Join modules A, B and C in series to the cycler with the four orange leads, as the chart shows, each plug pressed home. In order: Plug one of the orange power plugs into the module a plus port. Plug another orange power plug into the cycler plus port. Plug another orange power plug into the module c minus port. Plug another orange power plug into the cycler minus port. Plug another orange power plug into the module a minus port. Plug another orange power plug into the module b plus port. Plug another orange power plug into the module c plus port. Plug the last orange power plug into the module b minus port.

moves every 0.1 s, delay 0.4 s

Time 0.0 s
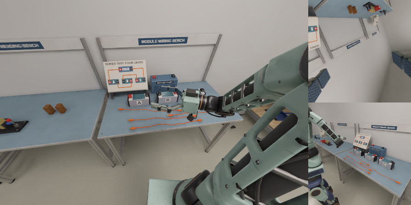C543 R500576343406507532468492406138e546504269

hold
B504498502
B513493508
B526486516
B537479523
B546474528
B551472531
B552472531
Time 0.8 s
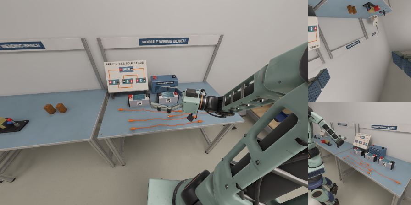C543 R500576344406507532467492406138e546504269

B549474529
B544476527
B535481522
B524487515
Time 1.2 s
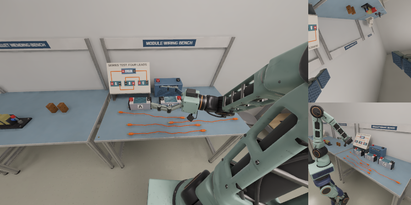C543 R500577343406507532467492406138e546504269

B510494506
hold
hold
hold
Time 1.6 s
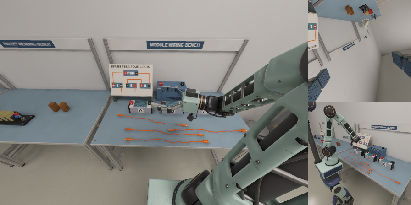C543 R500577343405507532468491406138e546504268

hold
hold
hold
hold
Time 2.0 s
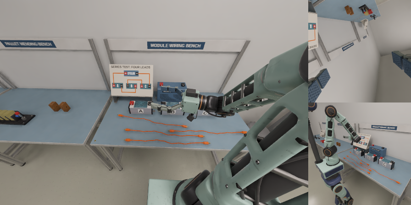C543 R500576343405507532468492406138e546504269

R499501501499499500500
R497504502498497499500
R495508503496495497500
R494511505494493496500
R492515507493491494500
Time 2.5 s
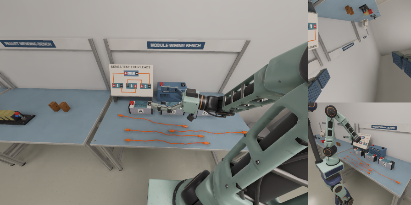C543 R500577344405508531468491406138e547504269

R490519510492490492500e508507521
R489523513491490491500e506508526
R487529516491489488500e507511530
R486534520491490486500e506513534
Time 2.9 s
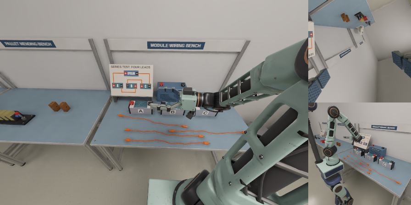C543 R497581346403515520478485404138e551506274

R485538524492491484500e501516537
R482542528493492482500e495518540
R480545531494493481500
R477548535496495480500
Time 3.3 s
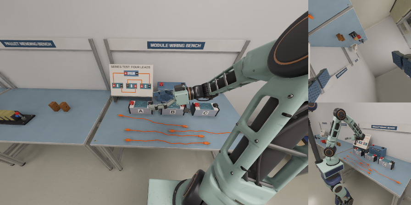C543 R492593353405533500491474404138e555511288

R473550539499497480500
R470550541502498480500e472526538
R467549540504499481500e468527534
R463547540506501482500e463528530
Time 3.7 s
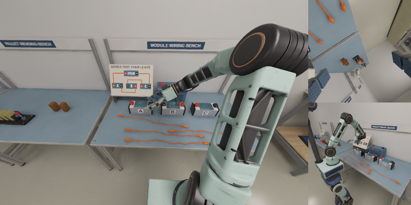C543 R483613366418556485494467406138e551521308

R460544539507502483500e460528525
R459539536509502486500e459527520
R458534531510502489500e461524514
R459529526510502490500e463523510
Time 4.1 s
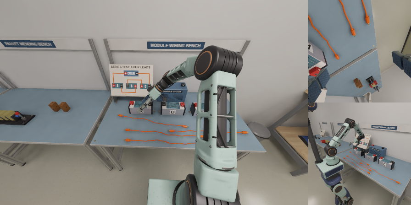C543 R469634384437576485489472405138e537534324

R461524523510502492500e466520506
R466519518509502495500e471517503
R471514513508501496500e476513501
R478510509506501497500
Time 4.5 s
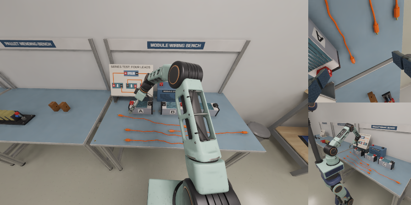C543 R451650398452588496484486402138e520547332

R485506506505501499500
R493503503
hold
R500500500
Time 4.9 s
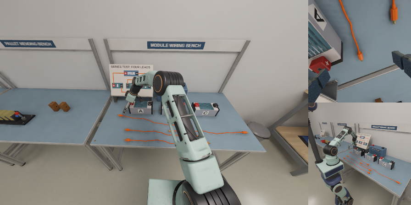C543 R438657404458591505482498402138e509555334

hold
hold
R499502500500500500492
R497504499500500500472
R494508498
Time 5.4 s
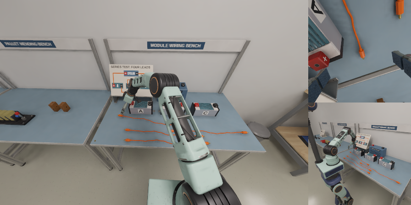C543 R436658405458591508481500402138e507555333

R492511498500500500460
R488518493498500500463
R484525489496499500460
R489516498499500500469
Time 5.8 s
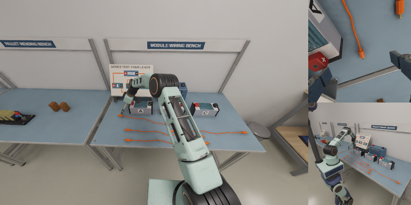C543 R435658406458590510480501402124e506555334

R493511497499500500468
R490514499
R487519502500500500485
R485523505
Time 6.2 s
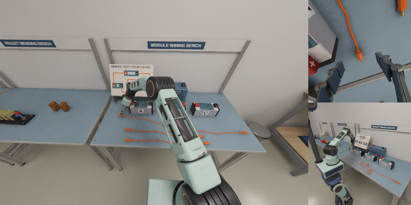C543 R431665403459591509480501402064e503560334

R484526508
R485525508
R488522506
R492514503
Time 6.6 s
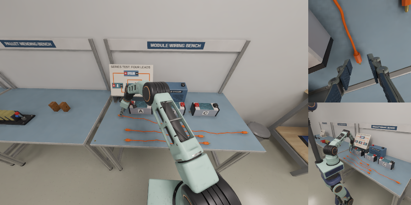C543 R425673404459591508480500402040e498568335

R496509501
hold
hold
hold
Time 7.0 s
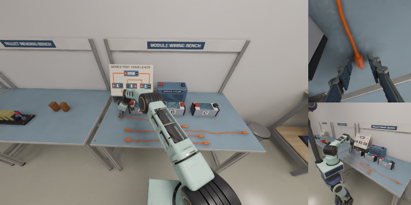C543 R420683406459591508480500402040e493581336

hold
R500501500500501500490
R500501500500501500490
R500501500500500500490
R500501500500500500468
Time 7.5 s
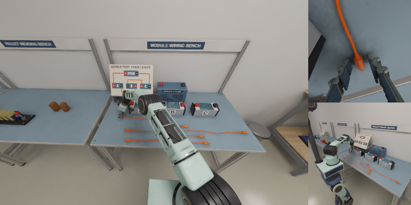C543 R420683407459591508480500402040e493582336

hold
hold
R499500500
hold
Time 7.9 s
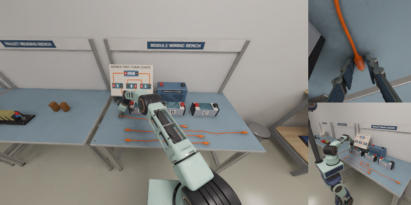C543 R420683407459591509479500402028e493582336

hold
hold
R500497500
R500493500
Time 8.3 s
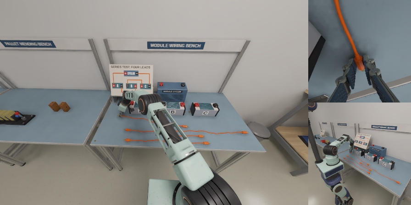C543 R420683407459591509479500402018e493582336

R500486500501499500500
R500481500502498499500
R500474500503496498500
R499469500504494496500
R499465500507491494500
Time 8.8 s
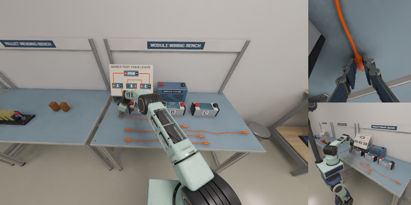C543 R420681407459591509479500402018e493579335

R499465499509489493500
R499465499510488493500
R500464500510488492500e497475488
R500464499510488492500
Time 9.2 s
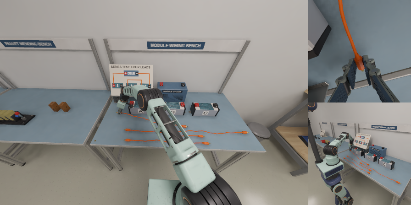C543 R419669407462592512487507401018e492569332

R499464499510487492500
R500465499510487492500
R501465500510488492500
R502464500511488491500
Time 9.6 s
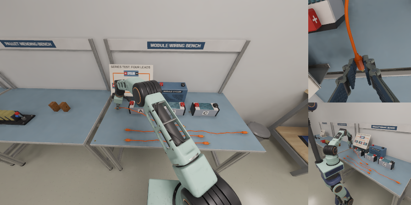C543 R419654406469593520506523403018e491556327

R502464500510489490500
R502464500510490488500
R504465501509492487500
R506465502509493486500
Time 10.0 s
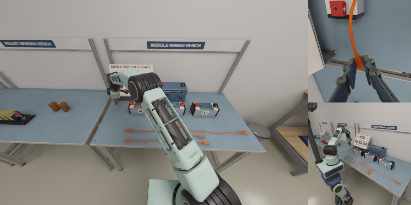C543 R419638406475592529528536411018e489546320

R509467502508494485500
R512470504508495484500
R515475505508496483500
R518483508508497483500
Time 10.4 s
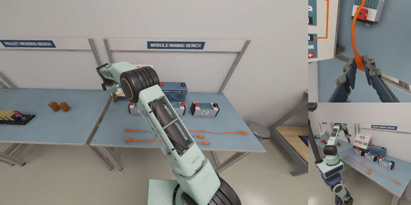C543 R421623406487591540547541422018e486541313

R520491509508496484500
R520501510508496484500
R518510511508496483500
R515520511508496483500
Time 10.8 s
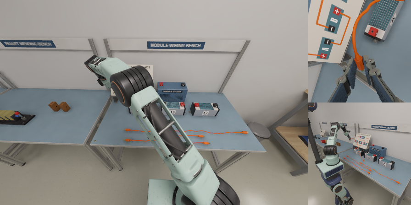C543 R427610408505586550562537431018e481540308

R512526511509495484500
R509531510509495484500
R506533509508496484500
R504535509508496484500
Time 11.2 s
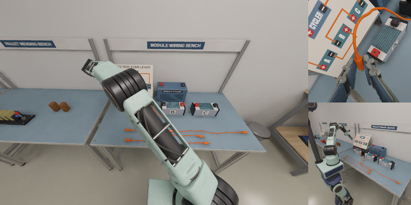C543 R435612413522576561574528439018e476543306

R504535508508496485500
R504534508508496486500e484535500
R503531507506496488500
R503527506504497491500
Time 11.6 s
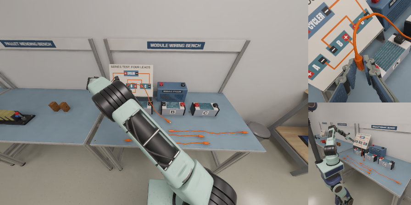C543 R439626417534562571583515447018e467555304

R502521505504498493500
R502514503
R501509502501499499500
hold
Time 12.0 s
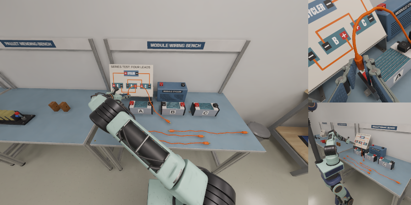C543 R441640421541546578588503452018e461570305

hold
hold
hold
hold
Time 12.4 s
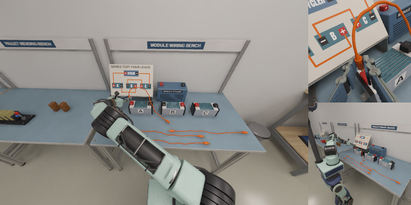C543 R442646422542542581589500454018e460575305

R502503500
R504506500
R505509501
R505510500
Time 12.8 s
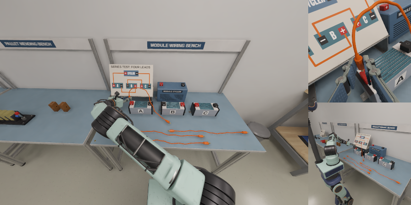C543 R442646422542542581589500454018e460575305

R504511500
R501511500
R500513500499500500500
R500514500498500501500
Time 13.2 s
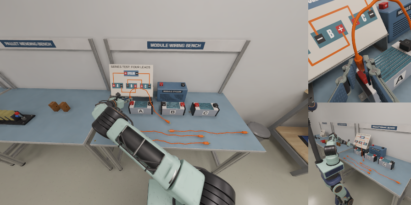C543 R444650422542542581589500454018e459576305

R500519500496500502500
R500521499496500502500
R500523499
R499524499496500501500
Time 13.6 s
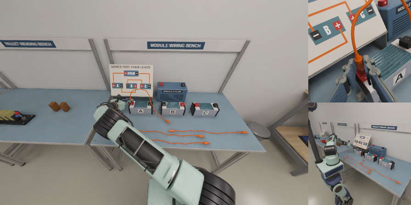C543 R444654423542542580589500454018e459579307

R499521499495500502500
hold
hold
R500515499497500501500
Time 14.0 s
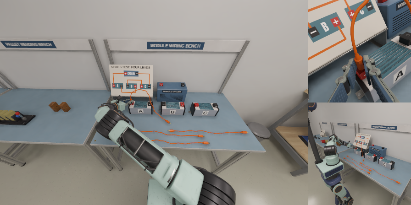C543 R443655424542543580589501454018e459581308

R500508499498500500500
R499501499499500499500
R499495499501500499500
R500493499
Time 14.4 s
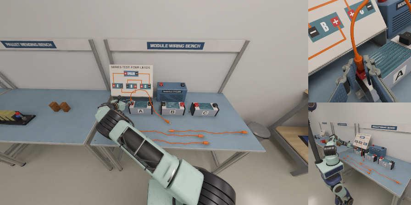C543 R443655423542543580589501454018e459581308

hold
hold
R500493500501500499523
hold
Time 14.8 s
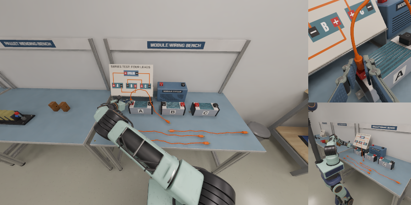C543 R444655422542542580589500454018e459579305

hold
hold
hold
hold
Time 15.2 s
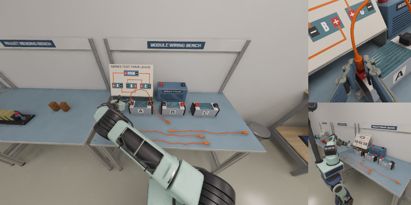C543 R444653423542541581589500454026e459579306

R499500499
R498499497
R497497493
R494494488
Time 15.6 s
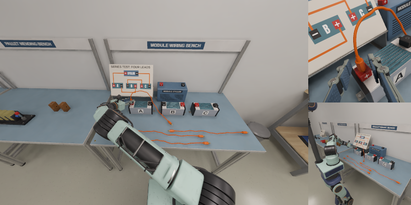C543 R444653422542542581589500454042e459579306

R492492484499499500503
R491489479497498500500
R491486475495497499504
R495486473491495498500
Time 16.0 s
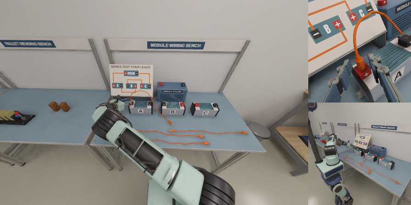C543 R442652419542542581589500454042e458577304

R501487474488494498506
R510489478486493497500
R517492480484491497506
R525494483483491497500
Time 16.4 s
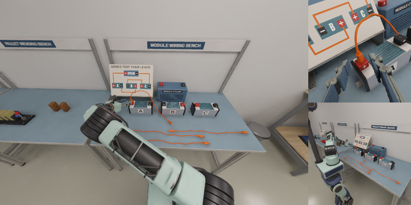C543 R439647409538547580591495459048e458564297

R530496487483491497506
R533499491483491497500
R534501494483491497503
R536502496483491497500
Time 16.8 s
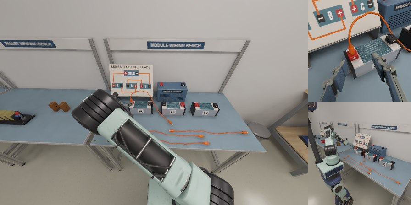C543 R446643400530563572595484474059e467545295

R536502497483490497500
R535503498483490497500
R536503498483490497500
R536504499483491497500
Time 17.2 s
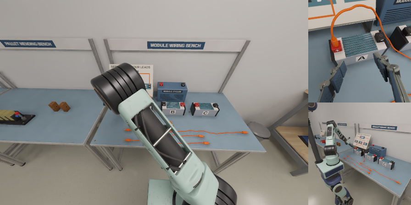C543 R460643396523578559597475494068e483532301

R535504499483491497500
R535505500483490497500
R535506499483490497500
R534506499484490497500
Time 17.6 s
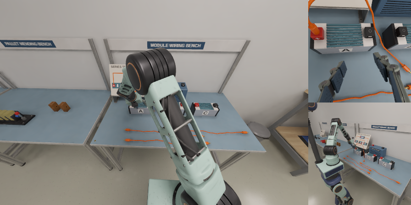C543 R475644395520589542595472515068e499528309

R533507499484490497500
R533509499484490497500
R533511499484490497500
R531513498484490497500
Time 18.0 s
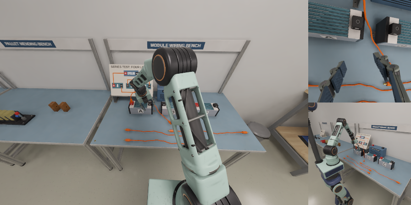C543 R490646395519596521590474536068e513530317

R529515498484490497500
R526519498483490497500
R523522497484491496500
R518526497486491497500
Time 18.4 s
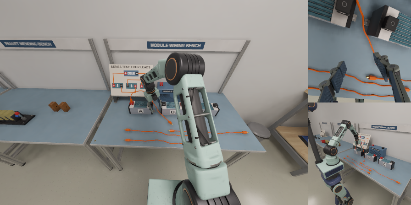C543 R504650395522598501582481555068e521537326

R513527497487492497500
R509525497490494497500
R505522497493495498500
R503514498497497499500
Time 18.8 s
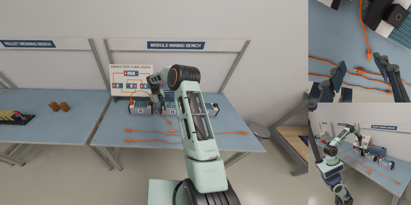C543 R515659393527594481572493569068e524552335

R502509499499499500500
hold
R500501500500500500500
hold
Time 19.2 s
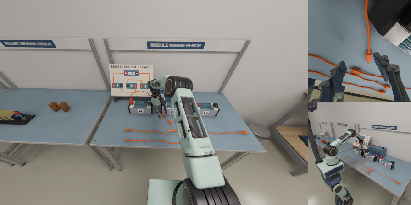C543 R517669392531591472566500575068e523563340

hold
R504503500500502500494
R509506499500504500478
R516511498500508500500e513506503
R521515496500510500485e517508504
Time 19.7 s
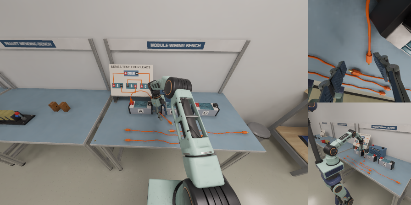C543 R518670392531591472566500575068e523564340

R522518495500510500500
R520518495500508500500
R515516495500505500500
R510516495500503500500
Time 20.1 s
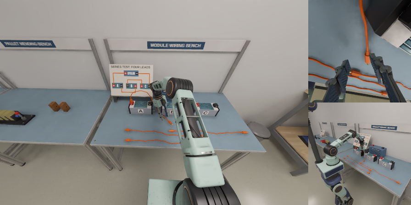C543 R523673392529591469572500569044e527566342

R505512496
R502507498
R501503499
hold
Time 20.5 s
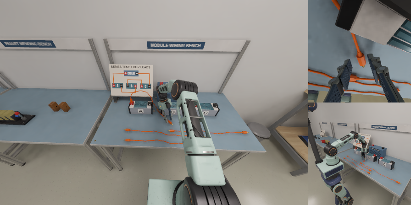C543 R530681389525591466579500561040e531570343

hold
R500501499500500500490
R500501499500500500490
R501501499500500500490
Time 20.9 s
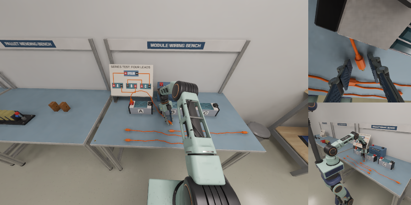C543 R531683389525591466580500561040e532570343

R501501500500500499466
hold
hold
hold
hold
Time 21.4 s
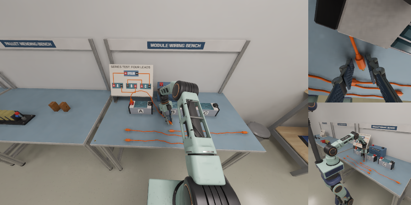C543 R531683388525591466580500560029e532570343

hold
hold
R500497501
R500493500
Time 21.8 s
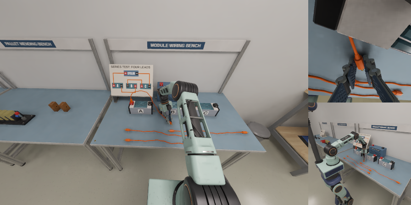C543 R531683388526591466580500560018e532570343

R500486500501500501500
R500480500503500501500
R500473500505501502500
R499465500507501503500
R500459502510502505500
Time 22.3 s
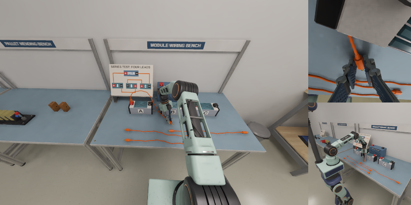C543 R531681388526591466580500561018e532567342

R500458504513503505500
R500458509515503506500
R499460513516503506500
R498463520517503506500
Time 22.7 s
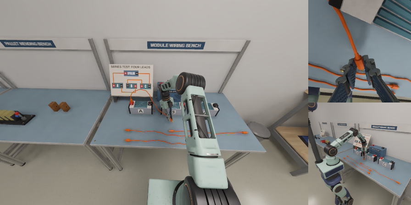C543 R531669388522594475580497560018e536550335

R498468526516502506500
R498473531516502506500
R496478534517503507500
R495481538518503507500
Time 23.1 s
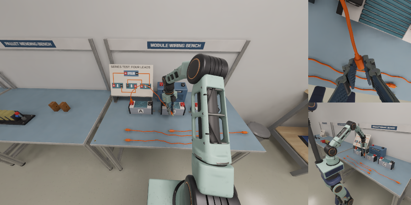C543 R531651393513599498583490554018e540532322

R496484539517503506500
R496486541517503507500
R496486541517502508500
R496486540516502508500
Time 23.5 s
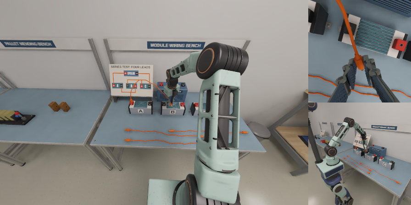C543 R529639407504597522587486548018e542527317

R495485539516502509500
R494484539516502510500
R494484538516501510500
R494483539516501510500
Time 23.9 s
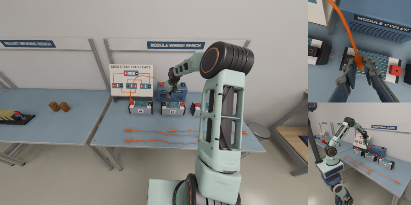C543 R528633425495589545590484541018e545529318

R493484538516502510500
R491489536515502510500
R490495536515501510500
R490503534514501509500
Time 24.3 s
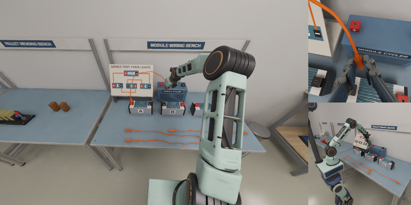C543 R525626442485575565593489535018e551533321

R492508531513501508500
R492512525510501506500
R494513519507501505500
R495510512504500503500
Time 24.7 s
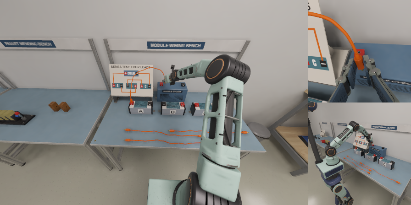C543 R521621458477556579595495531018e556543328

R497507507
R498503503
hold
hold
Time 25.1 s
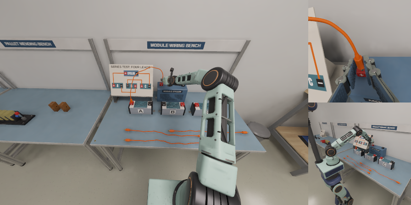C543 R518626468474543586596500529018e558555333

hold
R499501502
R497503505
R496506506501500500500
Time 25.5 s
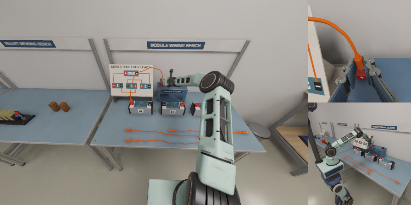C543 R518627469473543586596500529018e558556334

R497507506
R499508504
R500509501
R500510500499500500500
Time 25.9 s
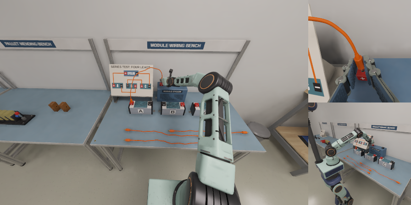C543 R517628471473542586596500530018e557559335

R500512499498500500500
R500516500497500499500
R500520500
R500521499496500499500
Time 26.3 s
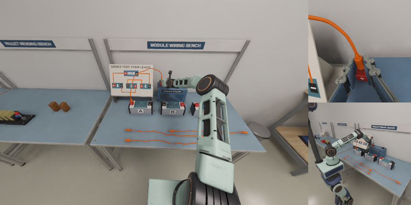C543 R517632472473542587596500530018e556562337

R500526499495500499500
R500529499494500499500
R500528499494500499500
R500527499
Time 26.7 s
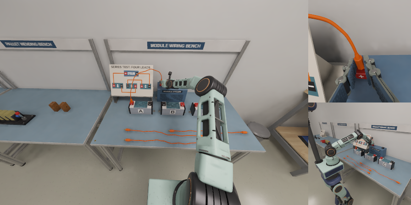C543 R516634473474543587596500529018e556564339

hold
hold
R500519499496500499500
R500510499497500499500
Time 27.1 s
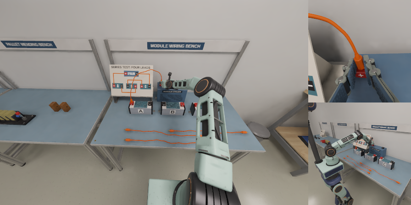C542 R516635474474543586596500529018e556565340

R500501499499499500500
R500494500500499500500
R500492500501500500500
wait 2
R500492499501500500523
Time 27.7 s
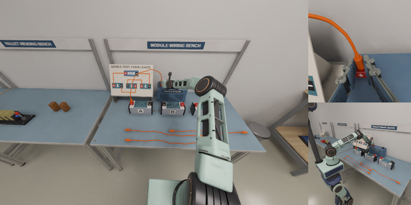C543 R517635472473543586596500530018e557563337

hold
hold
hold
hold
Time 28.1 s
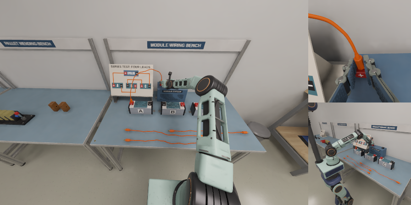C543 R516635471474543586596500529019e556562336

R501500497
R502498493
R504495488
R506492483
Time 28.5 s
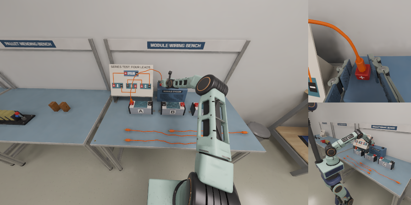C543 R516633472474542587596500529042e556562337

R511489476499499498500
R515487470497498496505
R520486466495497494500
R526486465493496492510
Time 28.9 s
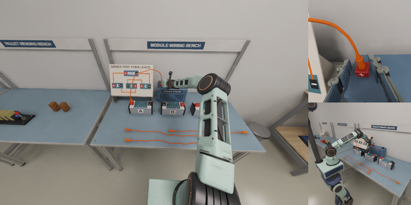C543 R518631468474542587596500529042e558556334

R533489466492496490500
R538493467491495488504
R543497470490495487500
R547500474490495488505
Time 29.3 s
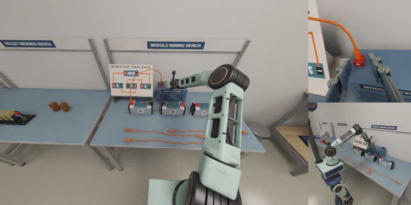C543 R525625454474548584594494532048e564542324

R550503476490495488500
R553504478491495487504
R552505480491495487500
R552507480490495487503e519505489
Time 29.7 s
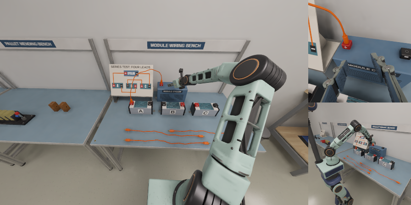C543 R542623441479563575590482540057e573535313

R551507480490495487500e516505490
R552507478491495487500e511503491
R550507476491495487500
R548507476491496488500
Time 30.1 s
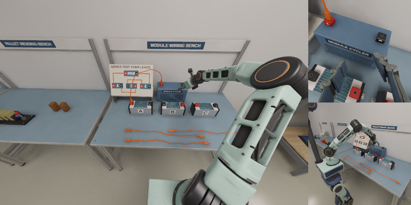C543 R564624431487575565582471549067e582536306

R549508474490496487500
R547507473491495488500
R546507470491494488500
R545508469490494489500
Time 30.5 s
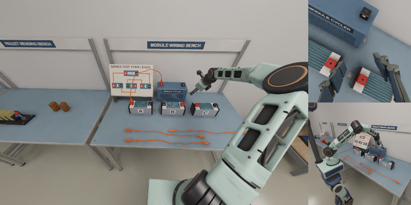C543 R587627421498585553571464560068e586537302

R544507468490493489500
R543508467489493490500e509502491
R542507466489493490500e510503491
R542508465489492491500e509503491
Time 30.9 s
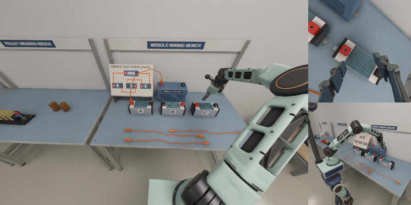C543 R607630409510590541559461571068e589536299

R541509464489492491500
R541510463489492491500
R539511465489492492500
R538514465489492492500
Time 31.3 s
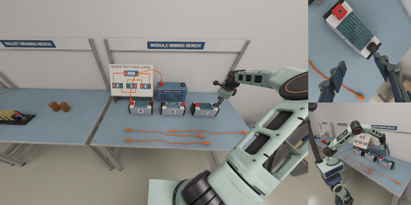C543 R626634394521594529545465582068e593538294

R538519466489492491500
R536523469489491491500
R532529475489491491500
R528535479489492491500e509519510
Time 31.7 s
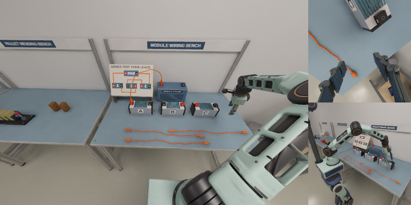C543 R644639379530594516530475592068e596539292

R521538485490493492500
R518539489492494493500
R512533496494495494500
R507528498495496495500
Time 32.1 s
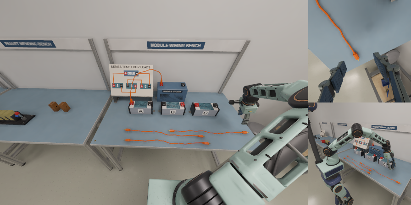C543 R659650366540591505514488598068e599545294

R503520500
R502511500
hold
hold
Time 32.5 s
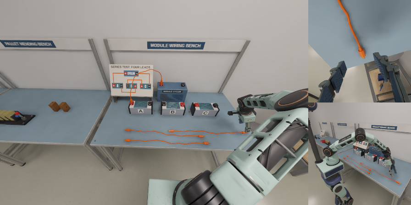C543 R666666362548588499505499600068e601554300

hold
R500500500
R501501500500500500494
R503503500
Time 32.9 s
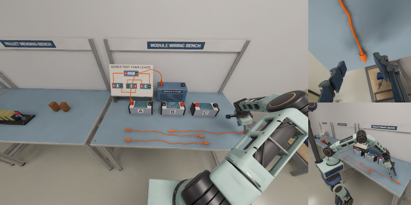C543 R667670362550587498504500600068e601556301

R506505501500499500479
R511510501
R516514501500499500485
R518517501
R518518501500499500500
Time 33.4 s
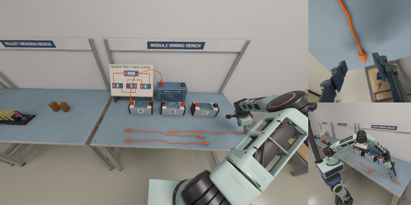C543 R668671362550587498504500600060e602557301

R514518501
R510516501500499499500
R506511500
R503506500e503507498
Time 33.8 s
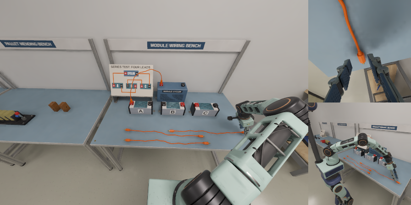C543 R675677363549587499503500600041e605566302

R501503500
hold
hold
hold
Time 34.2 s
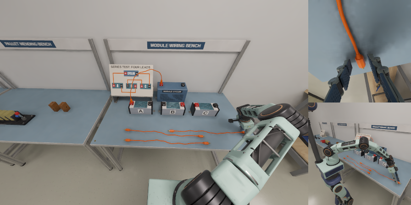C543 R679683363550587499502500600041e607572303

R501501500500500500460
hold
R500501500
hold
hold
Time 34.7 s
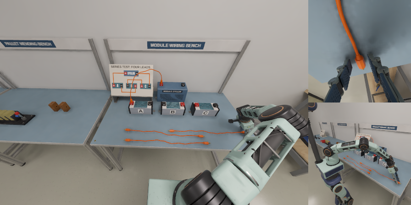C543 R679683363550587499501500600041e607572303

R500500500
hold
hold
R500497500
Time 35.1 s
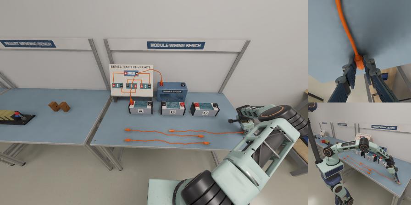C543 R679683363550587499501500600019e607572303

R500493500
R500487500501501501500
R500483500502502501500
R500478500503504502500
R500475501505506503500
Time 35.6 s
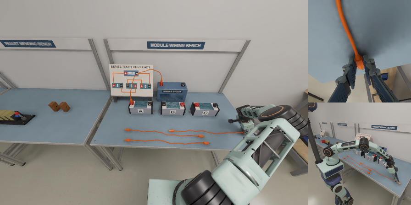C543 R679682363550587499501500600018e607571302

R499474501507509504500
R497475502509511505500
R495476504511512506500
R493479505511513506500
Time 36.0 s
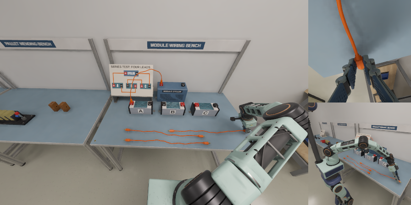C543 R679674363548588500506496600018e607565299

R492480507511514506500
R489481509511513506500
R488482510511513506500
R486484511512513507500
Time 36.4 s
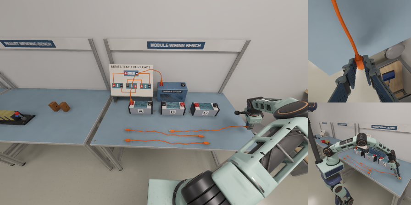C543 R678663364542591506523483596018e607558294

R485486511511513507500e499490490
R485487511511513506500e499490491
R484488512511513506500
R483489513512513506500
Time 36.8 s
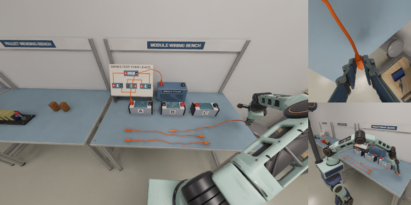C543 R673655368536592513544471585018e606553291

R483489513512513506500
R483490513512513507500
R483490513512512507500
R482491513512512507500
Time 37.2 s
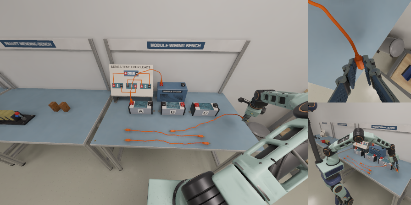C543 R665650373531592523562462569018e604548288

R482491513513511507500
R482492513513510507500
R483492513513510507500
R483493513513510507500
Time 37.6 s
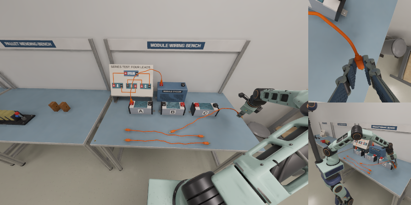C543 R658645379527590534578459548018e602543286

R482493514514510508500
R482494514514510508500
R483494514513510507500
R482495515513510507500
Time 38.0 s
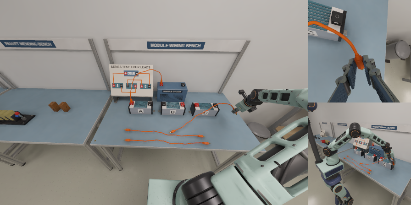C543 R650642385525585547588460526018e599538283

R483495516513510507500
R484496517514510507500
R485498518514510507500
R487500519513510507500
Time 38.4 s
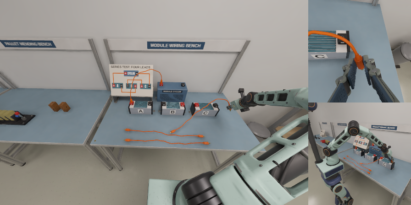C543 R642639391524576560594467504018e596534284

R490503519513511507500
R493506519513510507500
R497510518512509506500
R502512517510508505500
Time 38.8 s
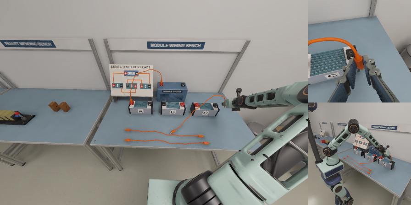C543 R635638398526566571596479484018e591533291

R502511515508506504500
R503510511506504503500
R503507507
R502504505501501501500
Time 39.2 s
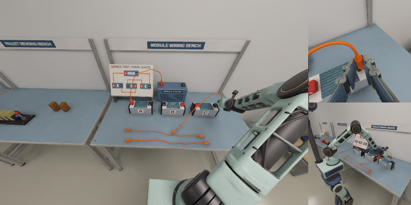C543 R633641407531555578594494467018e591539299

R501502503
hold
hold
hold
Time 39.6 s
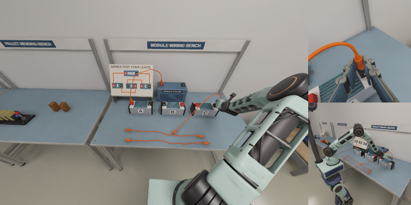C543 R634645411533550580592500462018e592543302

hold
R499500499
hold
hold
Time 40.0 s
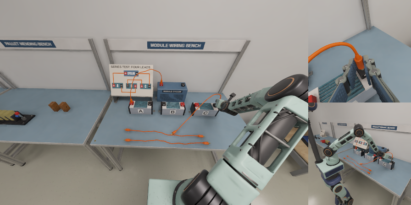C543 R635645412533550580592500461018e592544302

hold
hold
R501501502
R502503505501500499500
R502506508
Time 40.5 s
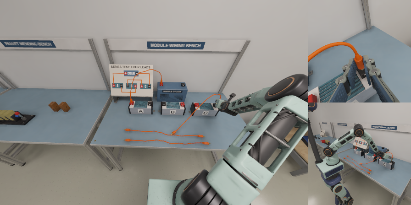C543 R634646411533550580592500461018e592544302

R502508508500500499500
R501508506
R500509502
R500510500
R501510500499500500500
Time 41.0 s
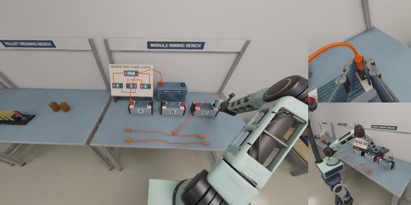C543 R635647414534549580592499462018e593547305

R500512500498500501500
R500516500
R499520500497500502500
R499521499496500502500
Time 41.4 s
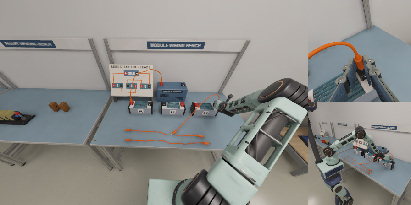C543 R636651415534549580592499461018e593549307

R499524499495500502500
R499526499495500503500
R500524499495500503500
hold
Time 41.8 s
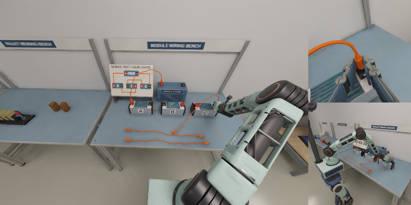C543 R636653416534550580592499461018e594551309

hold
hold
hold
hold
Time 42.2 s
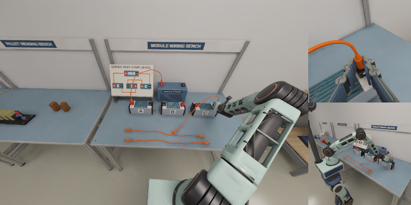C543 R637654416534550580592499461018e595552309

hold
R499515500496500502500
R499508500498500501500
R499500500500500501500
R500494500501500500500
R500493500
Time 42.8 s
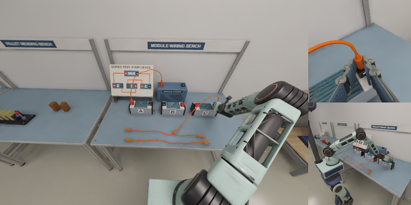C543 R636654416534550580592499461018e595552309

hold
hold
R499493500502500499523
hold
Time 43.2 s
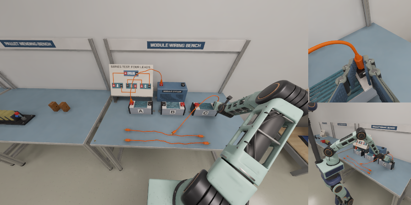C543 R635654415534550580592499461018e593551307

hold
hold
hold
R500501499
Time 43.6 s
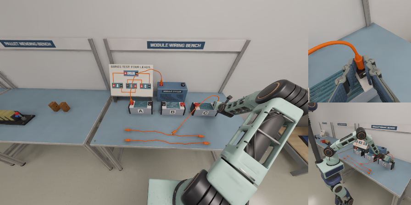C543 R636651416534549580592499461027e593550307

R500500498
R498499496
R496495492
R495492488
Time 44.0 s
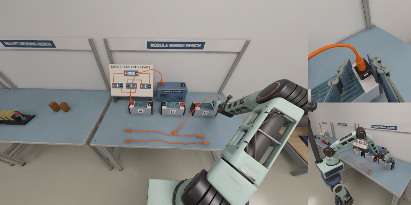C543 R636652415534549580592499461041e593550307

R493488482498500501503
R489485476496500502500
R486481472494500503506
R482479469492500505500
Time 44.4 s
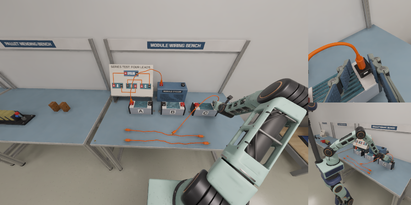C543 R634651412534549580592499461041e593547305

R476478469489500506506
R471479470486501507500
R464479473484501508508
R459482477483500508500
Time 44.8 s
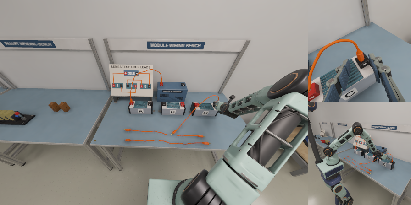C543 R629644401533555577592499461048e587533297

R456485481483500508506
R452487486483500508500
R450489490483500508500
R448492493483501508500
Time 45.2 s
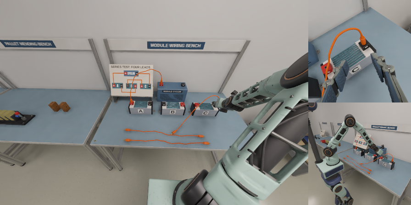C543 R616635389527573563592501460062e571518290

R447495494483501508500
R446497496483500508500
R448500497483500508503
R448504497483500508500
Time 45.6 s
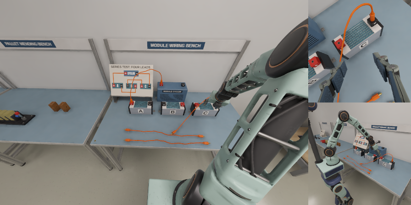C543 R595629383517588543592502460066e555512290

R450510497483500507500e498513524
R452517497483501507500
R460525497484501507500
R465532497484500508500
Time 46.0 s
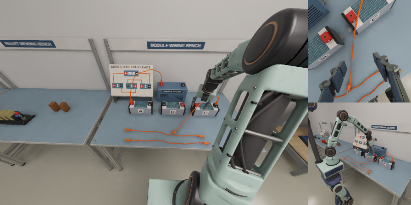C543 R572629381507598520591502459069e549514296

R473539496484500508500
R481545496484500508500
R488547497485501507500
R494546497487501506500
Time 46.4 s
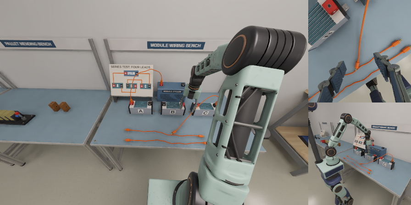C543 R553637379497600495590501457069e550523311

R497539497491500504500
R499532497493500503500
R499522498496500502500
R500514499498500501500
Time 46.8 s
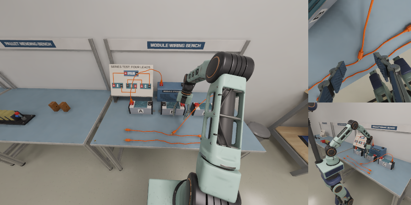C543 R545656377486595471590500457069e553542328

R500507500
hold
hold
hold
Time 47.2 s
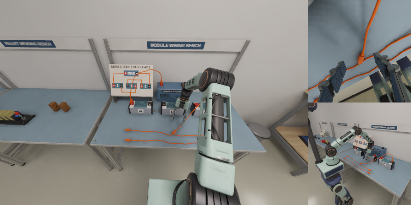C543 R544669376482591462590500457070e554553333

R499501498500503500493
R498503496500507500477
R498505492500511500500
R497507489500516500468
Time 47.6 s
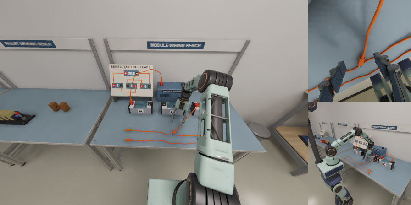C543 R544670377482591462590500457070e554553334

R496509487500518500500
R495510486501518500489
R495511485501517500500
R495513484500516501500
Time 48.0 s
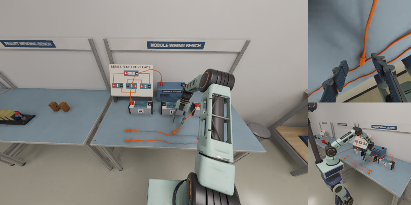C543 R544672374477591464584499445045e556551332

R495515488500511501500
R494515491500505500500
R495512495500502500500
R497508497
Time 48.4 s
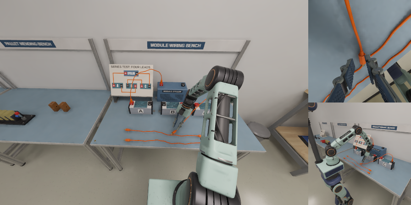C543 R541676368469591472566500425027e559547329

R499504499
hold
hold
R500500500500500500472
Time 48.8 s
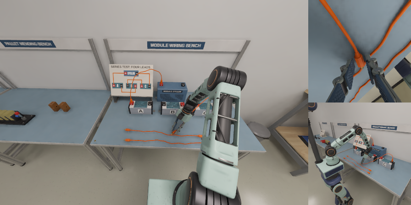C543 R539682364466591475560500420027e560549329

hold
hold
hold
hold
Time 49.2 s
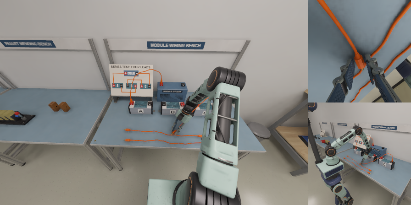C543 R539683364466591475560500420027e560549330

hold
hold
hold
R500496500
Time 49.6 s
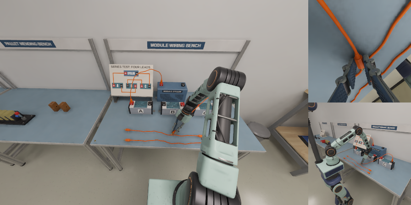C543 R539683364466591475560500420018e560549330

R500492500
R500485500501499499500
R500478500502499498500
R500468501505498497500
R500461503507497496500
R501456507510495494500
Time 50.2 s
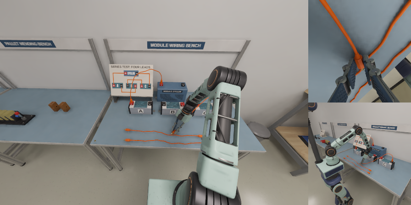C543 R539680364466591475560501420018e559546328

R503454512512494492500
R505455518514494492500
R507460524515494492500e488474472
R510464531515494491500e490480477
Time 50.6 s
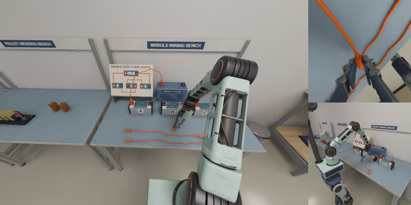C543 R539666365472595483563504422018e554531318

R511468535515494491500
R512472539515493491500
R513476542516493491500
R514478544516494491500
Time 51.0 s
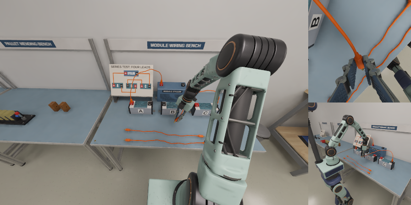C543 R542647374486599503571512431018e548519306

R515481544516494490500
R515482546516493490500
R515484545516493491500
R515485546516493491500
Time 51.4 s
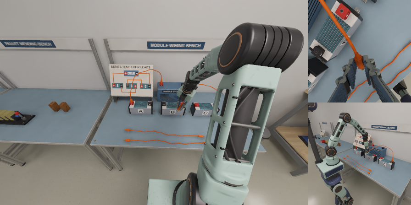C543 R547635391497597524580517442018e545517303

R515486546517493490500
R515488546516493490500
R515488547516493490500
R516490547516493491500
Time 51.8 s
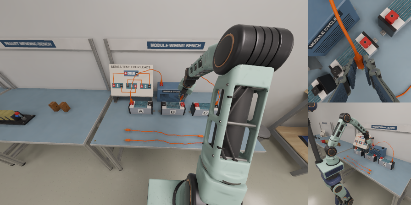C543 R554628411507588546587517454018e543519306

R515492548516493491500
R515496547516493490500
R513500546516493490500
R512506544514493491500
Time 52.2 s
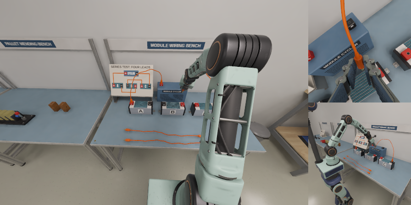C543 R560622432512574566594513468018e543524313

R511510539512494492500
R509512531510496494500
R505512524508497496500
R503510515505498498500
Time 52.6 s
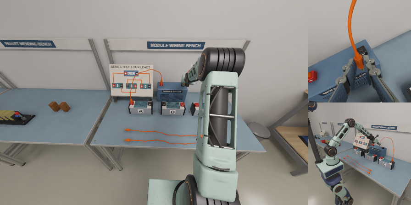C543 R566620452513555582598506480018e543535325

R502508508502499499500
R501503503
hold
R501501500
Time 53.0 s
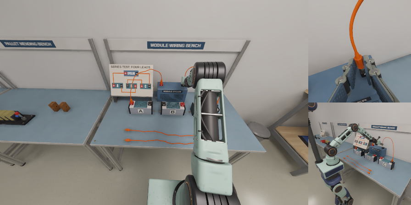C543 R569625465512543589599500487018e543547332

hold
hold
hold
R500502502
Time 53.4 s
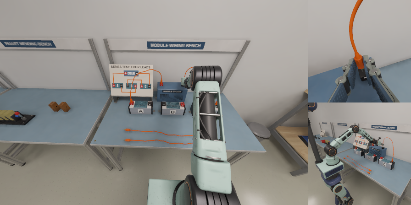C543 R569626466511542590599500487018e544548333

R501505504
R501508505501500501500
R501509504
R501510502
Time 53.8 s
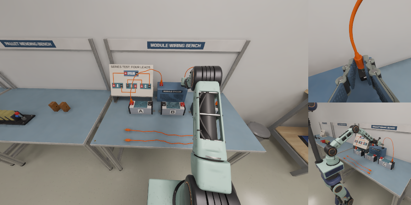C543 R569627467511542590599500487018e544549334

R501510501
R500511500499500500500
R500513500498500500500
R499518498497500500500
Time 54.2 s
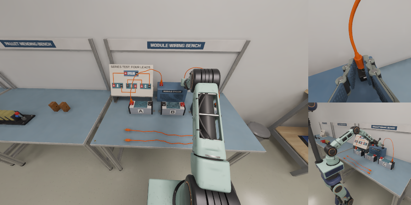C543 R570630468511542590599501487018e545552335

R499521498495500500500
R499523498494500501500
R499528498494500501500
R499531498493500501500
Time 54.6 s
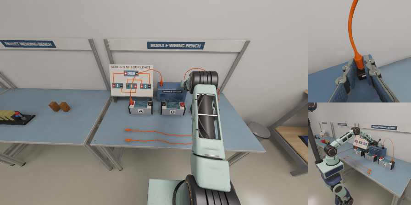C543 R570634469511542590599501487018e545555337

R499529498
hold
hold
R499520498495500501500
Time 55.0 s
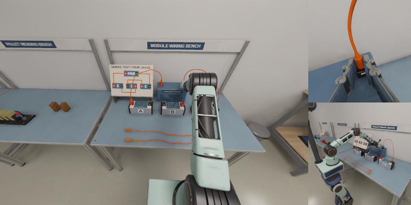C543 R570635470511542590599501487018e545557339

R499511498497500500500
R499501498498500500500
R499493498500500500500e494493498
R499491498501500500500e494494498
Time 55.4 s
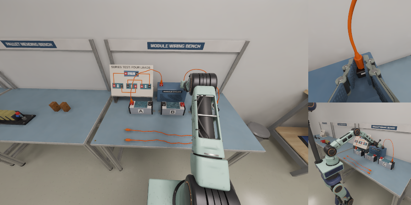C543 R570635470511542590599501487018e545556338

hold
hold
hold
hold
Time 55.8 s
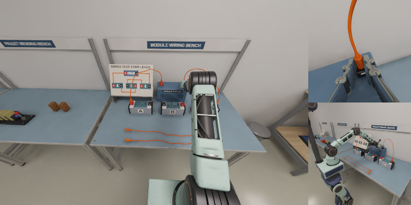C543 R570635468511542590599501487018e543555336

R499491498501500500523
hold
hold
hold
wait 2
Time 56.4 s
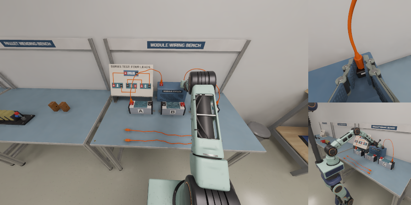C543 R570634469511542590599501487022e543554336

R500499498
R499498496
R499496491
R498494486
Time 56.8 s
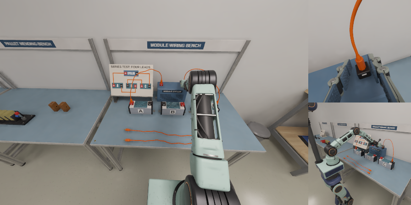C543 R570633468511542590599501487042e543554336

R497491480499501501500
R494489473497502503500
R490488468495504505505
R486488465494505507500
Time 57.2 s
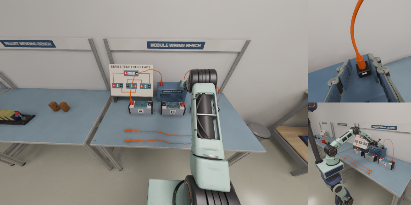C543 R570632466511542590599501487042e542550334

R481490463492507510510
R476492462490508512500
R471495464489509512505
R468499465489509513500
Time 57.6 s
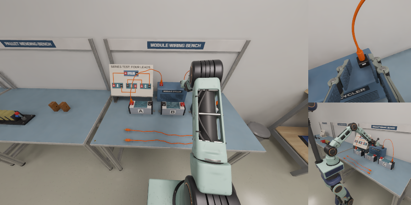C543 R566627453513546588598505483045e538536326

R465501466489509513505
R465503467488510513500
R463504467488510513504
R463505469489509513500
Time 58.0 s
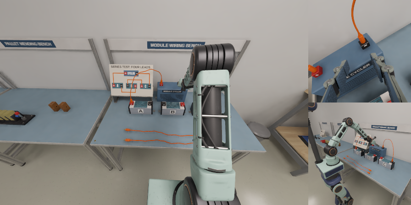C543 R555624437514560579593519470057e532524315

R462506470489509513500
R462506471489509513500
R460508470488509513500
R462507471489509513500
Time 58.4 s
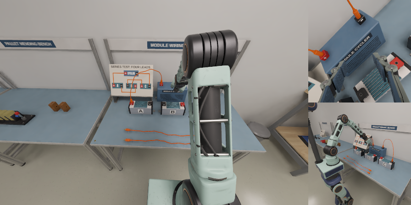C543 R540625422511574566583530453066e524519307

R461508471489509514503
R461509472489509513500
R462509473489509513500
R461509472489510513500
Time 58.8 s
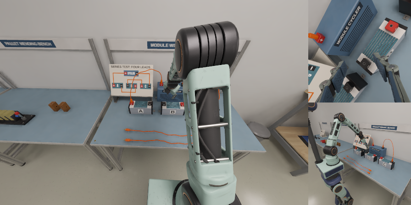C543 R524628409503585552569536437066e519516302

R463510472489510513500
R462511472489509513500
R463512473490509513500
R462513472490509514500
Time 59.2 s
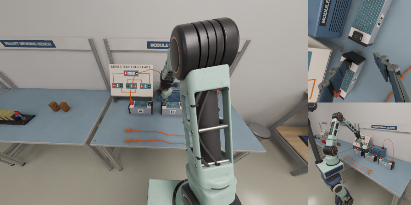C543 R507631397492592538552537423069e517515300

R463514473489509513500
R464516475489509513500
R465519476490509513500
R467521476490510513500
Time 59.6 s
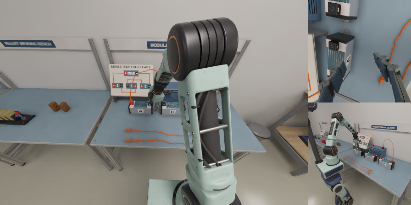C543 R490636385479594526533532411069e517515300

R469526479490510513500
R472531484490509513500
R477535488490509513500
R482536492492508511500e520528536
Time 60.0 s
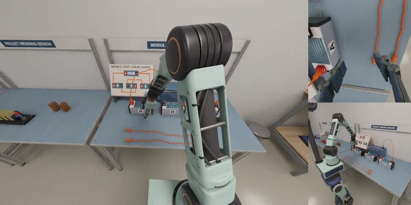C543 R475644373464592515514522403069e517518304

R487534496494506509500
R492529499495505507500
R495522500497503505500
R498513501499501503500
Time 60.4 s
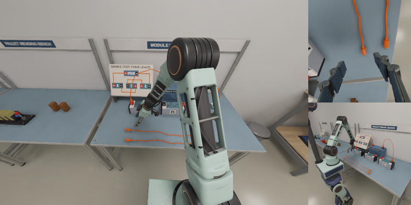C543 R463657367449586508497507400069e522528317

R499507500
R500503500500501500500
hold
hold
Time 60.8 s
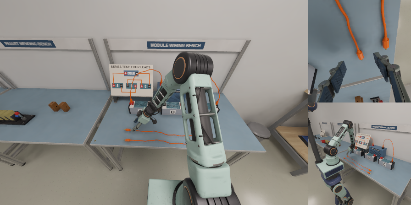C543 R459669366442581506491500400069e528537327

hold
R496502501500500500493
R491506501500499500477
R485510502
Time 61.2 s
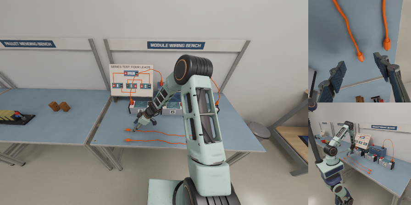C543 R459670366442581506490500401069e528538327

R480514503500500500483
R478517503
R478517502
R483516502
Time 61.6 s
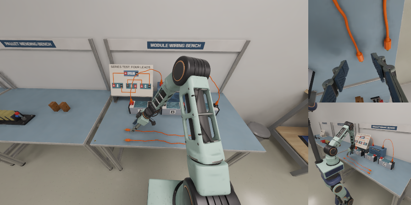C543 R455672367442581505491500400046e526541329

R488515501
R494512501
R497507501
R499503501
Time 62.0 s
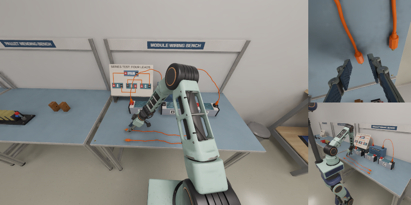C543 R447679367442581505491500400041e521548333

hold
hold
hold
R500500500500500500460
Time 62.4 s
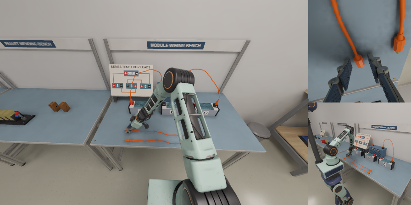C543 R445683368441581505490500400041e520552335

hold
hold
hold
hold
hold
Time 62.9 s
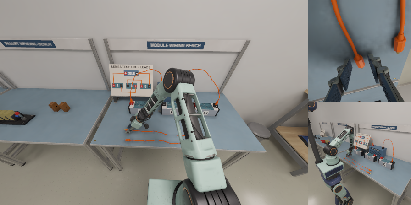C543 R445683368441581506490500400035e521552335

hold
hold
R500497500
R500493500
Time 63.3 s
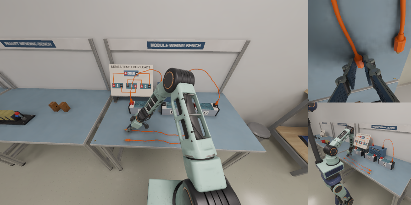C543 R445683368441581506490500400018e521552335

R500487500501499499500
R500481500502498498500
R500475500503496497500
R499472500505494495500
R499470500507491493500
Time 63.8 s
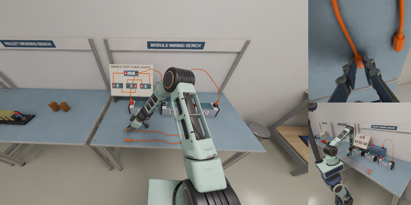C543 R445681368442581506490500400018e520549333

R499469500509489492500
R501469501510489491500
R502469502510488490500
R504471504510488490500
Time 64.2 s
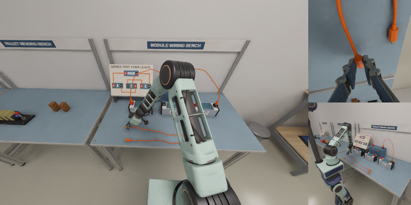C543 R445670368446584507498507400018e513537324

R506472506510488490500
R509474508510488490500
R511475509511487490500
R513477511511487490500
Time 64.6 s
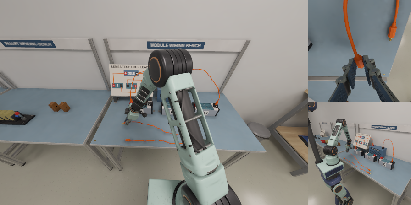C543 R445656369456589511517521404018e505526311

R516478512511488490500
R517480514511488490500
R518482514511488490500
R519484515510488490500
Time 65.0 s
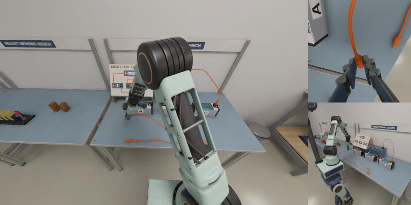C543 R450645372466592519539532414018e502520301

R520486515510488490500
R521487516511488490500
R522488516511488490500
R521488516511487491500
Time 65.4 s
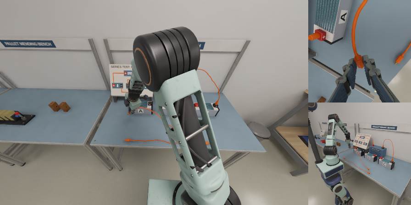C543 R457637378475593529559538428018e503517295

R522489517511487492500
R523491517511487492500
R522492517511487493500
R522493518511487493500
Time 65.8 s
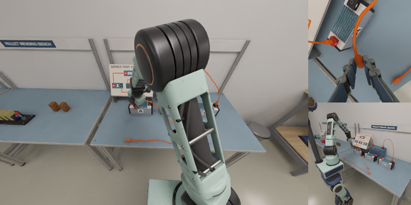C543 R467631385482590540576538447018e505515292

R522494519512486493500
R522496519511486493500
R521498519511487493500
R519501520511487493500
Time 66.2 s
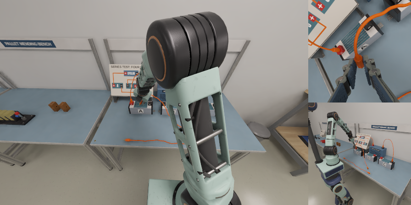C543 R476627392483584551589536470018e511513293

R517505520511487493500
R514510520511487493500
R511515520512486493500
R506519518511486493500
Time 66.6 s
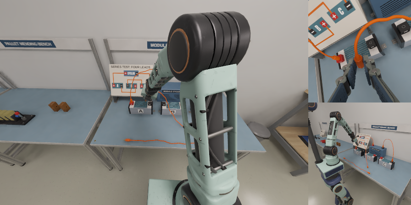C543 R485626401480577561596528495018e520513298

R502522516511487493500
R499524514510488494500
R498525512509490494500
R498521510507492495500
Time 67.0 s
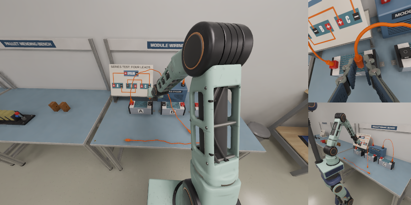C543 R491631410475568569597516519018e528519308

R497517507505494497500
R498511505503497498500
R499508503
hold
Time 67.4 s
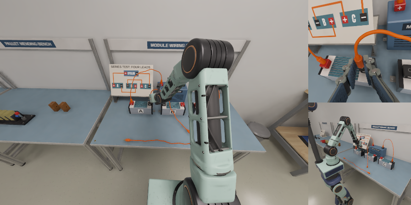C543 R490641416469561573593503537018e528528318

R500501500
hold
hold
R499502502
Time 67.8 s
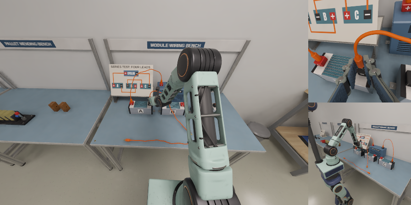C543 R490645418467558574591500541018e528531321

R499505505
R498508506
R498510505
R499510502
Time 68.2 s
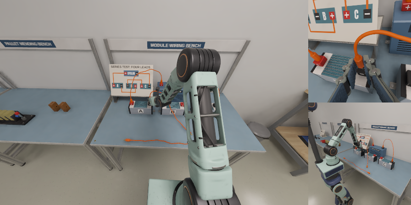C543 R489646418467558574591500541018e528531322

R500511501499500500500
R500512500498500499500
R500514499
R500519499497500499500
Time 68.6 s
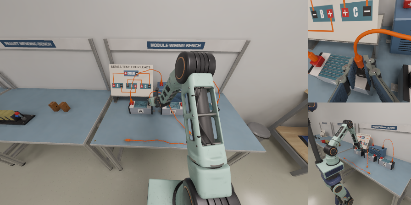C543 R489650420467559574591500541018e527535325

R500520499496500498500
R501523498495500498500
R501525498495500498500
hold
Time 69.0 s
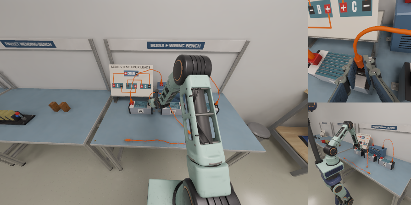C543 R488653421467559574591500541018e526537327

hold
R500513499496500498500
R500507499497500499500
R500500499499500500500
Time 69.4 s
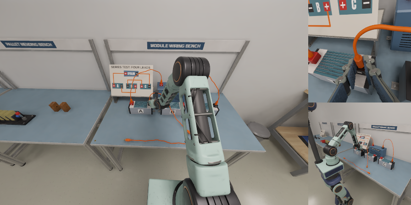C543 R488655422467559574591500541018e526539329

R500495500500500500500
R500494500501500500500
hold
hold
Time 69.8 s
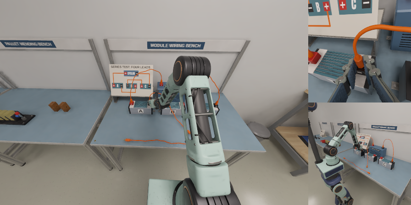C543 R489654420467559573591500541018e527538327

R500494500501500501523
hold
hold
hold
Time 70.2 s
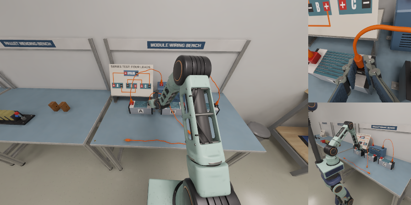C543 R489654420467560573591500541018e527537326

R500496499501500500500
hold
hold
hold
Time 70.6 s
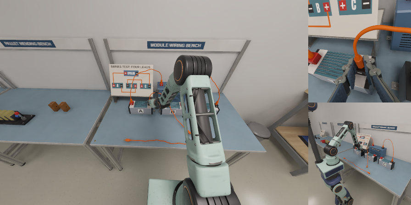C543 R488652421466558574591500541027e527537326

R501500499
R501499497
R502496494
R504492490
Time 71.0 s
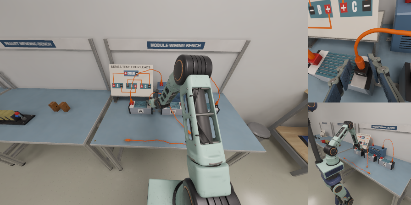C543 R489653420467559574591500541041e527537326

R507489486499500499503
R510484481498499498500
R512480476496499496507
R515476471494499493500
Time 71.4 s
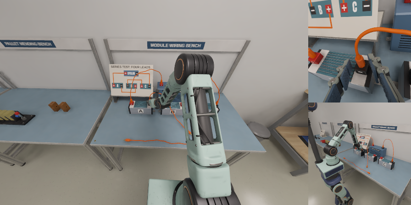C543 R490651418467559574591500541041e528534324

R518475469492498490507
R523475468490497488500
R527476468489497487508
R531479470488497486500
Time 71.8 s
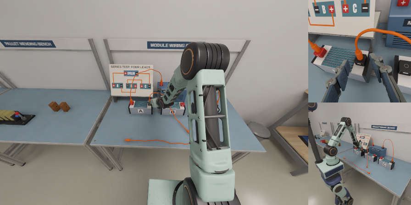C543 R495642407470565570591496542049e530523313

R536482472487497485505
R540487475487497486500
R542490478487497487500
R545493480486497488500
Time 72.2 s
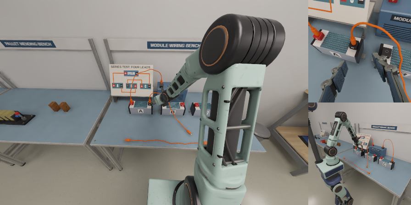C543 R506632394481579558587486548063e536512297

R545497481485496489500
R545503483484496490500
R546508484483496491500
R543514485482497491500
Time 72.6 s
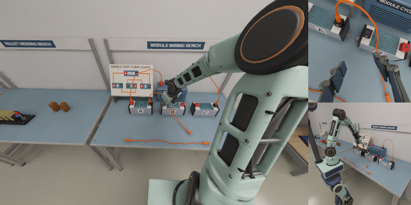C543 R525627383496591541581479555067e545509289

R539521486482497491500
R531530489483496491500
R526538491483496491500
R518543493484497491500
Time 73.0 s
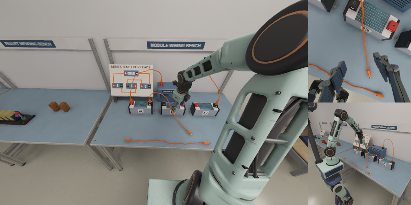C543 R544630376508598518575483564067e552512293

R513548495484497491500
R508546497486497492500
R505543498488497493500
R503536498490497494500
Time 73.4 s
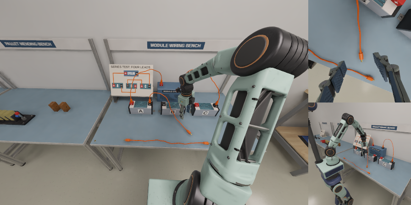C543 R555646372520598493569491571067e556524309

R501528498493498496500
R501519499497499498500
R501510499
R500504500500500500500
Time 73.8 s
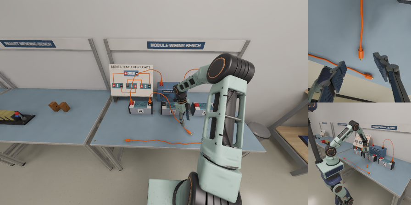C543 R558664371530592475566499575067e553540326

hold
hold
hold
R502502499501502500495e505502500
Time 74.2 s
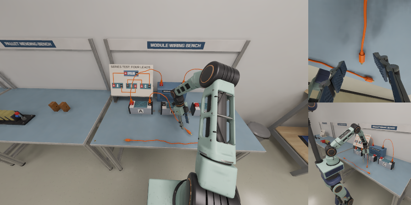C543 R558670371532591472565500576067e553545330

R504505497500505500479
R509510494500509500500
R513514493500512500486
R514517492500512500500
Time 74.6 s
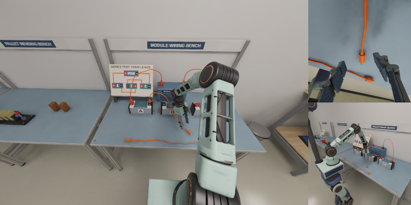C543 R559670371532591472566500575065e554546330

R513518491500510500500
R510518492500507500500
R507516494
R503511496
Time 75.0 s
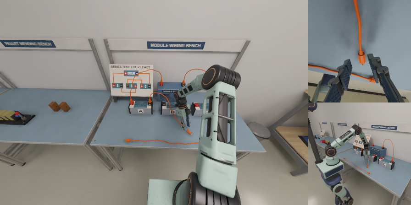C543 R563676368527591467577500564041e557550331

R502507497
hold
hold
R500500500500500500460
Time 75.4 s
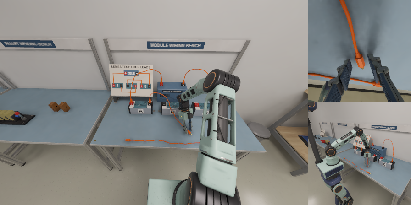C543 R567682365525591466581500559041e559553332

hold
hold
hold
hold
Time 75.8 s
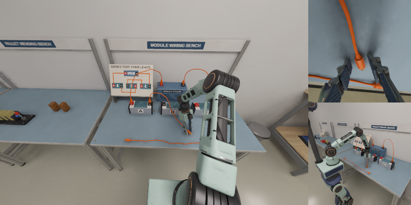C543 R567683365525591466581500559039e559554332

hold
hold
hold
R500496500
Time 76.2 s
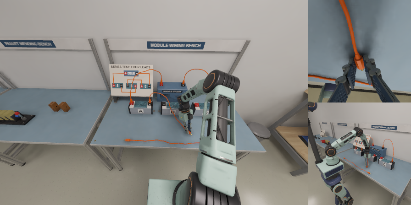C543 R567683365525591466581500559019e560554332

R500492500
R500487500501501500500
R500483500503501501500
R500477500506501501500
R500472500508502502500
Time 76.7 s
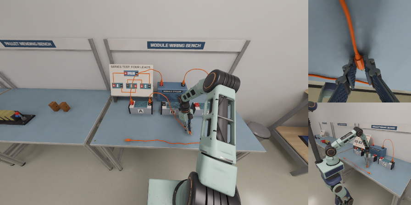C543 R567682365525591466581500559018e559552332

R500470501511503503500
R501472503514504503500
R501473507516504503500
R501474510517504504500
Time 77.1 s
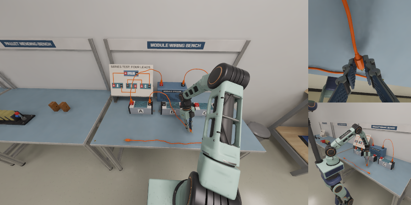C543 R567672365523594473582496557018e560542325

R501477513517504504500e504476470
R502479517517504504500
R502483520517504504500
R502485522518504504500
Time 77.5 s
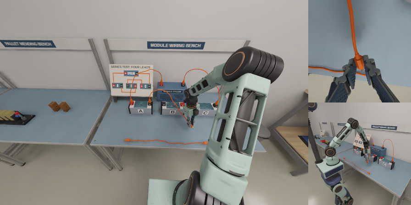C543 R567660367517598495585487551018e560527311

R502488524518504504500
R502489525518504504500
R501491525517504505500
R501490525517503506500
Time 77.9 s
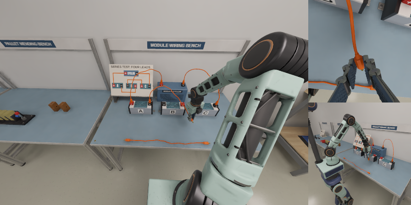C543 R568652376512597520589480541018e561520302

R501490524517503507500
R500488524517503508500
R498487522516502509500
R496487520516502509500
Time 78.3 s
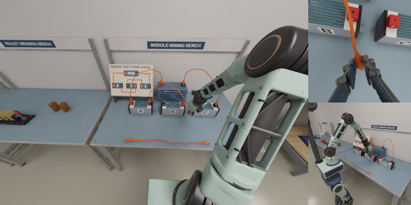C543 R568648386507590544593478530018e560518299

R495488519517502509500
R493490519517502509500
R492496519516502509500
R492501520516502509500
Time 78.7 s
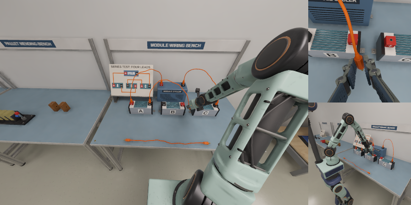C543 R568642396498576564596484522018e565519298

R493507520514502508500
R495512519512502507500
R497513516510501505500
R498512513507501503500
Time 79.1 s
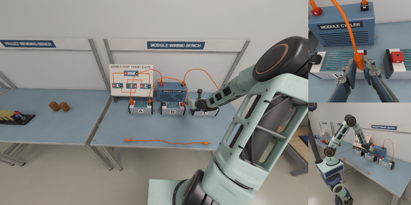C543 R564640405491558581599493516018e570525303

R499508509504500502500
R499506506502500501500
hold
hold
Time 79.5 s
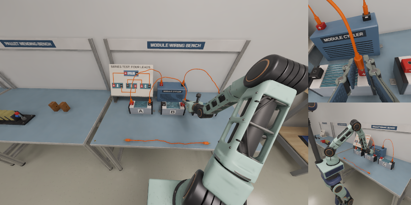C543 R563645412489544589599499513018e576536311

hold
R499501502
R499504506
R499506508500500499500
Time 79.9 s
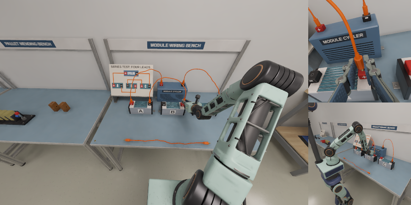C543 R563646414488542590599500513018e577539313

R499508507
R499509504
R500510501
R501511500499500500500
R500513499498500500500
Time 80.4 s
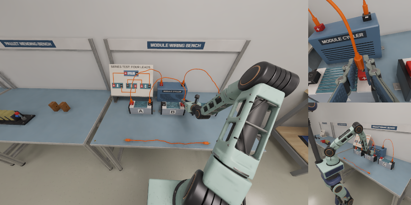C543 R562648416488542590599499513018e577541315

R499516498497500500500
R499520499496500500500
R499519498495500500500
R499521498
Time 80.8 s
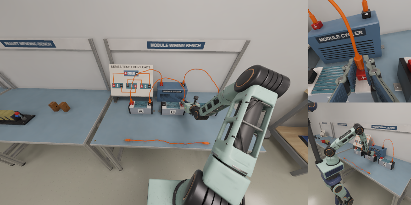C543 R562652418489542590599499513018e577544318

R499517498
hold
hold
hold
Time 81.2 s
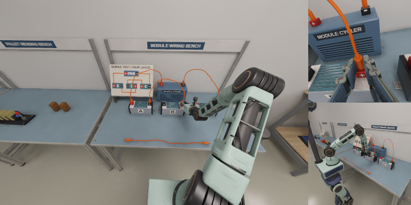C543 R563655418489542590599499513018e578546320

R499512499496500500500
R499506499497500500500
R499500499499500500500
R499495499500500500500
R499494499
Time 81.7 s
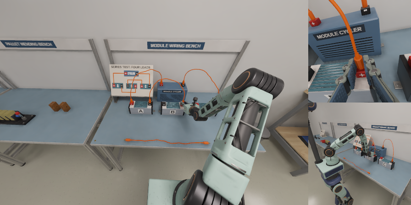C543 R563655418489542590599499513018e578546320

hold
hold
R499494499502499500523
hold
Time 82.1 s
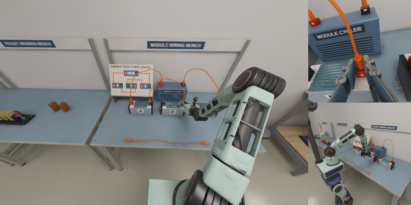C543 R562654417489543590599499513018e577545317

hold
hold
hold
hold
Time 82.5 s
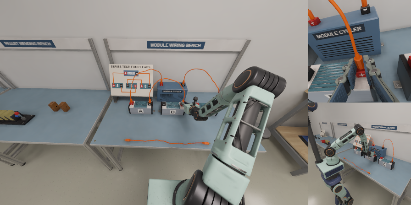C543 R562654417489542590599499513022e577545317

R500499498
R501498496
R501496491
R502494486
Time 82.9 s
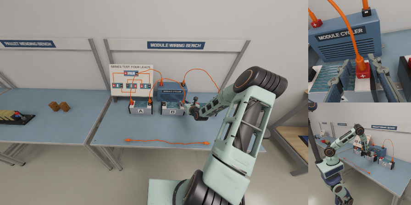C543 R562653417488542590599499513041e577545318

R503491481499499499500
R503489478497498498500
R503488476495497495506
R504488474493496493500
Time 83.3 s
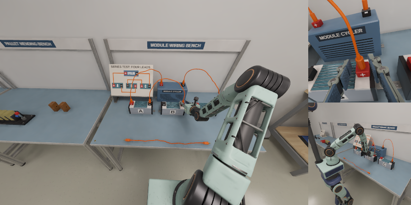C543 R562652414488542590599499513041e578542315

R504488474492495491510
R504490475490494489500
R504492476489493488505
R505493475488492487500
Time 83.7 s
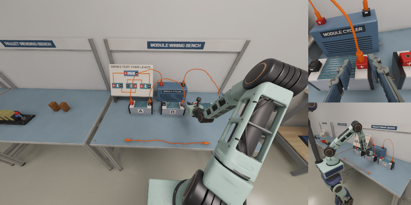C543 R564647404488547587598494517046e575532307

R505495475488493488506
R504497475488493488500
R505498475488493487504
R505499474488493487500
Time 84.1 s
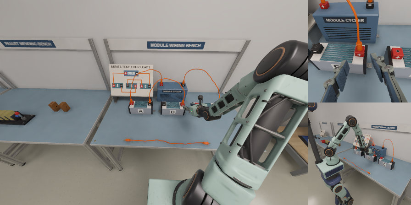C543 R566643393489562578594481528058e567520298

R504500475488493488500
R505501475488493488500
R506502475488492488500
R505503476488492488500
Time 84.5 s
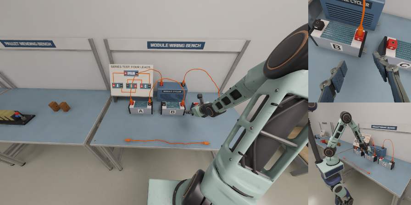C543 R568642381495576565585469542067e561514290

R506504475488492488500
R504506475488491489500
R504506476488491490500
R505507475488490491500
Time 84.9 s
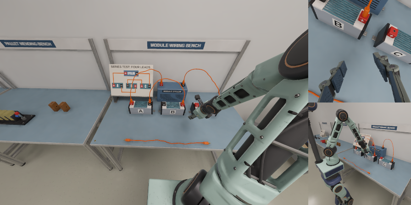C543 R570642370504586550573463557067e564512282

R505508476488490491500
R506509477488489491500
R506510478488489492500
R506512477487489492500
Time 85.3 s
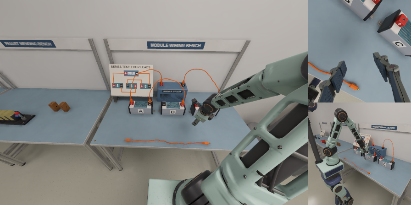C543 R573644359514593535558464573067e565511279

R506514479487489491500
R506516483488489491500
R506519486488489491500
R506522489487489491500
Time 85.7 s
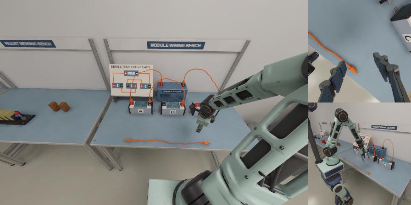C543 R575648349521595521540472587067e567513281

R506524492488490492500
R505524495490491493500
R504522497492492494500
R504519499494494495500e508520522
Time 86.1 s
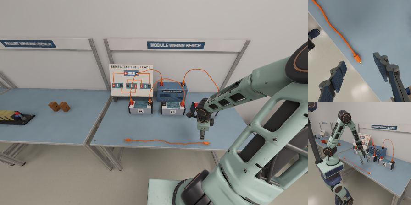C543 R578656342531595508521485596067e570518291

R503515500496497497500
R502510500
R501505500500499500500
R500501500500499500500
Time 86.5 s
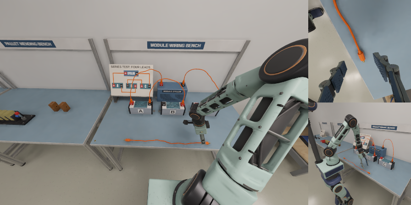C543 R580666340540592499507498600067e573527303

R500500499
hold
hold
R503502500500500500495
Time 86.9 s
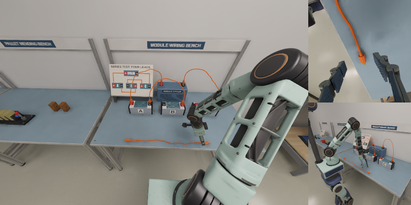C543 R581670340542591498505500600067e574530305

R506505500500500500479
R511510500500499500500
R515514499500498500485
R516517499
R516518500500499500500
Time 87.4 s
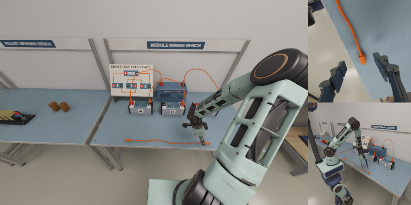C543 R582670340542591498505500600061e575530306

R513517500
R509515499
R506511500
R504507500
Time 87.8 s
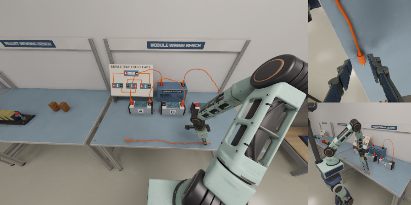C543 R588677340542591498503501600041e579536308

hold
hold
hold
R500500500500500500460
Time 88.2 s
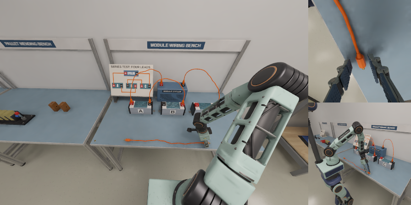C543 R592683340542591498503501600041e582540310

hold
hold
hold
hold
hold
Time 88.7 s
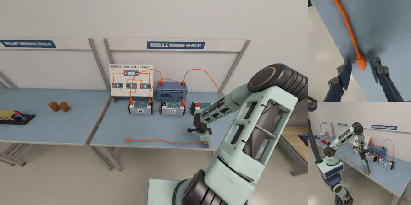C543 R592683340542591498503500600034e582540310

hold
hold
R500497500
R500493500
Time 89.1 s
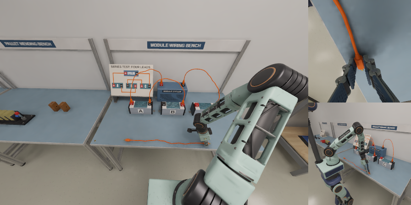C543 R592683340542591498503500600018e582540310

R500487500501500500500
R500482500502502501500e499485486
R500477501504504503500
R501473501506506504500
R501471503508508505500
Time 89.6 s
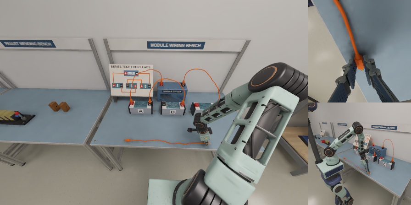C543 R592681340542591499503500600018e581537308

R501472506510511506500
R501474509511512507500
R501476513511512507500
R502478516512512507500
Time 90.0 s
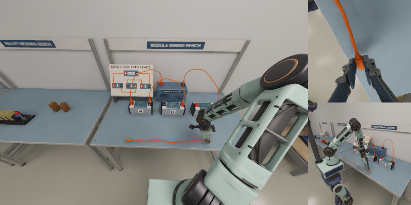C543 R592671340538592503510493599018e579527298

R502480518512512507500
R502482520512512508500
R501483522512513508500e502496486
R501485523512513507500e502498489
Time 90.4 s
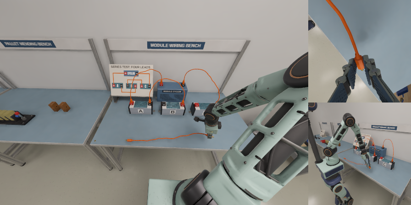C543 R593659345530595512529479593018e576519287

R501487523512512507500e501498493
R501487525513511508500
R501488525513511509500
R501489525512511509500
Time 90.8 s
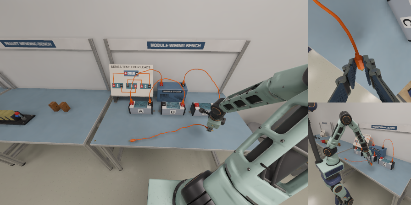C543 R593651354523594524549467581018e575517281

R501489525512510510500
R501491525513509511500
R502491526514508511500
R502491526513508511500
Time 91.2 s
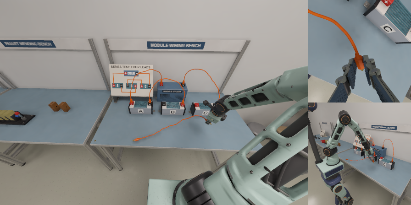C543 R593646364516591538566461564018e577517280

R501492525513508512500
R502493525513508512500
R501494526513507511500
R501494527513507511500
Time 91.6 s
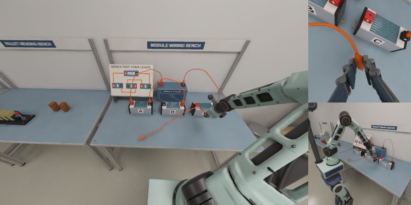C543 R594642376508584553580463547018e582520279

R500495526513508511500
R501497526513508512500
R501499527512508511500
R500503526512508511500
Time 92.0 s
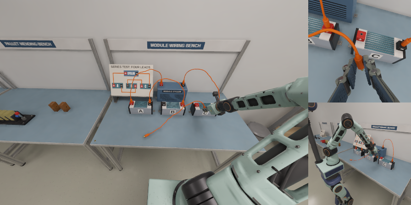C543 R594639387501574568590470531018e587524281

R500506525513508511500
R500510523512507510500
R499512522510506509500
R500513518507505507500
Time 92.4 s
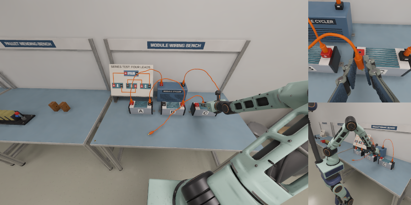C543 R595638399498560580597483515018e590531288

R499511514505503504500
R499508509503502503500
R500504506
R500502503
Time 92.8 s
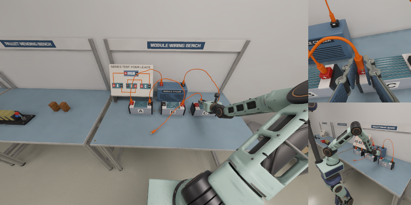C543 R594642409499546589600496503018e596542295

R500501501500500500500
hold
hold
R500502502
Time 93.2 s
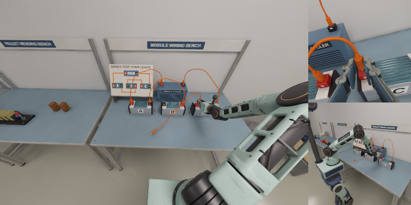C543 R595645413499542591600500501018e597546298

R499504504
R499507506501500499500
R500509506
R500510504500500499500
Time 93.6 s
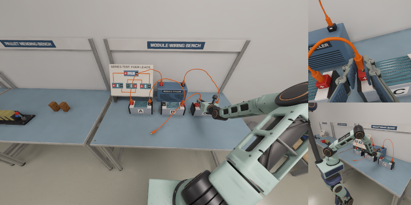C543 R595646413499542591600500501018e598546298

R500510501
R500511500499500500500
R500513500498500500500
R499516499497500500500
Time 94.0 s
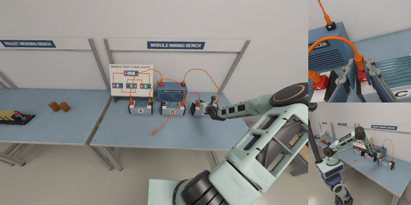C543 R594649416500541591600499501018e598549301

R499520499496500500500
R500519498495500501500
R500521498
hold
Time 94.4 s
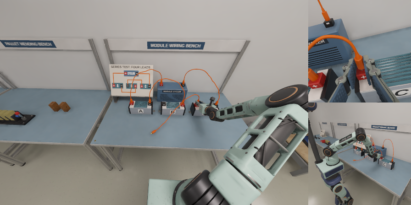C543 R595653416500542591600498501018e598552303

hold
hold
hold
hold
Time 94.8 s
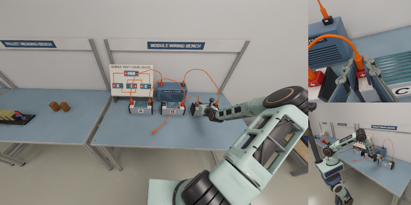C543 R595654417500541591600498501018e599554305

hold
hold
R499511498496500500500
R499506498497500500500
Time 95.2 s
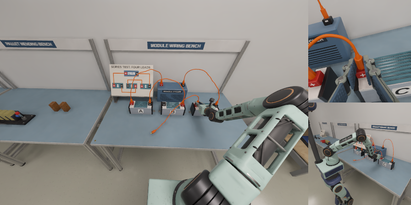C543 R595654417500541591600498501018e599554304

R500500498498500501500
R500495498500500501500
R499494498
hold
hold
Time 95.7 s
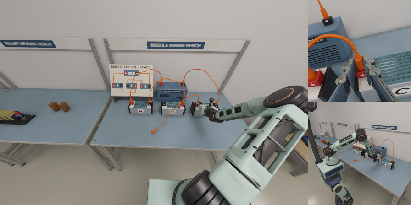C543 R595654416500542591600499501018e599553303

R499494498501500500523
hold
hold
hold
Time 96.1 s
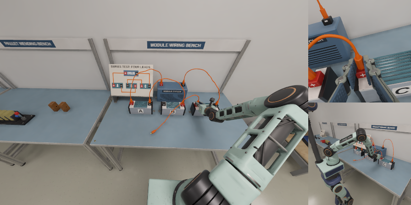C543 R594654415500542591600499500018e598552302

R500501501
hold
R500499499
R500498496
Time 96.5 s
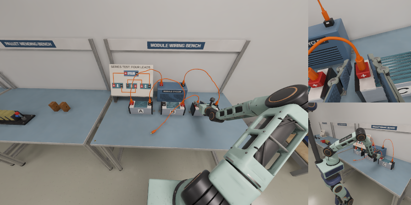C543 R594653415500541591600499500042e598552302

R500496491
R500494485
R500490478498501501503
R500486472496502502500
R497483468494503503507
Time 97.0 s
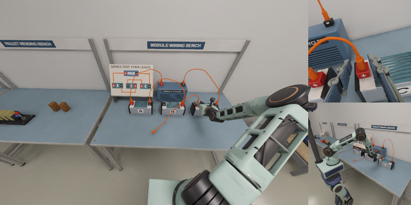C543 R594652414500541591600499500042e598550301

R493481464491504504500
R487480464488505506506
R481480466486507507500
R474482469485508508507
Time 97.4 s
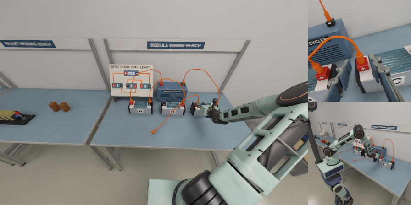C543 R594647404501545589600501498046e595540293

R466483474484507508500
R460485478484507508505
R455487484484507508500
R452489488484508508503
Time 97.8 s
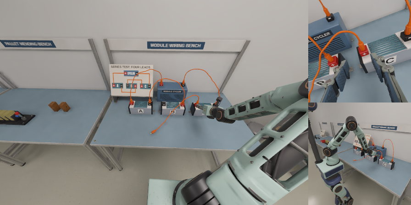C543 R588639388504560580599508488057e580521284

R451491491484508508500
R449492494483508509500
R449494496483507509500
R450496496484507508500
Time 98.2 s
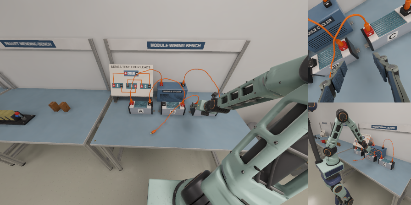C543 R571633379504578563595515474067e559510281

R451498496484508508500
R451501497484508508500
R452505497484507508500
R454510497484507508500e501513529
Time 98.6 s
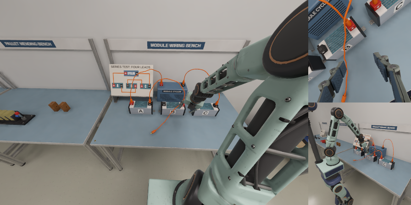C543 R549630376500591541589519459069e545507283

R457516497485507508500e503516533
R462523497485508508500
R468530497485508508500
R475537497485507509500
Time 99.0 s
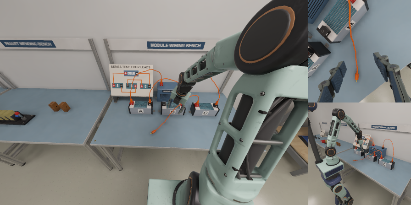C543 R528631374493598519581517444069e543511293

R482543497485507509500
R487545498486507508500
R492544498488507507500
R496538498490506505500
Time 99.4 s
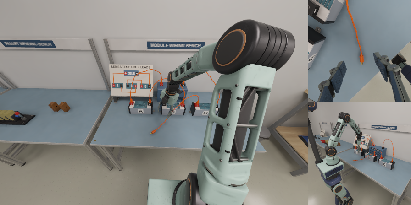C543 R512642373483598497572511432069e544522311

R498532498492504504500
R499522499496502503500
R499514499498502502500
R500506500
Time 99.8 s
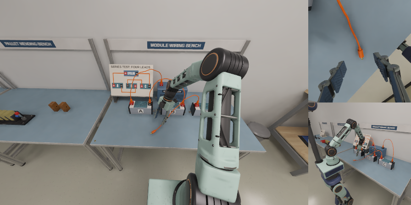C543 R507661372471593479564503423069e548539326

R500503500
hold
hold
hold
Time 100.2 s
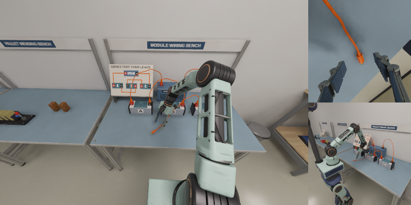C543 R506669372466590474561500421069e550545330

R498502498500500500493
R495505497500500500478
R491510494
R488514491500500500486e498506504
R486516490e497506504
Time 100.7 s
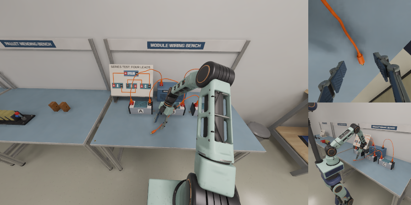C543 R507670372466591474561500421068e549545330

R486517491e495507505
R489517492e495508505
R493516494e497508505
R496511497e499506504
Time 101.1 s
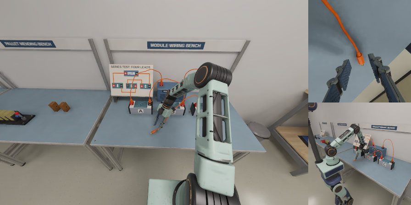C543 R502675369466591474561500421041e548548332

R497507498e499503502
Re500501500
hold
hold
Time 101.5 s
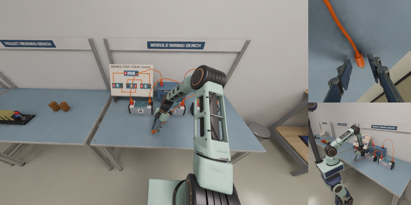C543 R498682365466590474561500421041e547551334

hold
R500500500500500500460
hold
hold
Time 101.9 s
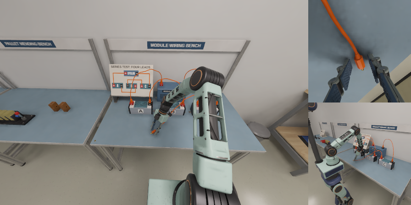C543 R497683365466591474561500421041e546551335

hold
hold
hold
hold
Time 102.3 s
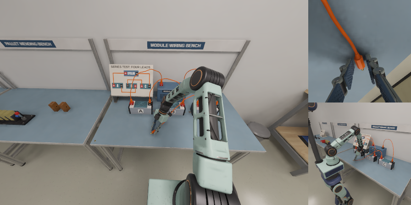C543 R498683365466591474561500421019e546551335

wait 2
R500497500
R500493500
R500486500501500499500
R500479500502499499500
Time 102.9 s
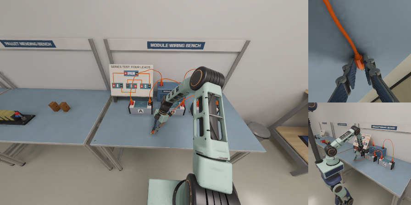C543 R498683365466591474561500421018e546551335

R499472500504497498500
R499465499507496497500
R499459499510494496500
R499457499511492496500
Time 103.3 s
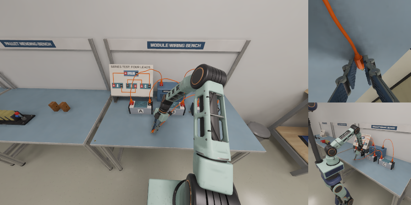C543 R498677365467591476561501421018e546546332

R499455500512492495500
R500454500514492494500
R500454500515491494500
R501455501514491494500
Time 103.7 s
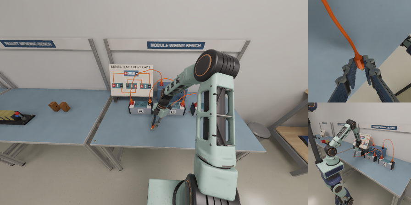C543 R497660365474596487568509427018e542530320

R503455505514491494500
R505457507514491494500
R507459510514491494500
R510461514514491494500
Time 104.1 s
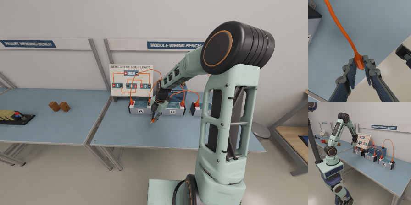C543 R497640365483598506578517440018e536514300

R513466518514491494500
R516470523515491494500
R518474527515491495500
R520479530515491495500
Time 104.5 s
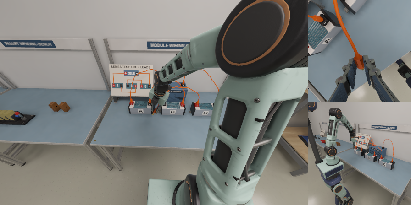C543 R501622369490596526587521456018e533506283

R522484533515491495500
R523490534515491495500
R522497535515491496500
R521504535516490496500
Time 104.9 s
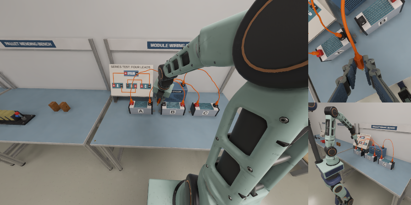C543 R508610380492589545594522473018e533504276

R518513533516490496500
R514521531515490496500
R509529526515490496500
R506536523515490495500e502519541
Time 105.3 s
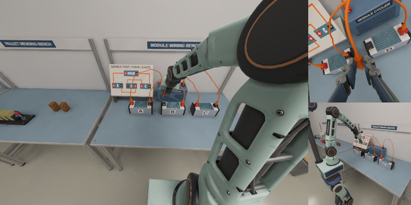C543 R518608396490577562598519492018e537506280

R502540518515490496500
R498542515515490496500
R498543513513491496500
R498541510511493497500
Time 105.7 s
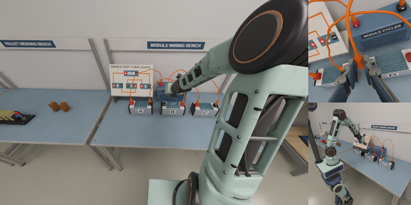C543 R522620408484562576599512511018e542512296

R497534507509495498500
R497526506506496498500
R499517504503497498500
R499510502
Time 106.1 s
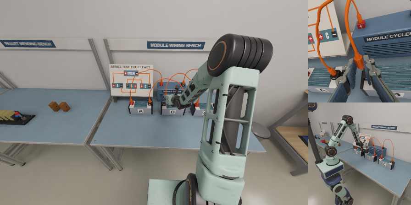C543 R522637414476547585597503526018e545526316

hold
hold
hold
hold
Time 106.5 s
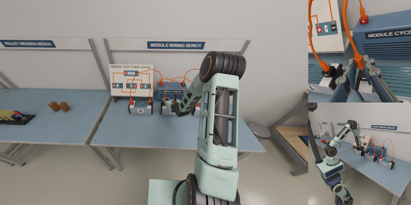C543 R521646416473542586595500530018e547535324

hold
hold
R500503502
R500506504
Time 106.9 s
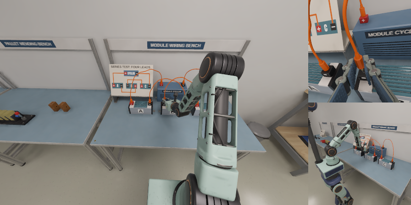C543 R521646416473543586595500530018e547535324

R500509505501500501500
R500510504
R500510503
R500510501499500500500
R500512500498500499500
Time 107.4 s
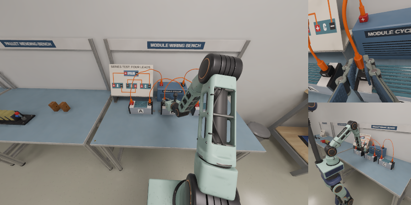C543 R521648418473542586595500530018e547537325

R500513500498500499500
R500518499497500499500
R500519499496500499500
R500521499495500499500
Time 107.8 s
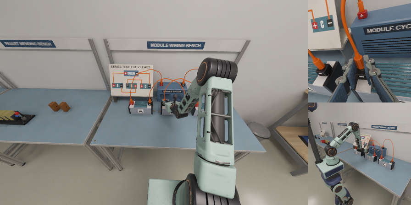C543 R521652419473542587595500530018e547541328

R500522499
R500519499
hold
hold
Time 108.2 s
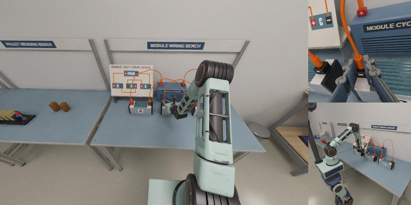C543 R521655420473542587595500530018e547544331

hold
R500513499495500499500
R500507499496500499500
R500501499498500500500
R500496499500500500500
R500494499
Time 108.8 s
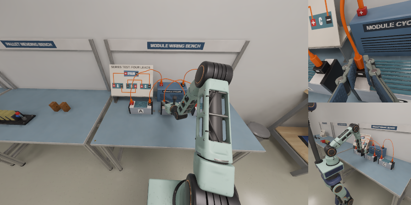C543 R521655420473541587595500530018e547544331

hold
hold
hold
hold
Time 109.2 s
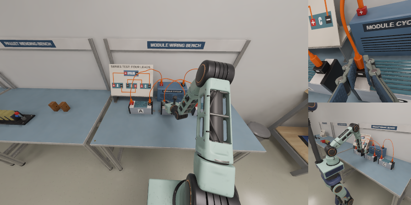C543 R521654418473542586595500530018e547542328

R500495499501500501523
hold
hold
R500500500
hold
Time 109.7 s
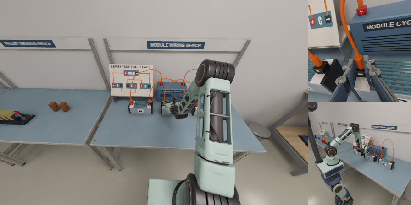C543 R521654419473542586595500530021e548542329

hold
R500499498
R501498496
R503496491
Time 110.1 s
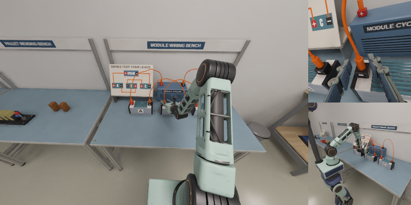C543 R521653419472542587595501530042e548542329

R505493485
R507489478499500499500
R509486471
R509483464497500499500
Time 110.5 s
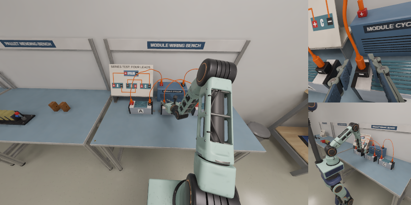C543 R521652416472542587595501530042e548540328

R509481460493500498500
R507480458490500497500
R505480456488500496500
R504479455485500496500
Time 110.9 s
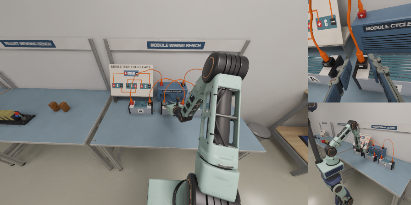C543 R525646404473544586595500530042e549531320

R503479456484500496500
R503482461485500496500
R503485467487500496500
R503489476490500497500
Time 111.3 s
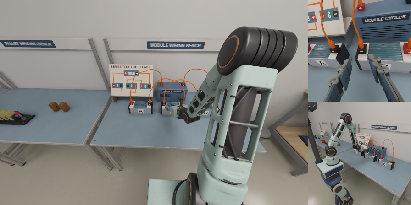C543 R527637385476560576595500530042e545514299

R502493484494499498500
R502496492496500499500
R501499497498500499500
hold
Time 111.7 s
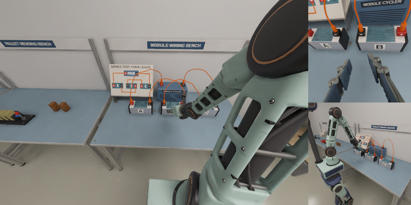C543 R529631370480574564596500530042e541505278

hold
hold
hold
hold
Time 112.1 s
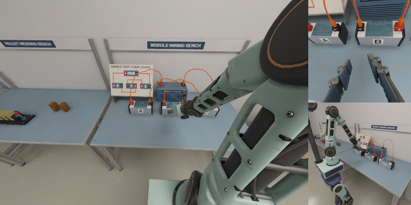C543 R529630368481577561595500530042e540504275

hold
hold
hold
hold
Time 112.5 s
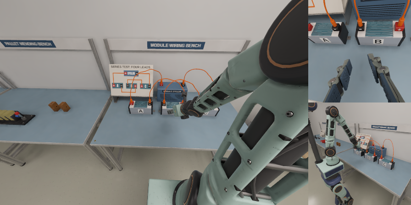C543 R529630368481577561595500530042e540504275

hold
hold
hold
hold
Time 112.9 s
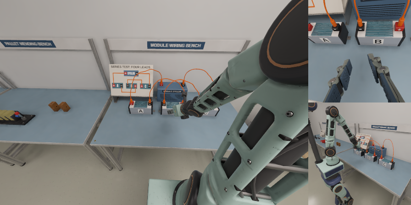C543 R529630368481577561595500530042e540504275

done
